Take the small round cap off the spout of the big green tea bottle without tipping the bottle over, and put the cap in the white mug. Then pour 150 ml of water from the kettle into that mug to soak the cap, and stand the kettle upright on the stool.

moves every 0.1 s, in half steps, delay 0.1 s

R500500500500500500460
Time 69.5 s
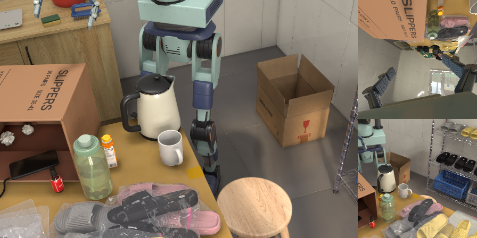C540 R409645532484555418594533503138e473549631

R502504494500500500460
R503512484500502498460
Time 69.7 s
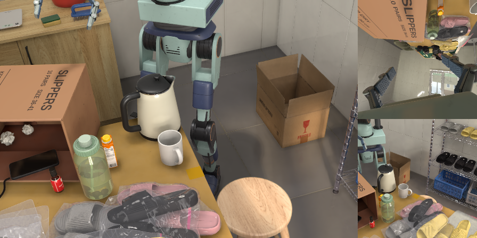C540 R409645532484555418594533503133e473549631

R508524466502504496460
R513538445506506494460
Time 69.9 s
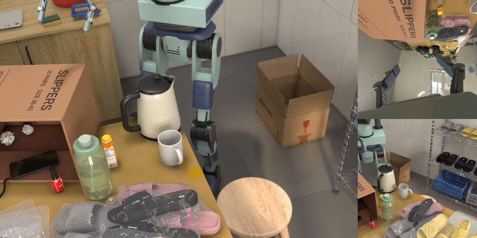C540 R409646530483555418595532502108e471549630

R517550429510510490460
R520560421511516487472
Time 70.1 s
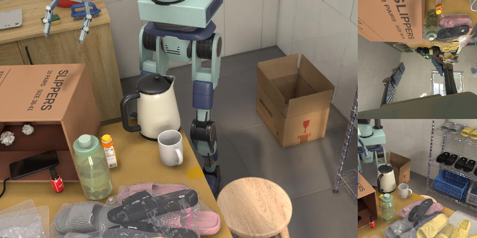C540 R411651523483558420596529500079e469550626

R522562415513518485500
R524562415515518483500
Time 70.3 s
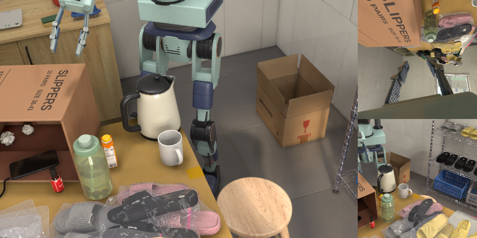C540 R413658514481562424597524496059e465552620

R522562417515520481500
R522562415515522481500
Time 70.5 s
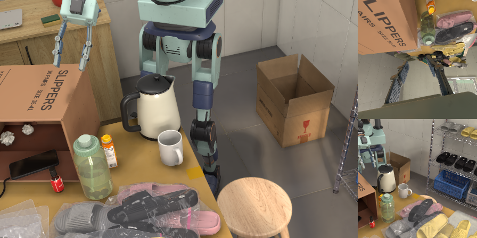C540 R415664505480568429598518490058e461555612

R520560415515522481500
R518560417515522481500
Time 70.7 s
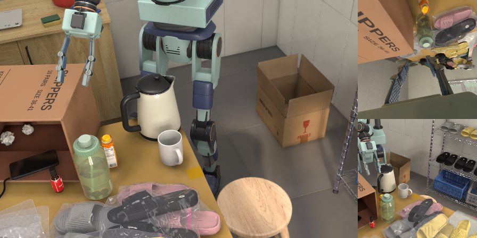C540 R418671496480573435598512483059e457559603

R514558421515520481500
R517552427513518481500
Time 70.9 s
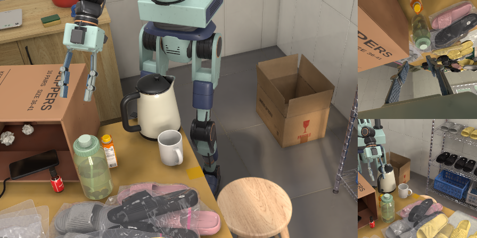C540 R420678487480579442597507476058e449565596

R513538443509516486500e477552445
R510526461506510492500
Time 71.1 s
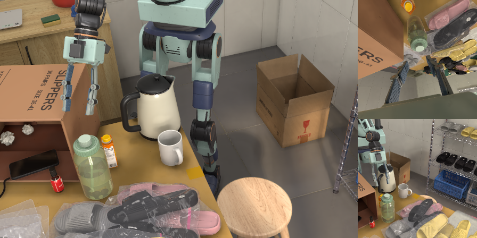C540 R422683480482583447595502470058e442572590

R507514480502504496500
R502504494500502498500
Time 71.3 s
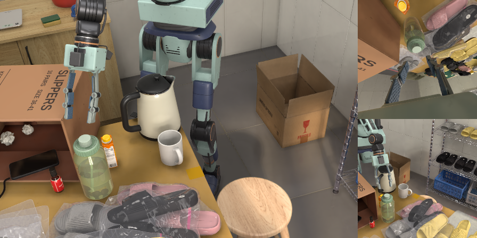C540 R423686476482584450594500467059e441577585

hold
hold
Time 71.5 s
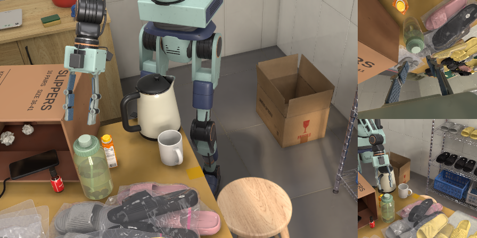C540 R423686476482585450594500466059e441578584

R498502500
R498512498
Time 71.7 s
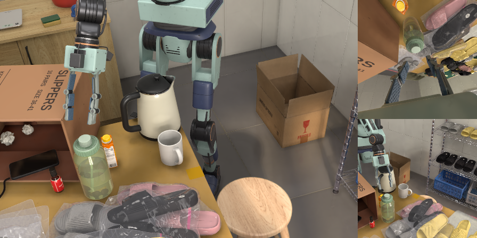C540 R423686476482584449594500466058e441578584

R500524494
R500542492
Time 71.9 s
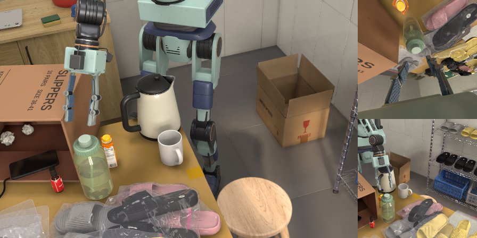C540 R423688476482585450594500466059e441578584

R500558490
R502556492
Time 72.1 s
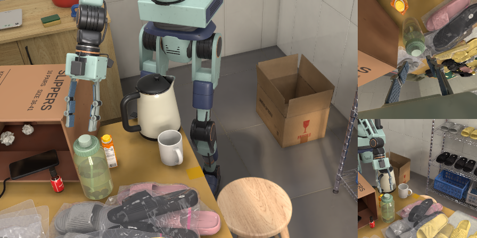C540 R423693475482585450594500466058e441580581

R502542494
R500528498
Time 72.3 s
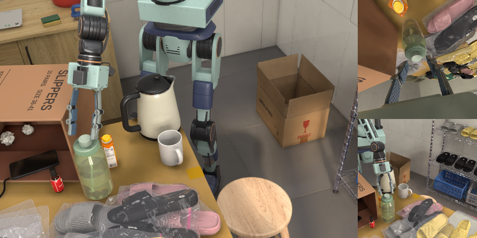C540 R423699474482585450594500467058e442583578

R500520498
R500510500
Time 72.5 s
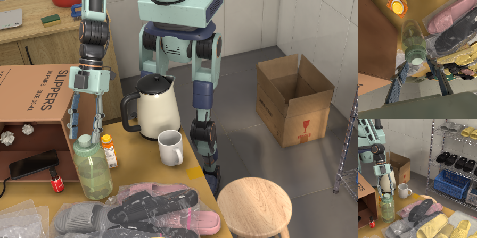C540 R423702474482584450594500466058e442585576

R500502500
hold
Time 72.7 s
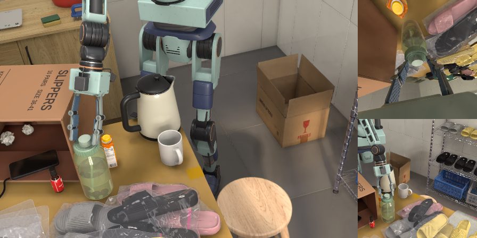C540 R423702474482584449594500466059e443586575

R500500500500500500470
hold
R500500500
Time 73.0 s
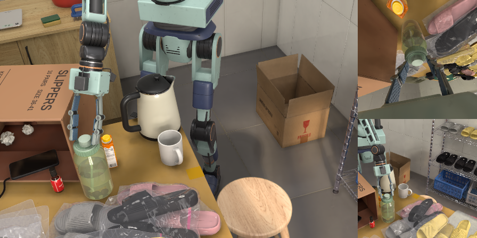C540 R423702474482584449594500466058e443585575

hold
hold
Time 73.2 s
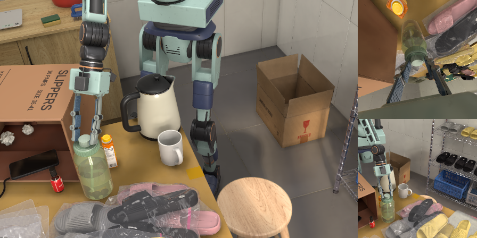C540 R423702474482584449594500467038e443585575

hold
hold
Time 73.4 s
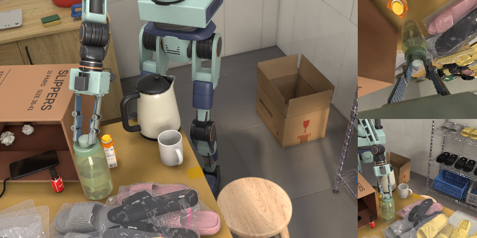C540 R423702474482584449594500466034e443585575

R500500500500500500492
hold
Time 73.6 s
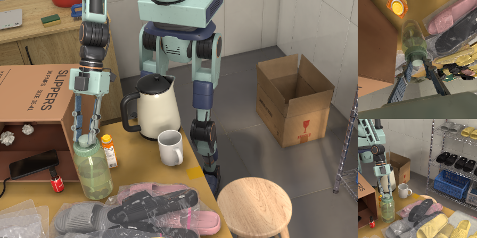C540 R423702474482584449594500466034e443585575

hold
hold
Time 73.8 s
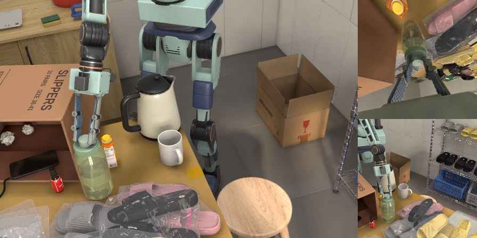C540 R423702474482584449594500466034e443585575

hold
R500496500
R500490500
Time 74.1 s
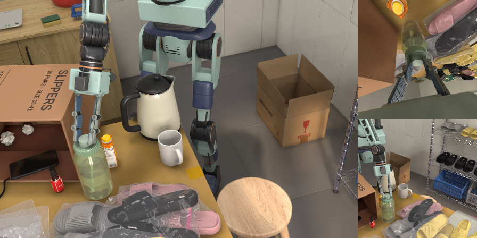C540 R423702474482584449594500466034e443585575

R500482500
R500480500
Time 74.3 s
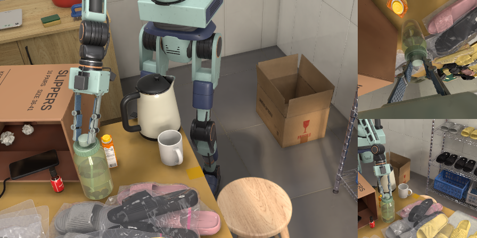C540 R423700474482584449594500466034e442585576

R500478500
R500478500
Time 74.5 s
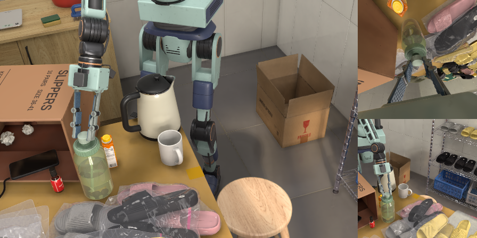C540 R423699474482584449594500466034e442584577

R500484500
hold
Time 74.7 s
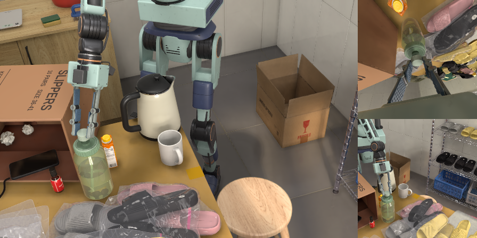C540 R423696474482584449594500467034e442583578

hold
hold
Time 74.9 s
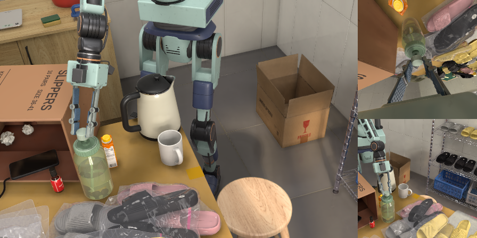C540 R423696474482584449594500466034e441583578

R512496505504498500500
R527494513508496500500
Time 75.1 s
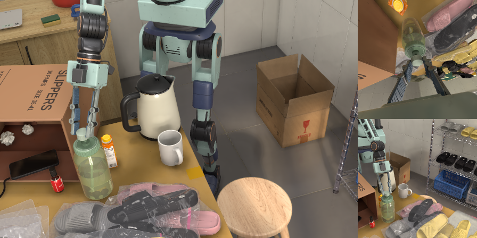C540 R423696474482585450594500467034e441583578

R549494524514492499500
R572498535518486497500
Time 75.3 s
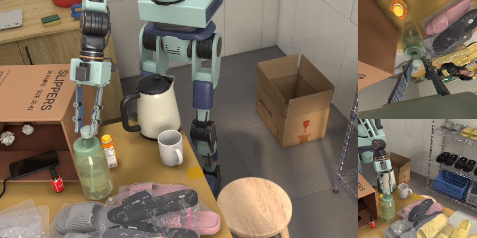C540 R427695476483586452595501468034e441582579

R586508542522484495500
R592514546524484495500
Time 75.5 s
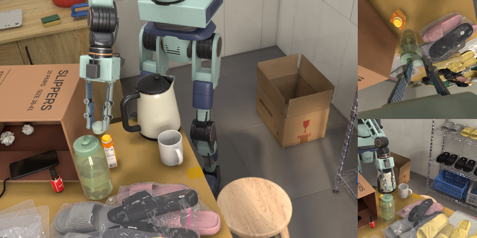C540 R438696481488591460597502476034e442580580

R596522548526484495500
R596526546526484497500
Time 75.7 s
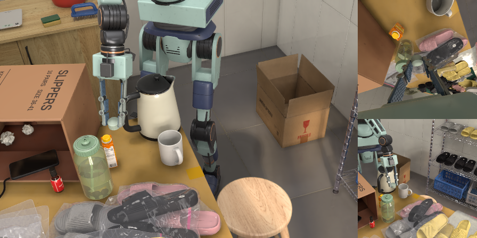C540 R448698486491594468598503482034e443580580

R596532546526484497500
R594538546524484495500
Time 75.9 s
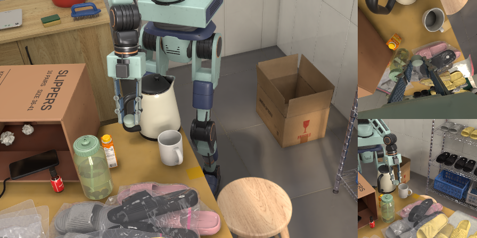C540 R458701491494597476599503488034e445581577

R590548544524484495500e518526465
R580558540524484495500e520536459
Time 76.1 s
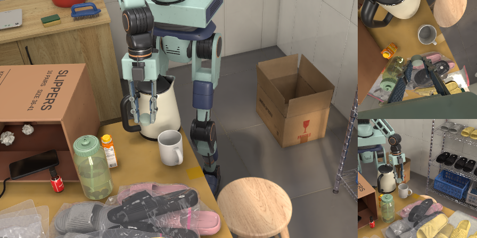C540 R468706496497599484600503494034e447584574

R568566533524484495500
R547568524520486497500
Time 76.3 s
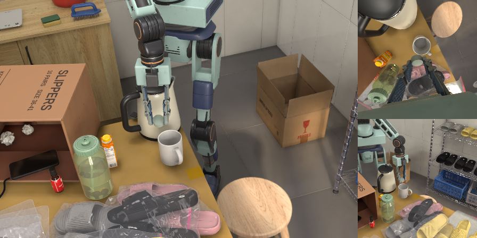C540 R474711499498600491600502499034e449586571

R529554515512492497500
R514534505506496498500
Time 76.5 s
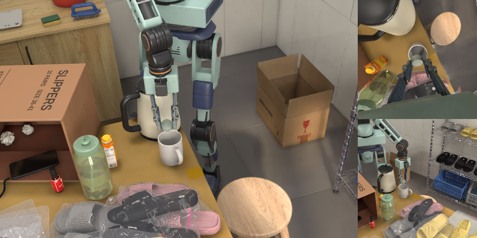C540 R479718502500600498600501504034e450592567

R504516504
hold
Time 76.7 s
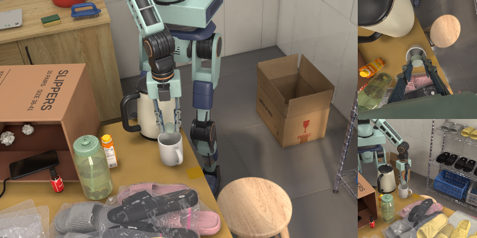C540 R480721502500600500600500505034e450596564

hold
hold
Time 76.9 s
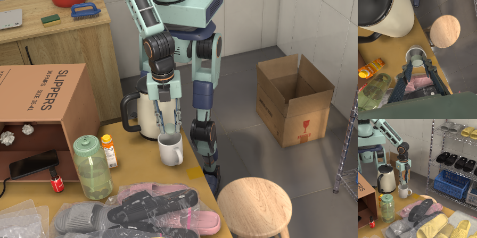C540 R480721502500600500600500505034e450596564

R496510502
R496524504
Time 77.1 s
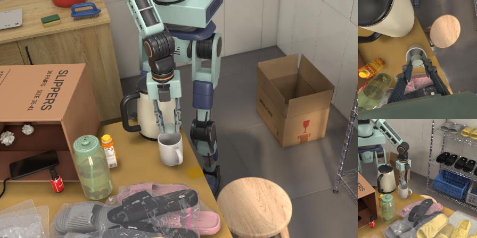C540 R480721502500600500600500505034e450596564

R496534504
R498534502
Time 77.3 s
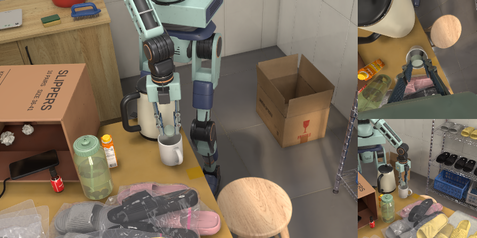C540 R479726503500600500600500505034e450598563

R500530500
R500524500
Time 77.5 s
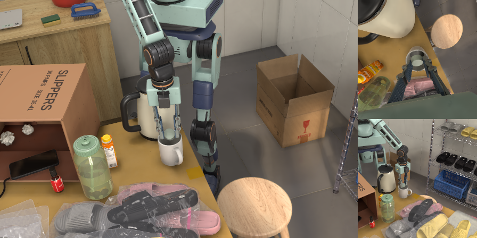C540 R479729503500600500600500505034e450600562

R500520500
R500516500
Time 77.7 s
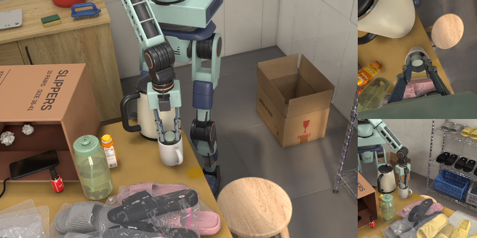C540 R479731503500600500600500505034e450601562

R500508500
hold
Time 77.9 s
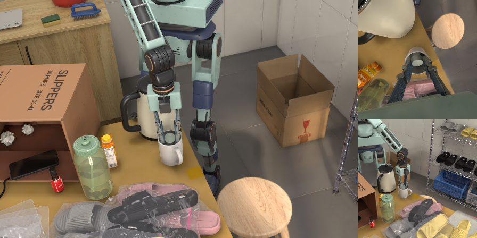C540 R479732503500600500600500505034e450602561

R500500500
hold
R500500500500500500510
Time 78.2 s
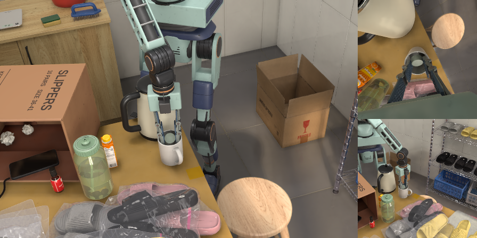C540 R479732503500600500600500505034e450602561

R500500500500500500505
hold
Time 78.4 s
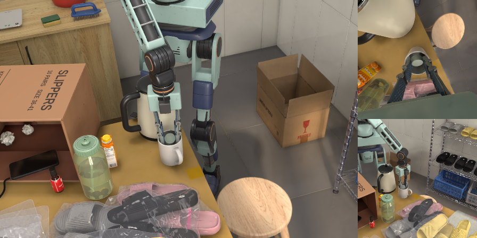C540 R479732503500600500600500505036e450602561

hold
hold
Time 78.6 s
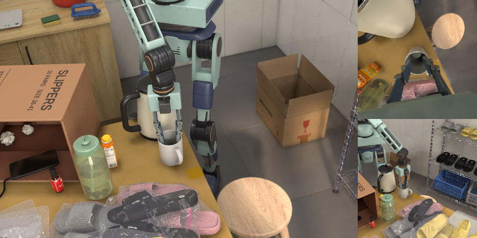C540 R479732503500600500600500505042e450602561

R500500500500500500495
hold
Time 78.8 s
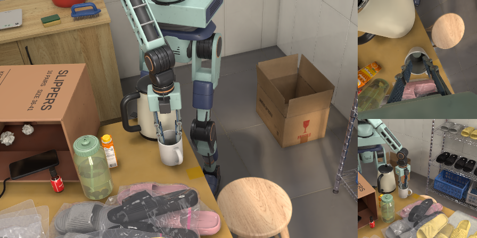C540 R479732503500600500600500505038e450602561

hold
R500488500
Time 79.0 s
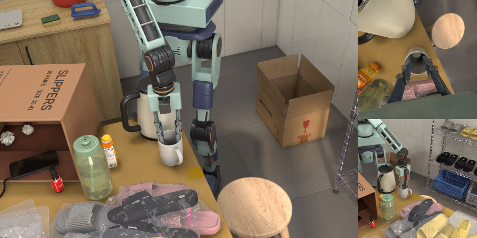C540 R479732503500600500600500505038e450602561

R500472500502498502500
R500452502506494502500
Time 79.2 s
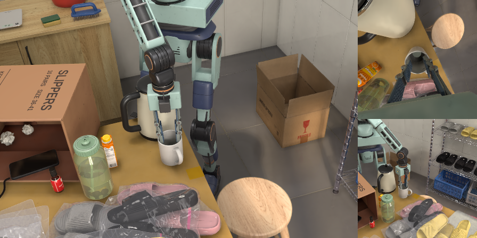C540 R479731503500600500600500505038e450602561

R498440502510490504500
R490436504516482507500
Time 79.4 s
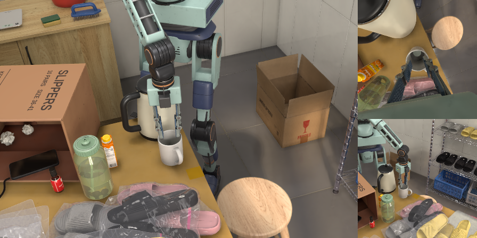C540 R479725503499600503600501508038e450599562

R482444509524476509500
R459450518526474509500
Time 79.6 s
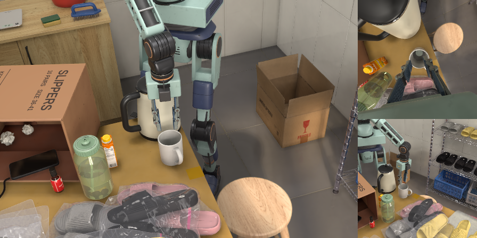C540 R478718504495599509599503515038e450597563

R435452527526474509500
R415452534526474509500
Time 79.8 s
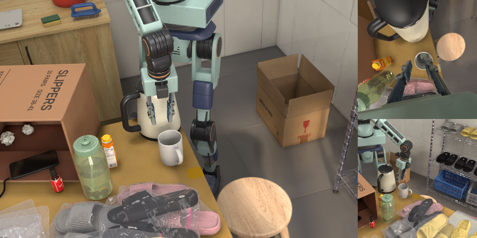C540 R470711507490597521596504528038e450598563

R410458538526474509500
R412470538525474511500
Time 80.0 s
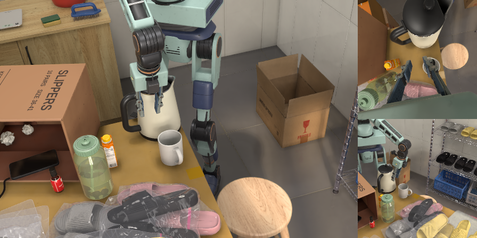C540 R463707510486595527594504535038e449598564

R422480538522478509500
R447498526516484507500
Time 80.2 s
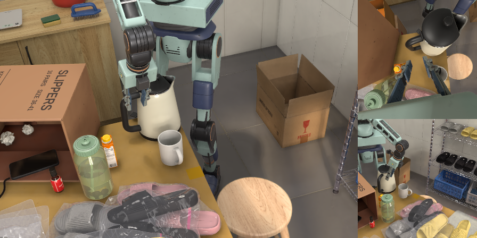C540 R454704514480592533590504544038e447597565

R469510517510490506500
R490510508
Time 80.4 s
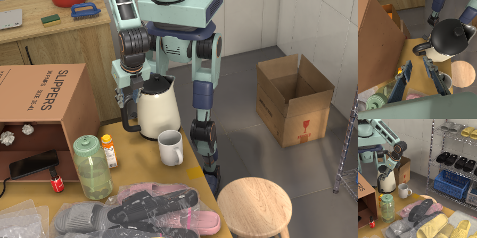C540 R448704517476589538587503549038e445598565

hold
hold
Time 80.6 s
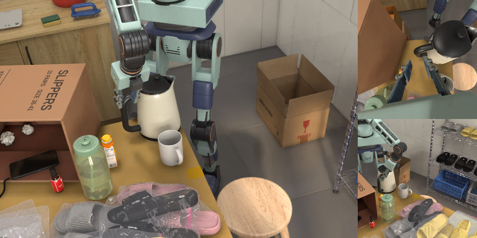C540 R448705517475589538587503550038e445598565

hold
R500500500
R500502500
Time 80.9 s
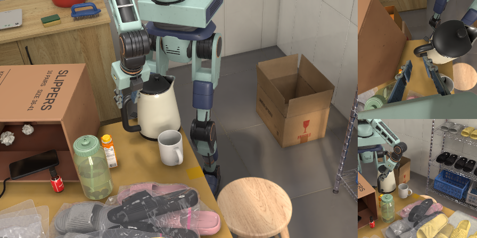C540 R448705517475589538587503550038e446598565

R496512504
R492526510
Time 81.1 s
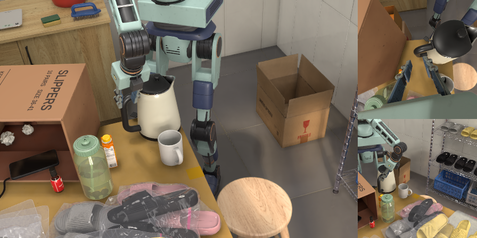C540 R448705517475589538587503550038e446598565

R485546521
R481564527
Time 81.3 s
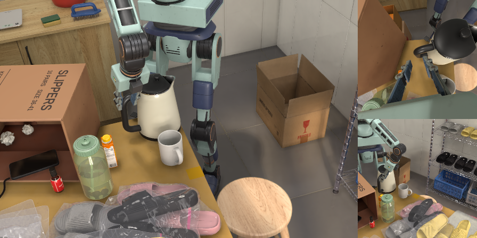C540 R447709519475589538587503550038e445599565

R479572529
R481570531
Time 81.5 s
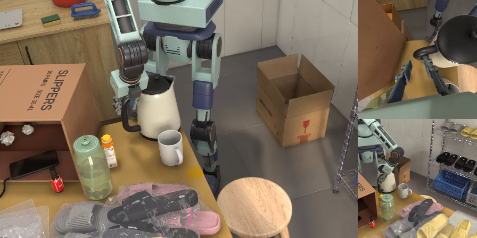C540 R444716522475589538587503550038e443601564

R483564529
R485554523
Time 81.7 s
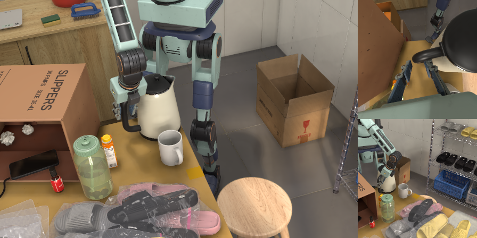C540 R442724525475589538587503550038e441604564

R489540517
R492526510
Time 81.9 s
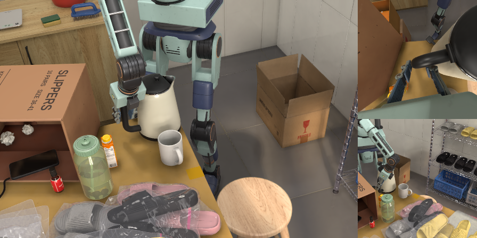C540 R441730528475589538587503550038e439608563

R496512506
R498504502
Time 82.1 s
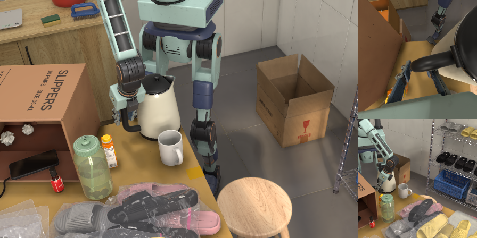C540 R440732529475589538587503550038e439609563

hold
R500500500500500500462
hold
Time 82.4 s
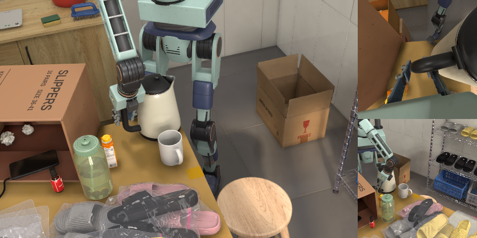C540 R440732529475589538587503550038e439609563

hold
hold
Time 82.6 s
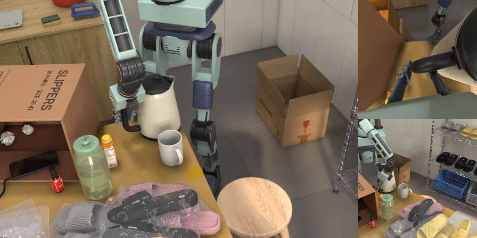C540 R440732529475589538587503550029e439609563

hold
hold
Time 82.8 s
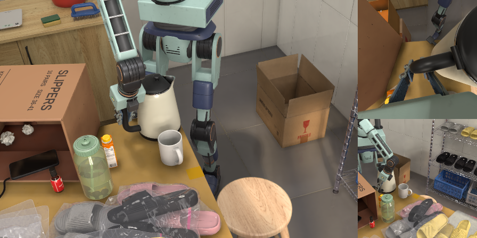C540 R440732529475589538587504550022e439608563

hold
hold
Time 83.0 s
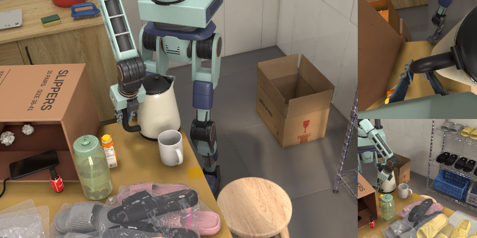C540 R440732529474589537587504550022e439608563

hold
hold
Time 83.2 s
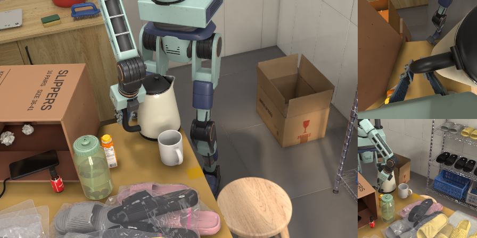C540 R440732529474589537587504550022e439608563

R500492496502498498500
R502482494502494498500
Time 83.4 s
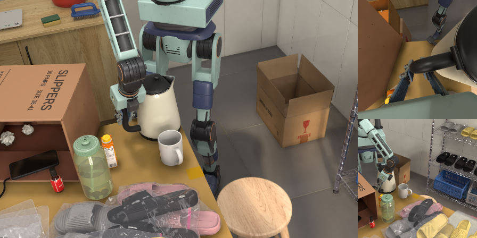C540 R440732529474589537587504550021e439608563

R508464490502488498500
R517448485502482496500
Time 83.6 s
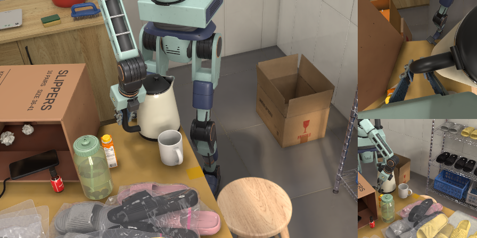C540 R440731528472589536586506551021e440607563

R531434477504476494500
R541420468504470496500
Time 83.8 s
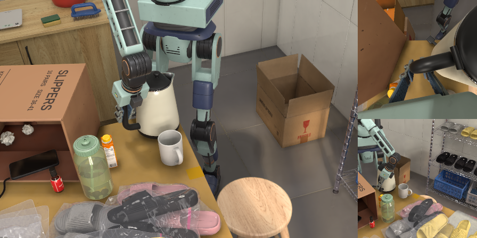C540 R442727526468589533581508557021e442604564

R554420465502466498500
R563430469500466498500
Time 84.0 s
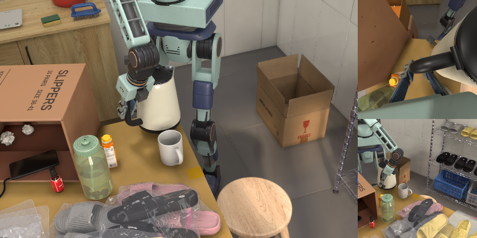C540 R445719523464589529574508566021e446599564

R569444471498466500500
R577448470498464500500
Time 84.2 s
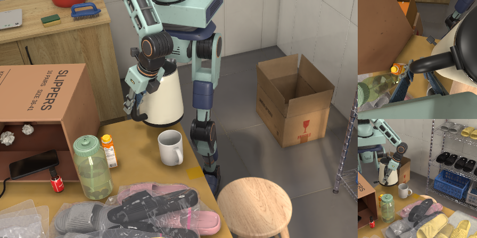C540 R452712519459588522565511575021e450594565

R585456472498466500500
R587462474500468498500
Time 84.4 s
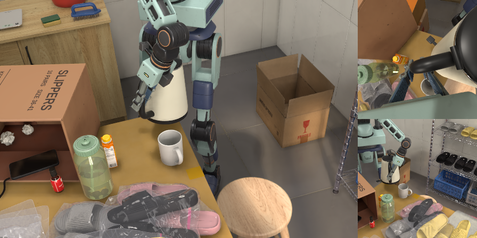C540 R460707516454588512553516583021e456590566

R591470476498468498500
R595474478498468498500
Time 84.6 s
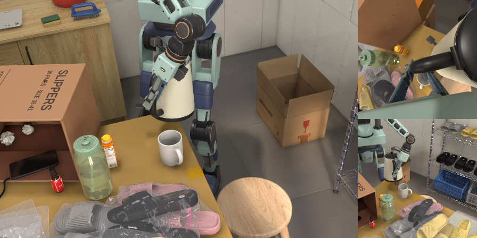C540 R469704512452587504542519589021e461588566

R595476480496468500500
R591476480496468500500
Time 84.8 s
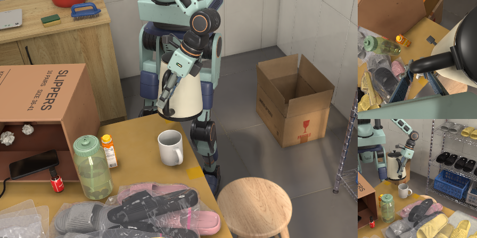C540 R480702510451587494530524592021e467586565

R585478478494468498500
R579476476494468498500
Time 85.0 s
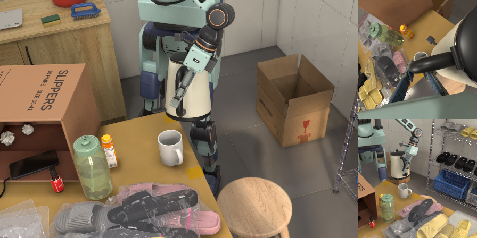C540 R490700507451585483518529594021e472585566

R573476477492468498500
R567476475492468498500
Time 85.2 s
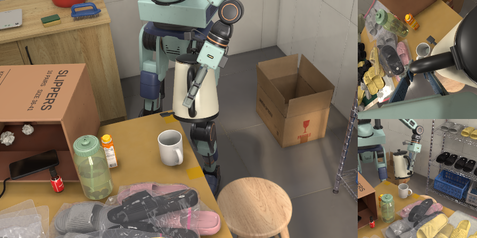C540 R500697503455584469503536593021e478583567

R559476473492470498500
R553474470492468496500
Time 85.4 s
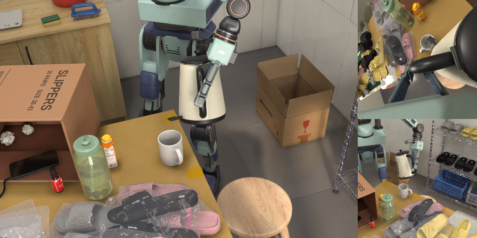C540 R506696501458582461495541591021e479582567

R545476468490470496500
R536476466490470496500
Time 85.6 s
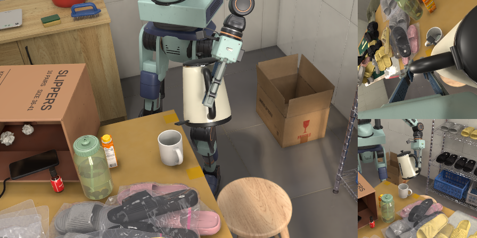C540 R512694498465580451484547587021e480581568

R526474463490470496500
R518472461490470494500
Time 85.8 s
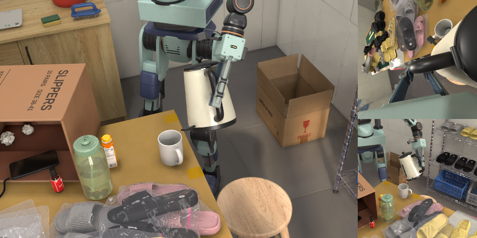C540 R516693494473576442475553581021e480579569

R508476462490472494500
R504478462490472492500
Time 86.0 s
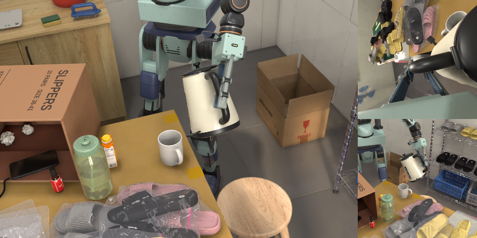C540 R519690489482573434468560574021e478578571

R498480466488472493500
R495482472488474493500
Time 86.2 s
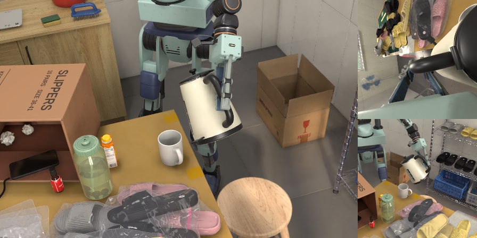C540 R520689484493568427463566565021e474578571

R489488480490476492500
R487494487490476490500
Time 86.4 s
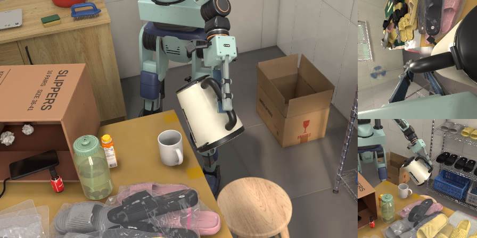C540 R521687481505562422459573555021e468580571

R486496491487478489500
R486500495489480486500
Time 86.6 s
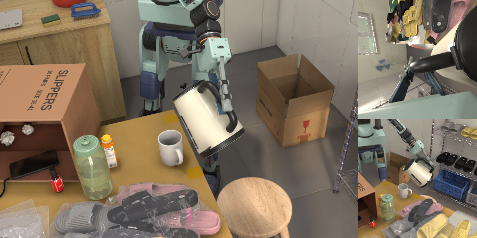C540 R520687479516557419458578547021e459583570

R486500499491482488500
R486500503491484488500e434550505
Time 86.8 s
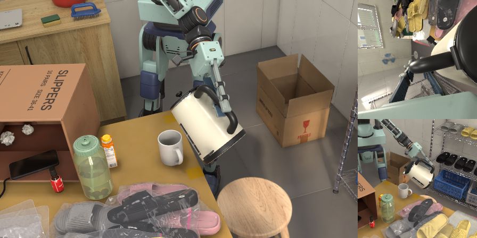C540 R519688478526550418461583538021e448590569

R486502505489486488500e436554507
R484504505491488488500e442558509
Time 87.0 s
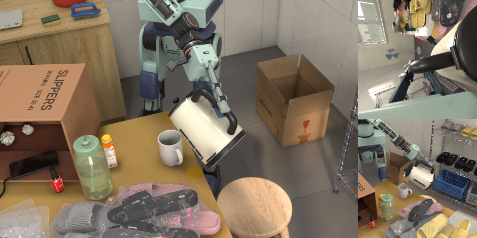C540 R518689478534545418463587532021e439597569

R486502507494490490500e451552512
R486500509494492490500e457548514
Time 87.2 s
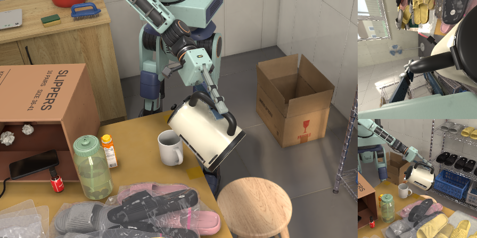C540 R517690478541539418466590526021e431604570

R488500509496492490500e463546514
R488502507496494492500e469542513
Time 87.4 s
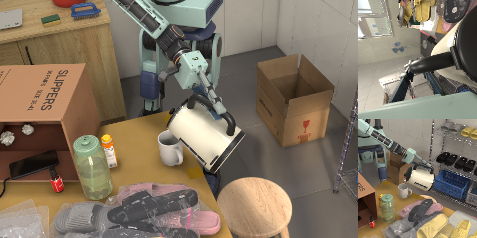C540 R516691479545535418469592522021e425610572

R492500506496496494500e478530511
R494498508498498496500
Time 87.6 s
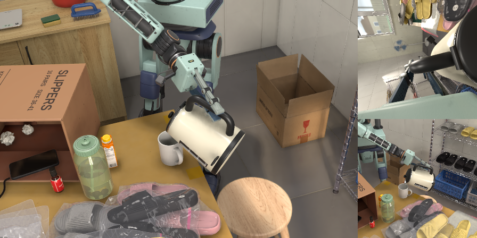C540 R515692479548532418472594520021e421616574

R496494506500498496500
R496494504
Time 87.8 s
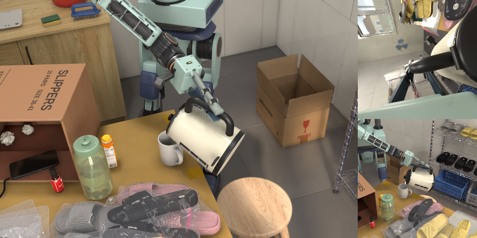C540 R514693480550530419474595519021e418619575

hold
R498496502498500502500
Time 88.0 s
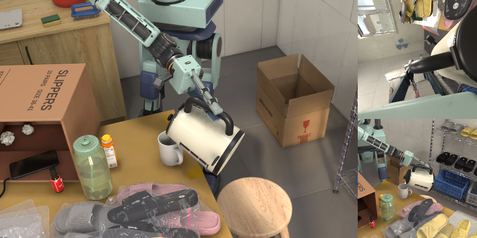C540 R514692480551529419475595518021e418620575

hold
R500494504498498500500
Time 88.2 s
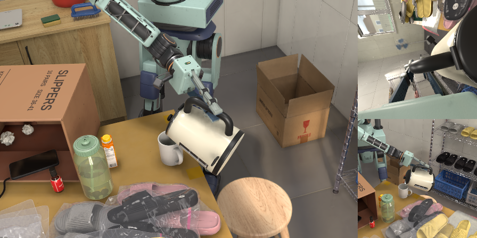C540 R514693480551529419474595518021e418620575

hold
hold
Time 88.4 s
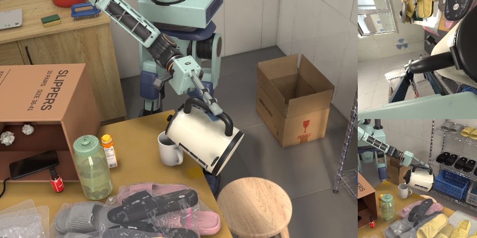C540 R514693480551529419474595517021e418620575

hold
R498494502
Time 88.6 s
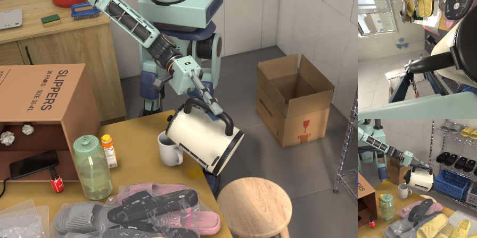C540 R514693480551528419474595517021e417621575

R498494502498500502500
R498492504
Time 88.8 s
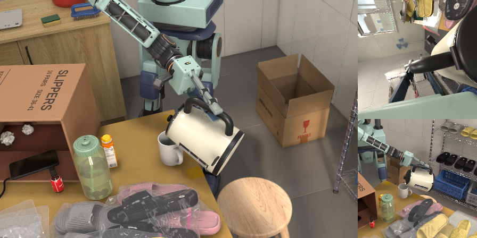C540 R514693480551528419474595517021e417621575

hold
R498492502
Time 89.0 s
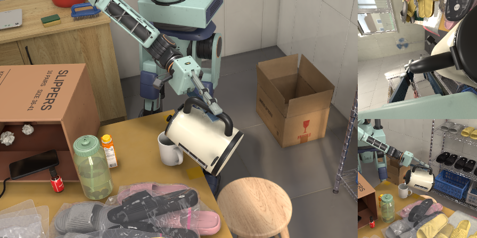C540 R514693481551528419473595516021e418620575

hold
hold
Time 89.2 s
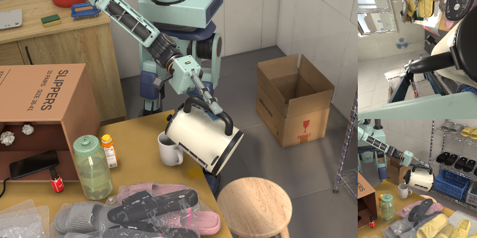C540 R514692480551528419473595516021e418620576

hold
hold
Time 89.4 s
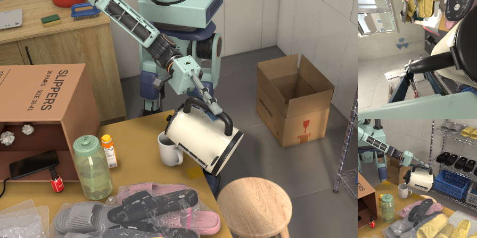C540 R514692480551528419473595516021e418620576

R500494504498500500500
hold
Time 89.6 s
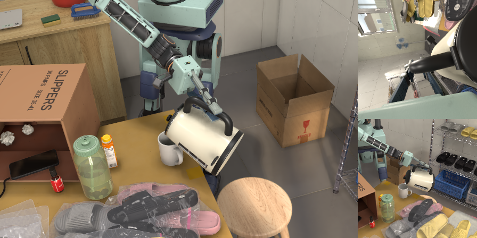C540 R514692480551528419473595516021e418620576

R498494502
hold
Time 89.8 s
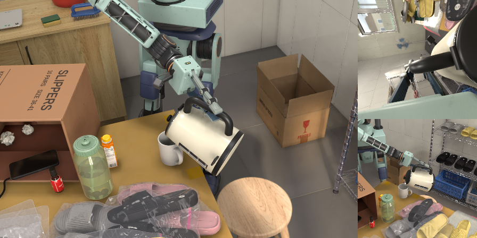C540 R514693481551528419473595515021e417621575

hold
hold
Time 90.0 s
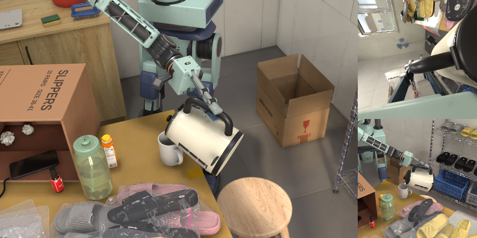C540 R514693480551528419473595516021e417621576

hold
R498492504
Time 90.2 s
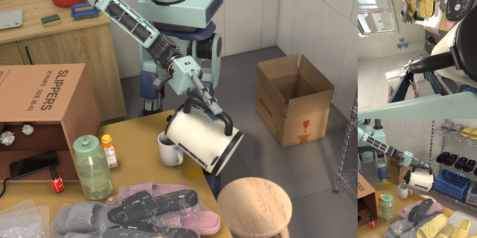C540 R514692480551528419473595516021e417621576

R496492504
R494492504498500498500
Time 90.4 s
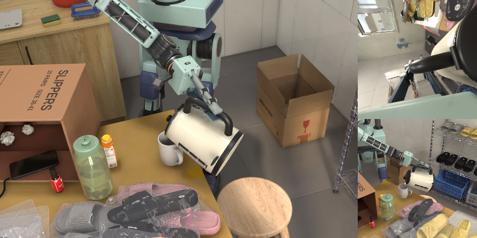C540 R514692480551528419473595516021e417621576

R494492504498500496500
R494494506498500496500
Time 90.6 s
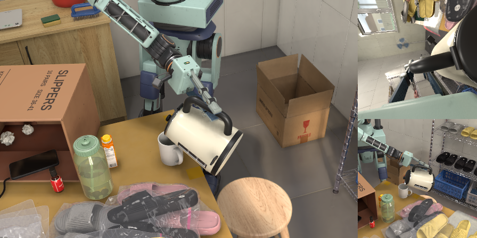C540 R513692481551527418474595515021e416621576

R496492506498500496500
R494492506498502496500
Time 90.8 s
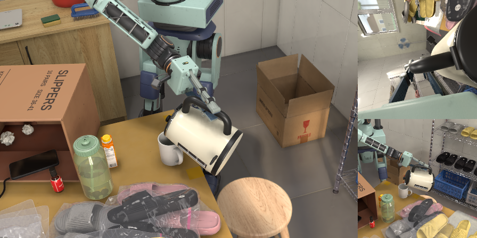C540 R513692481552525418475596514021e415623577

R494490504498500496500
R494492506498500496500
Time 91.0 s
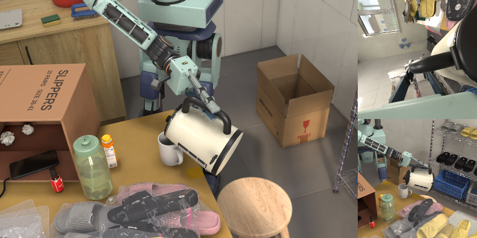C540 R512692481551524418477596514021e414625578

R494492506498500496500
R494492506
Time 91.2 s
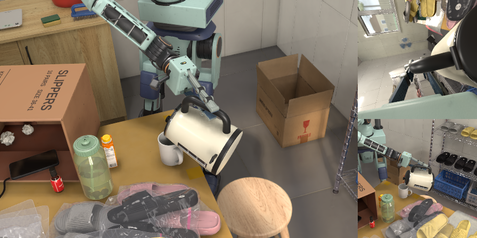C540 R512692482552522418479597513021e413627579

R494490504498500496500
R494490504496500496500
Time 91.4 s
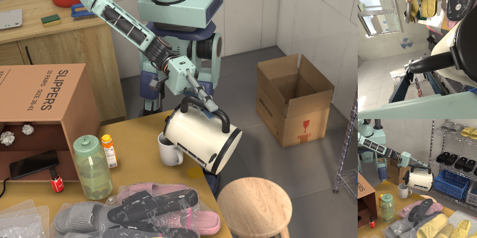C540 R511691482552522418479597512021e412627580

R494492506496500496500
R494492506498500496500
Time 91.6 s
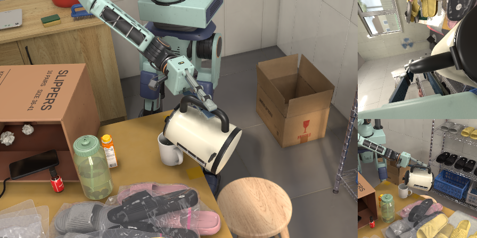C540 R511691482553520417481597511021e411629581

R494490506498500496500
R494488504498500496500
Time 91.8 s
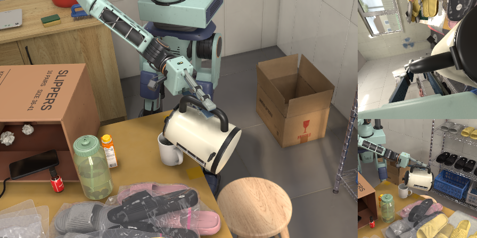C540 R510691483553519417482598510021e410631582

R494490504498500496500
R494490504498500496500
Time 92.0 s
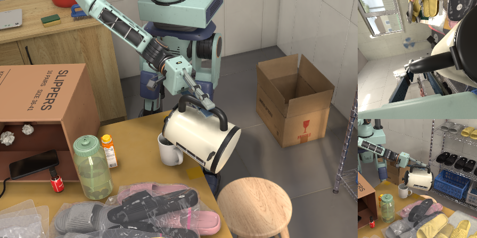C540 R510690483553517417483598510021e409632583

R494492504498500496500
R498492504
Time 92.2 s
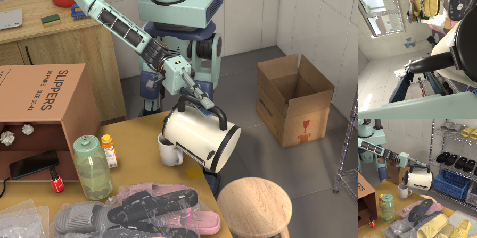C540 R509690483553516417484598509021e408633584

hold
hold
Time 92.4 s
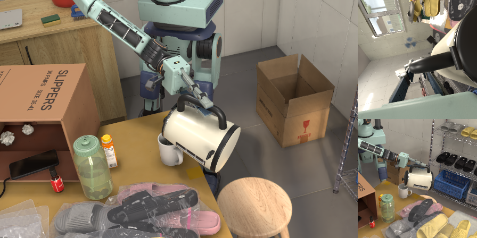C540 R509690483554515417485599509021e408634584

hold
hold
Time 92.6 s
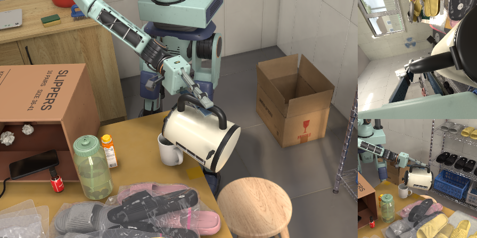C540 R509690483553516417485598509021e408634584

hold
hold
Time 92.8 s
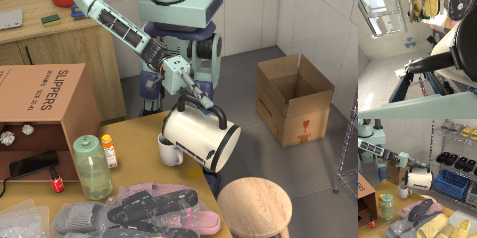C540 R509690483554516417485598509021e408634584

hold
hold
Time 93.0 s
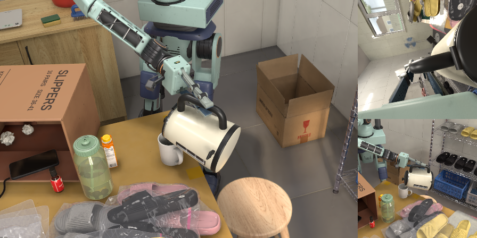C540 R509690483554516417485598509021e408634584

hold
hold
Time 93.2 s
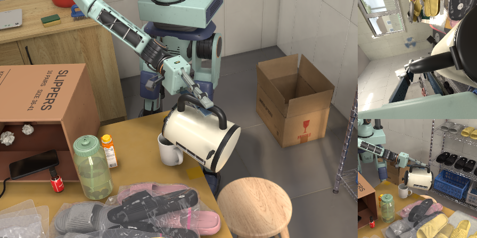C540 R509690483554516417485598509021e408634584

hold
hold
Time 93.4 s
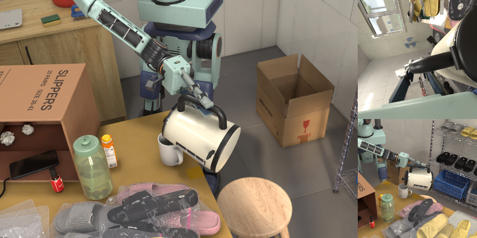C540 R509690483554516417485598509021e408634584

hold
hold
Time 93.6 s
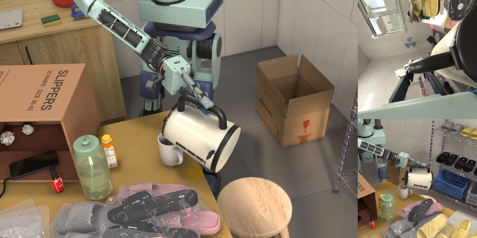C540 R509690483554516417485598509021e408634584

hold
hold
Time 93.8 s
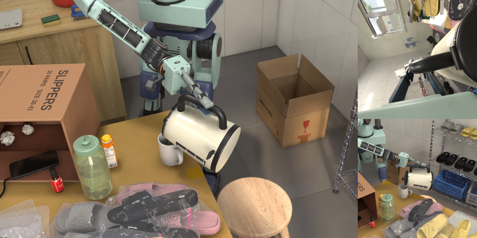C540 R509690483554516417485598509021e408634584

R498492504498500498500
R496492504498500496500
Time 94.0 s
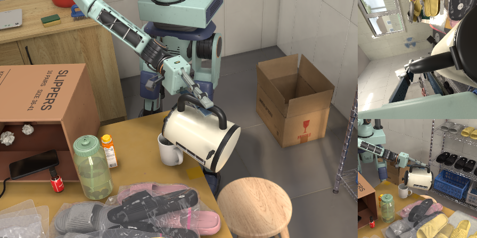C540 R509690483554515417485598509021e408634584

R494490504498500496500
R492490504496500496500
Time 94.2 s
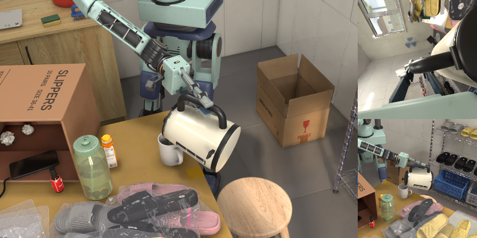C540 R509689484554515417486599508021e407635585

R492488506496500496500
R492490506498500494500
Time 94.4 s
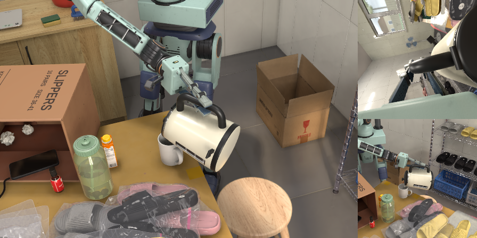C540 R508689484554513417488599507021e406637587

R496488506498500494500
R494490504
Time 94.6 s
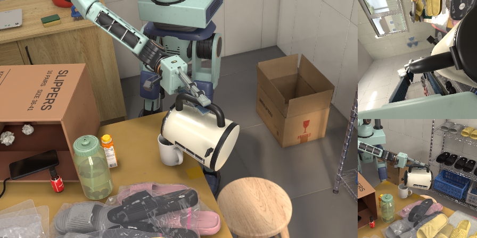C540 R507688485554511417489599507021e405638588

R492490504496500496500
R492490504496500494500
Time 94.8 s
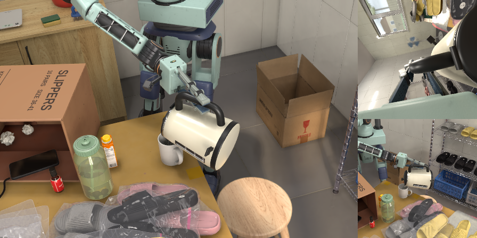C540 R507688485554511417490599506021e405638588

R492490506
R494490506498500496500
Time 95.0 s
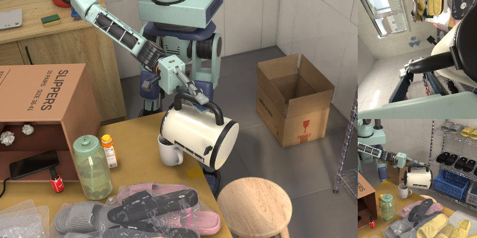C540 R506688485555508417492600505021e404641590

R496490506496500496500
R496492504496500494500
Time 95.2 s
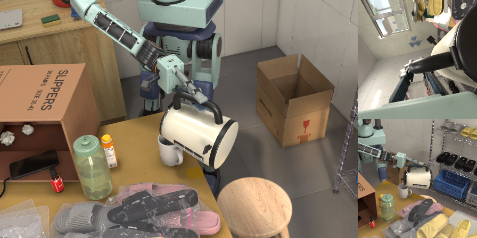C540 R505687486555508417492600505021e403641591

hold
hold
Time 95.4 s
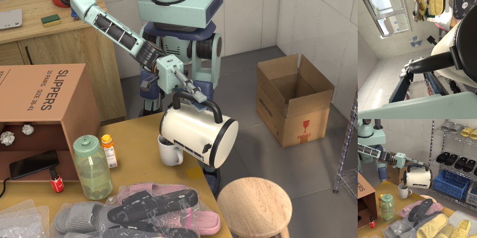C540 R505687486555506416494600503021e403643592

hold
hold
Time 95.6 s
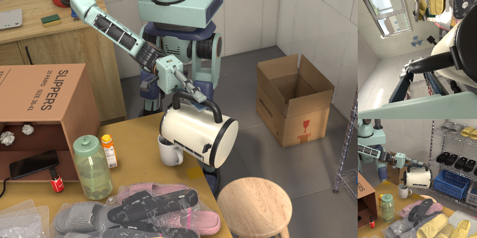C540 R505687486555506416494600503021e403643592

hold
hold
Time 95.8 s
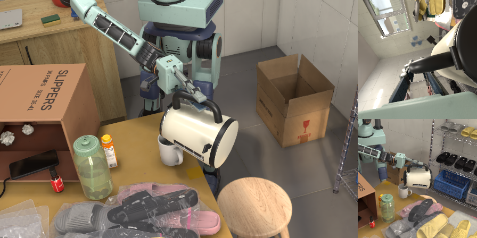C540 R505687486555506416494600503021e403643592

hold
hold
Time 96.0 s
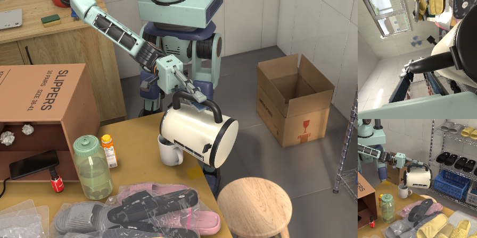C540 R505687486555506416494600503021e403644592

hold
hold
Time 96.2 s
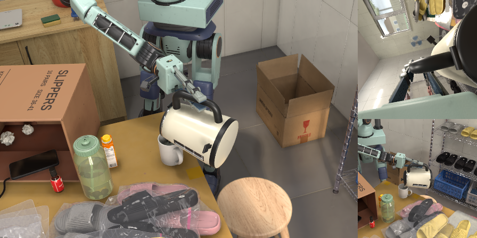C540 R505687486555506416494600503021e403644592

hold
hold
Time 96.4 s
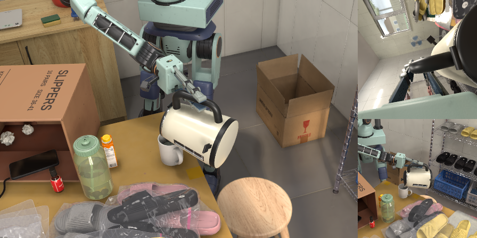C540 R505687486555506416494600503021e403644592

R504498498500500502500
R512502493504500506500
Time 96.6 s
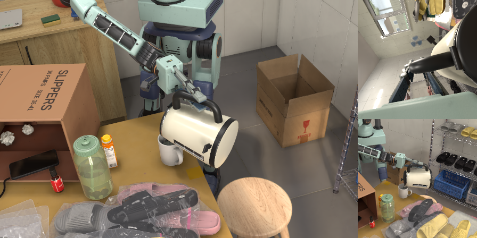C540 R505687486555506416494600503021e403644592

R526508489509500514500
R535514484511500520500
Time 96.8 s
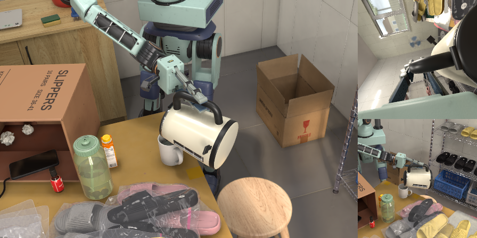C540 R506688485554511417490599506021e406636587

R545516480513498525500
R551514480515496527500
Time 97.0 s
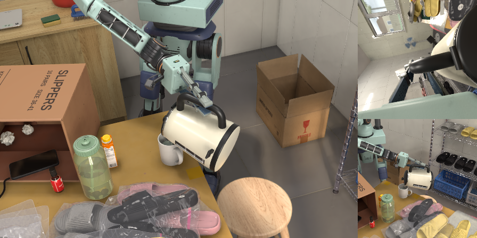C540 R509690483553518417483598510021e409631583

R555504483517496529500
R560500489517494531500
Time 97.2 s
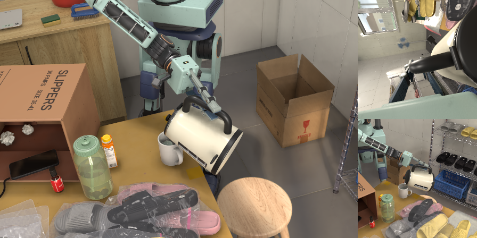C540 R516693480551532420469593518021e424613572

R562500493515492531500
R562508499515490531500
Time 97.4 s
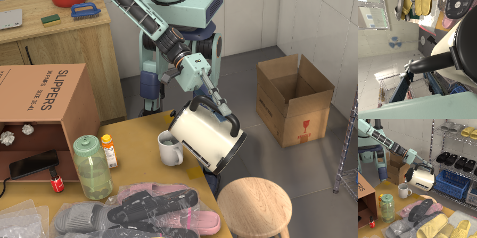C540 R521693479549541423460589522021e431606570

R562518507513488531500
R567528517511484532500
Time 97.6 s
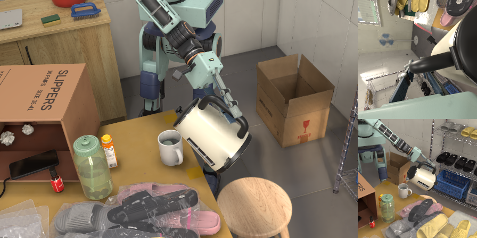C540 R528695479546551428449582526021e444596566

R569540527511482532500
R568548533512482534500
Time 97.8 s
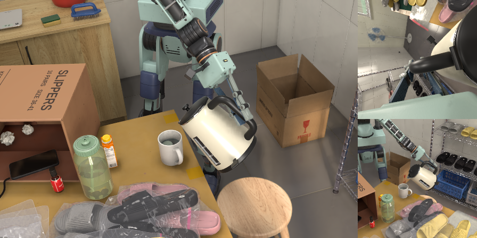C540 R535698480544560433438574526021e458591564

R568554541512480534500
R568556545510480534500
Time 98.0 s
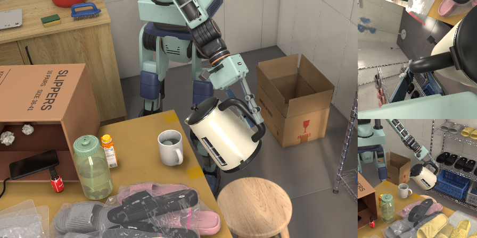C540 R543704483541568438428565524021e472589563

R564562549507480532500
R565566553505478532500
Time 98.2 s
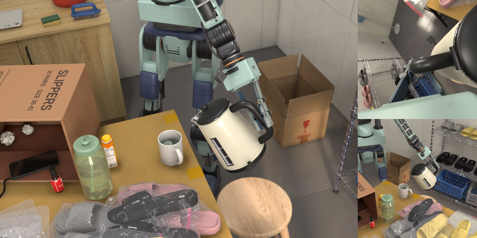C540 R551711488537574444419556520021e486588563

R561572559506476534500
R557570557504476534500
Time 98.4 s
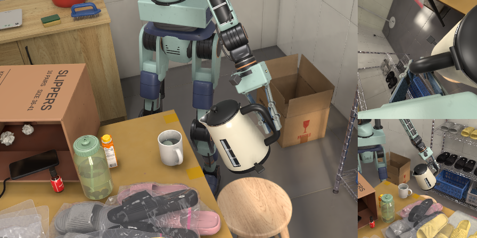C540 R558719493534579448413546514021e500590564

R553572560502476534500
R549574560499478532500
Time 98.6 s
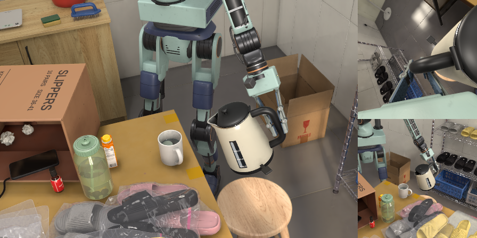C540 R566730501528584453406534504021e520596569

R543580560499476532500
R537584560499476532500
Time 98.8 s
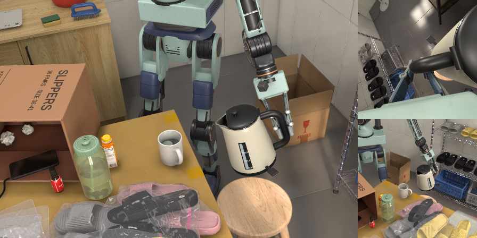C540 R572738507524586455403525496021e532602573

R529588557497474530500
R523592555495474526500
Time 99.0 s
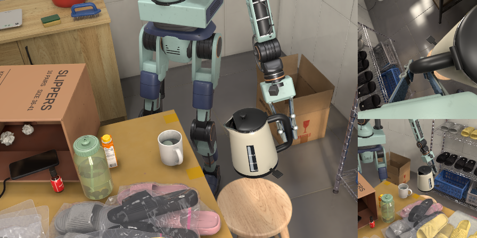C540 R576748513520588457402516486021e542610578

R510596546495474520500
R500598540497474516500
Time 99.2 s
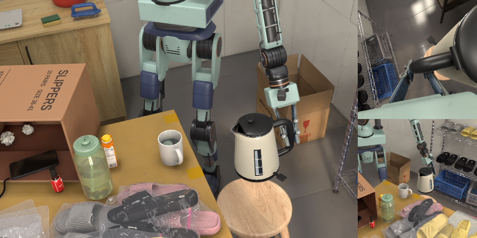C540 R579756517519588456403510478021e545615579

R487604531499476512500
R483608527500480510500
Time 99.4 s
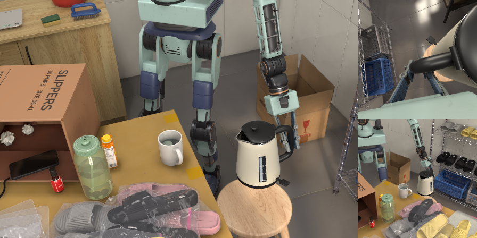C540 R580767521521588457405507468021e546623577

R483606519500488510500
R485604515498492510500
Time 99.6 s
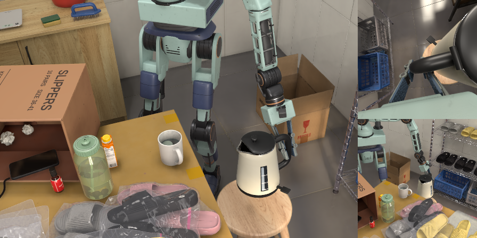C540 R579779524525588459409508460021e543634572

R488588511496494510500
R490572508
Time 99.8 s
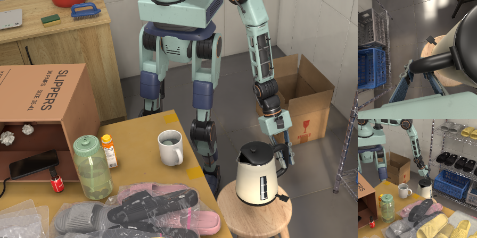C540 R579791525526588461410507457021e541645571

R494546504498500508500
R494528504
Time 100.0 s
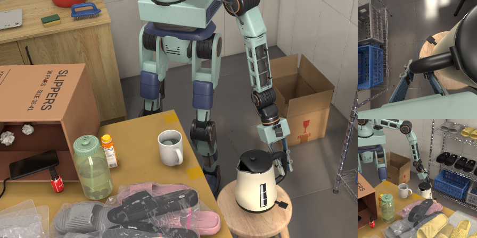C540 R578800525526588461411507456021e541654572

R494514502496500508500
R492512504
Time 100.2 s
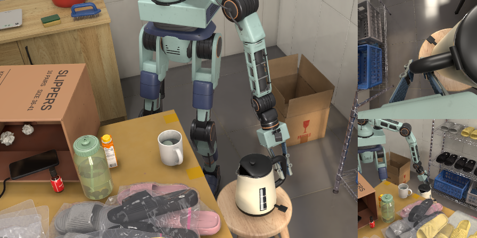C540 R578804525527588462411508456021e540658572

R496506502
R494504502
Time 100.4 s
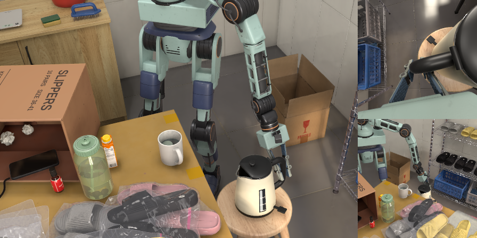C540 R578806526526589461411507456021e540660573

hold
hold
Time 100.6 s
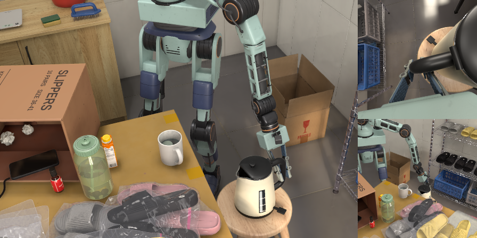C540 R578807526525589461411506455021e541661574

hold
R498502500498500506515
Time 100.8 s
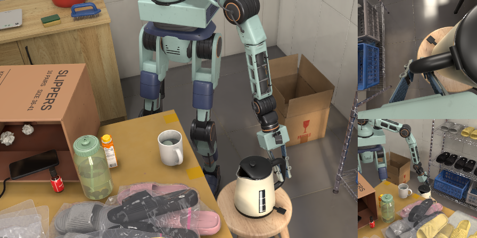C540 R578807526525589461411505455021e541661574

hold
hold
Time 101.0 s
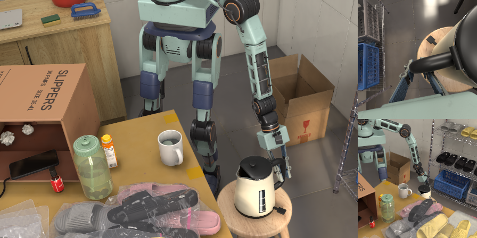C540 R578807525524589461411505456023e542662575

hold
hold
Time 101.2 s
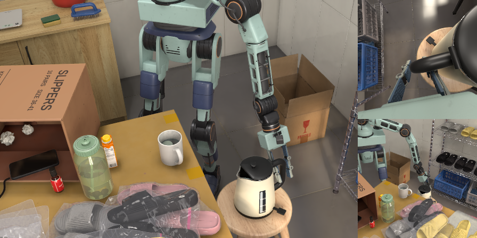C540 R578807525523589461411503455036e543662576

hold
R498496504
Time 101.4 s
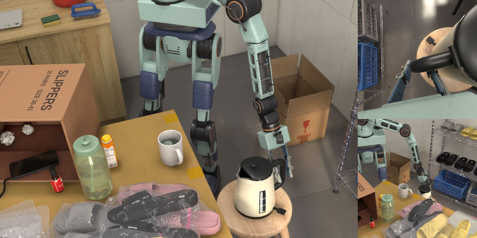C540 R578807526522589461411503455036e543662577

R496488506
R494476510
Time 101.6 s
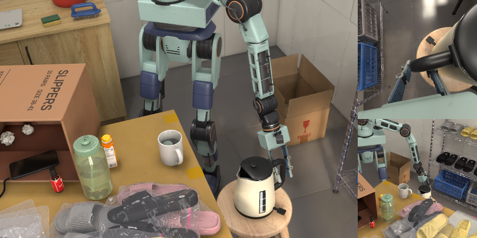C540 R577807526522589461411503455036e544661577

R491466514
R489454521
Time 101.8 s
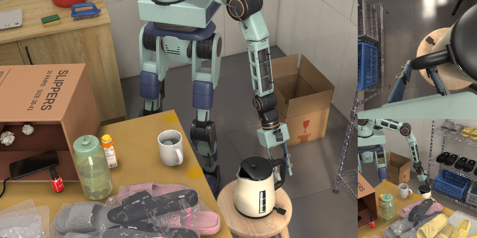C540 R577804527522589461411503455036e544658576

R483438529
R482426533500500500500
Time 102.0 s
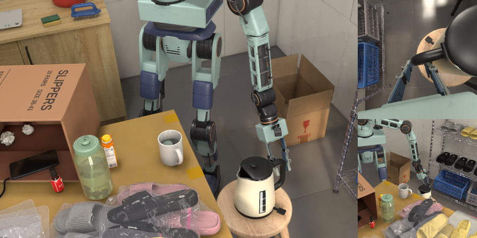C540 R576799529523589460411503455036e544652575

R480418537
R480422535
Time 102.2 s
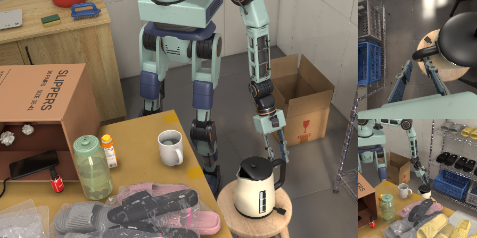C540 R573791533523589460411503455036e545643574

R481430531
R487448523
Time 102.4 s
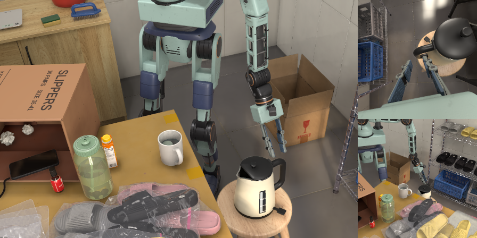C540 R571782537523589460411503455036e545633574

R491464516
R496480508
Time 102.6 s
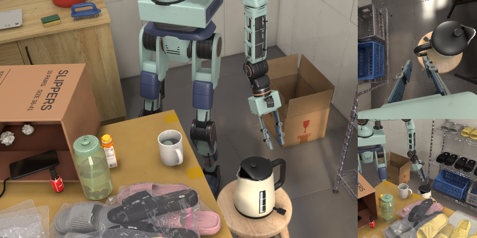C540 R570776539523589460411503455036e544627575

hold
R500500500
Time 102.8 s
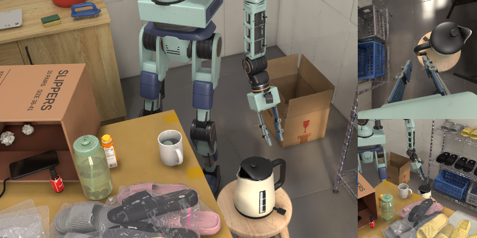C540 R569774541523589460411503455036e544624575

hold
hold
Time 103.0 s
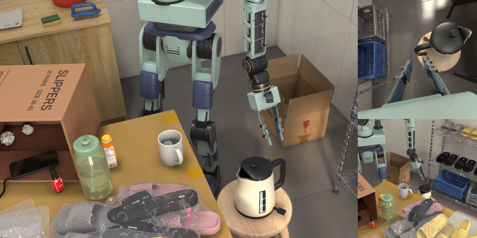C540 R569774541523589460411503455036e544624575

hold
hold
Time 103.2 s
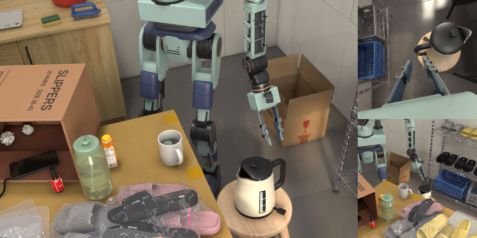C540 R569774541523589460411503455036e544624575

R500502500
R502502498
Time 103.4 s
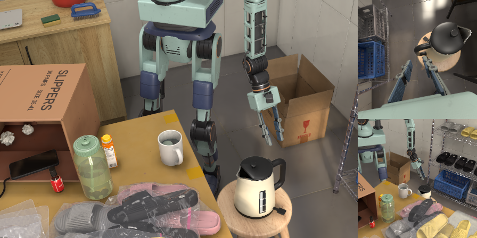C540 R569774540523589460411503455036e544624575

hold
R500500500
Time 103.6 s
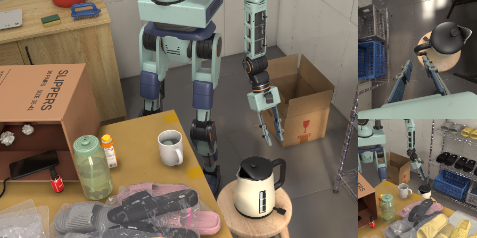C540 R569774540522589460411503455036e544624575

hold
hold
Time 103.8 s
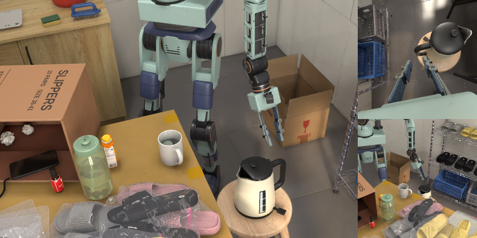C540 R569774540522589460411503455036e544624575

hold
hold
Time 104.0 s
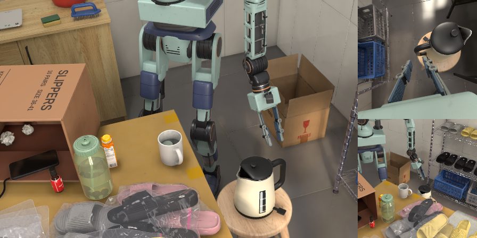C540 R569774540523589460411503455036e544624575

hold
hold
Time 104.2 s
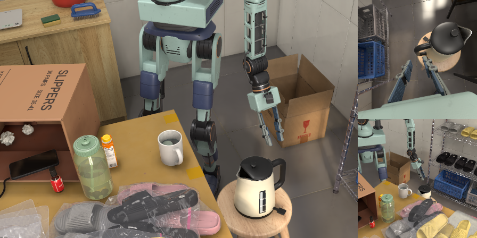C540 R569774540523589460411503455036e544624575

hold
hold
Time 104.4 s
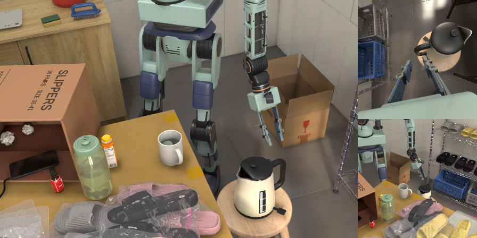C540 R569774540523589460411503455036e544624575

hold
hold
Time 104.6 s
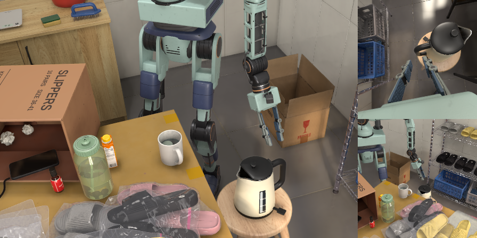C540 R569774540523589460411503455036e544624575

hold
hold
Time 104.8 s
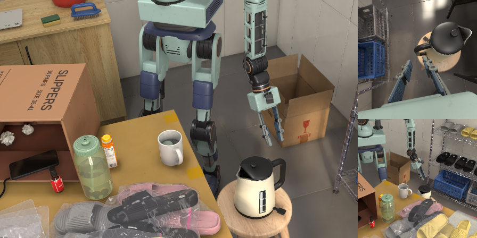C540 R569774540523589460411503455036e544624575

hold
hold
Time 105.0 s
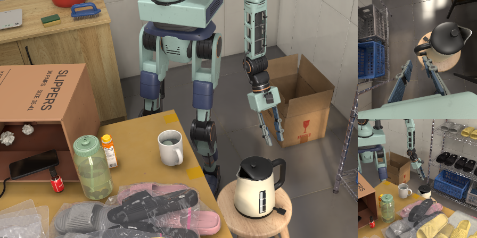C540 R569774540523589460411503455036e544624575

done
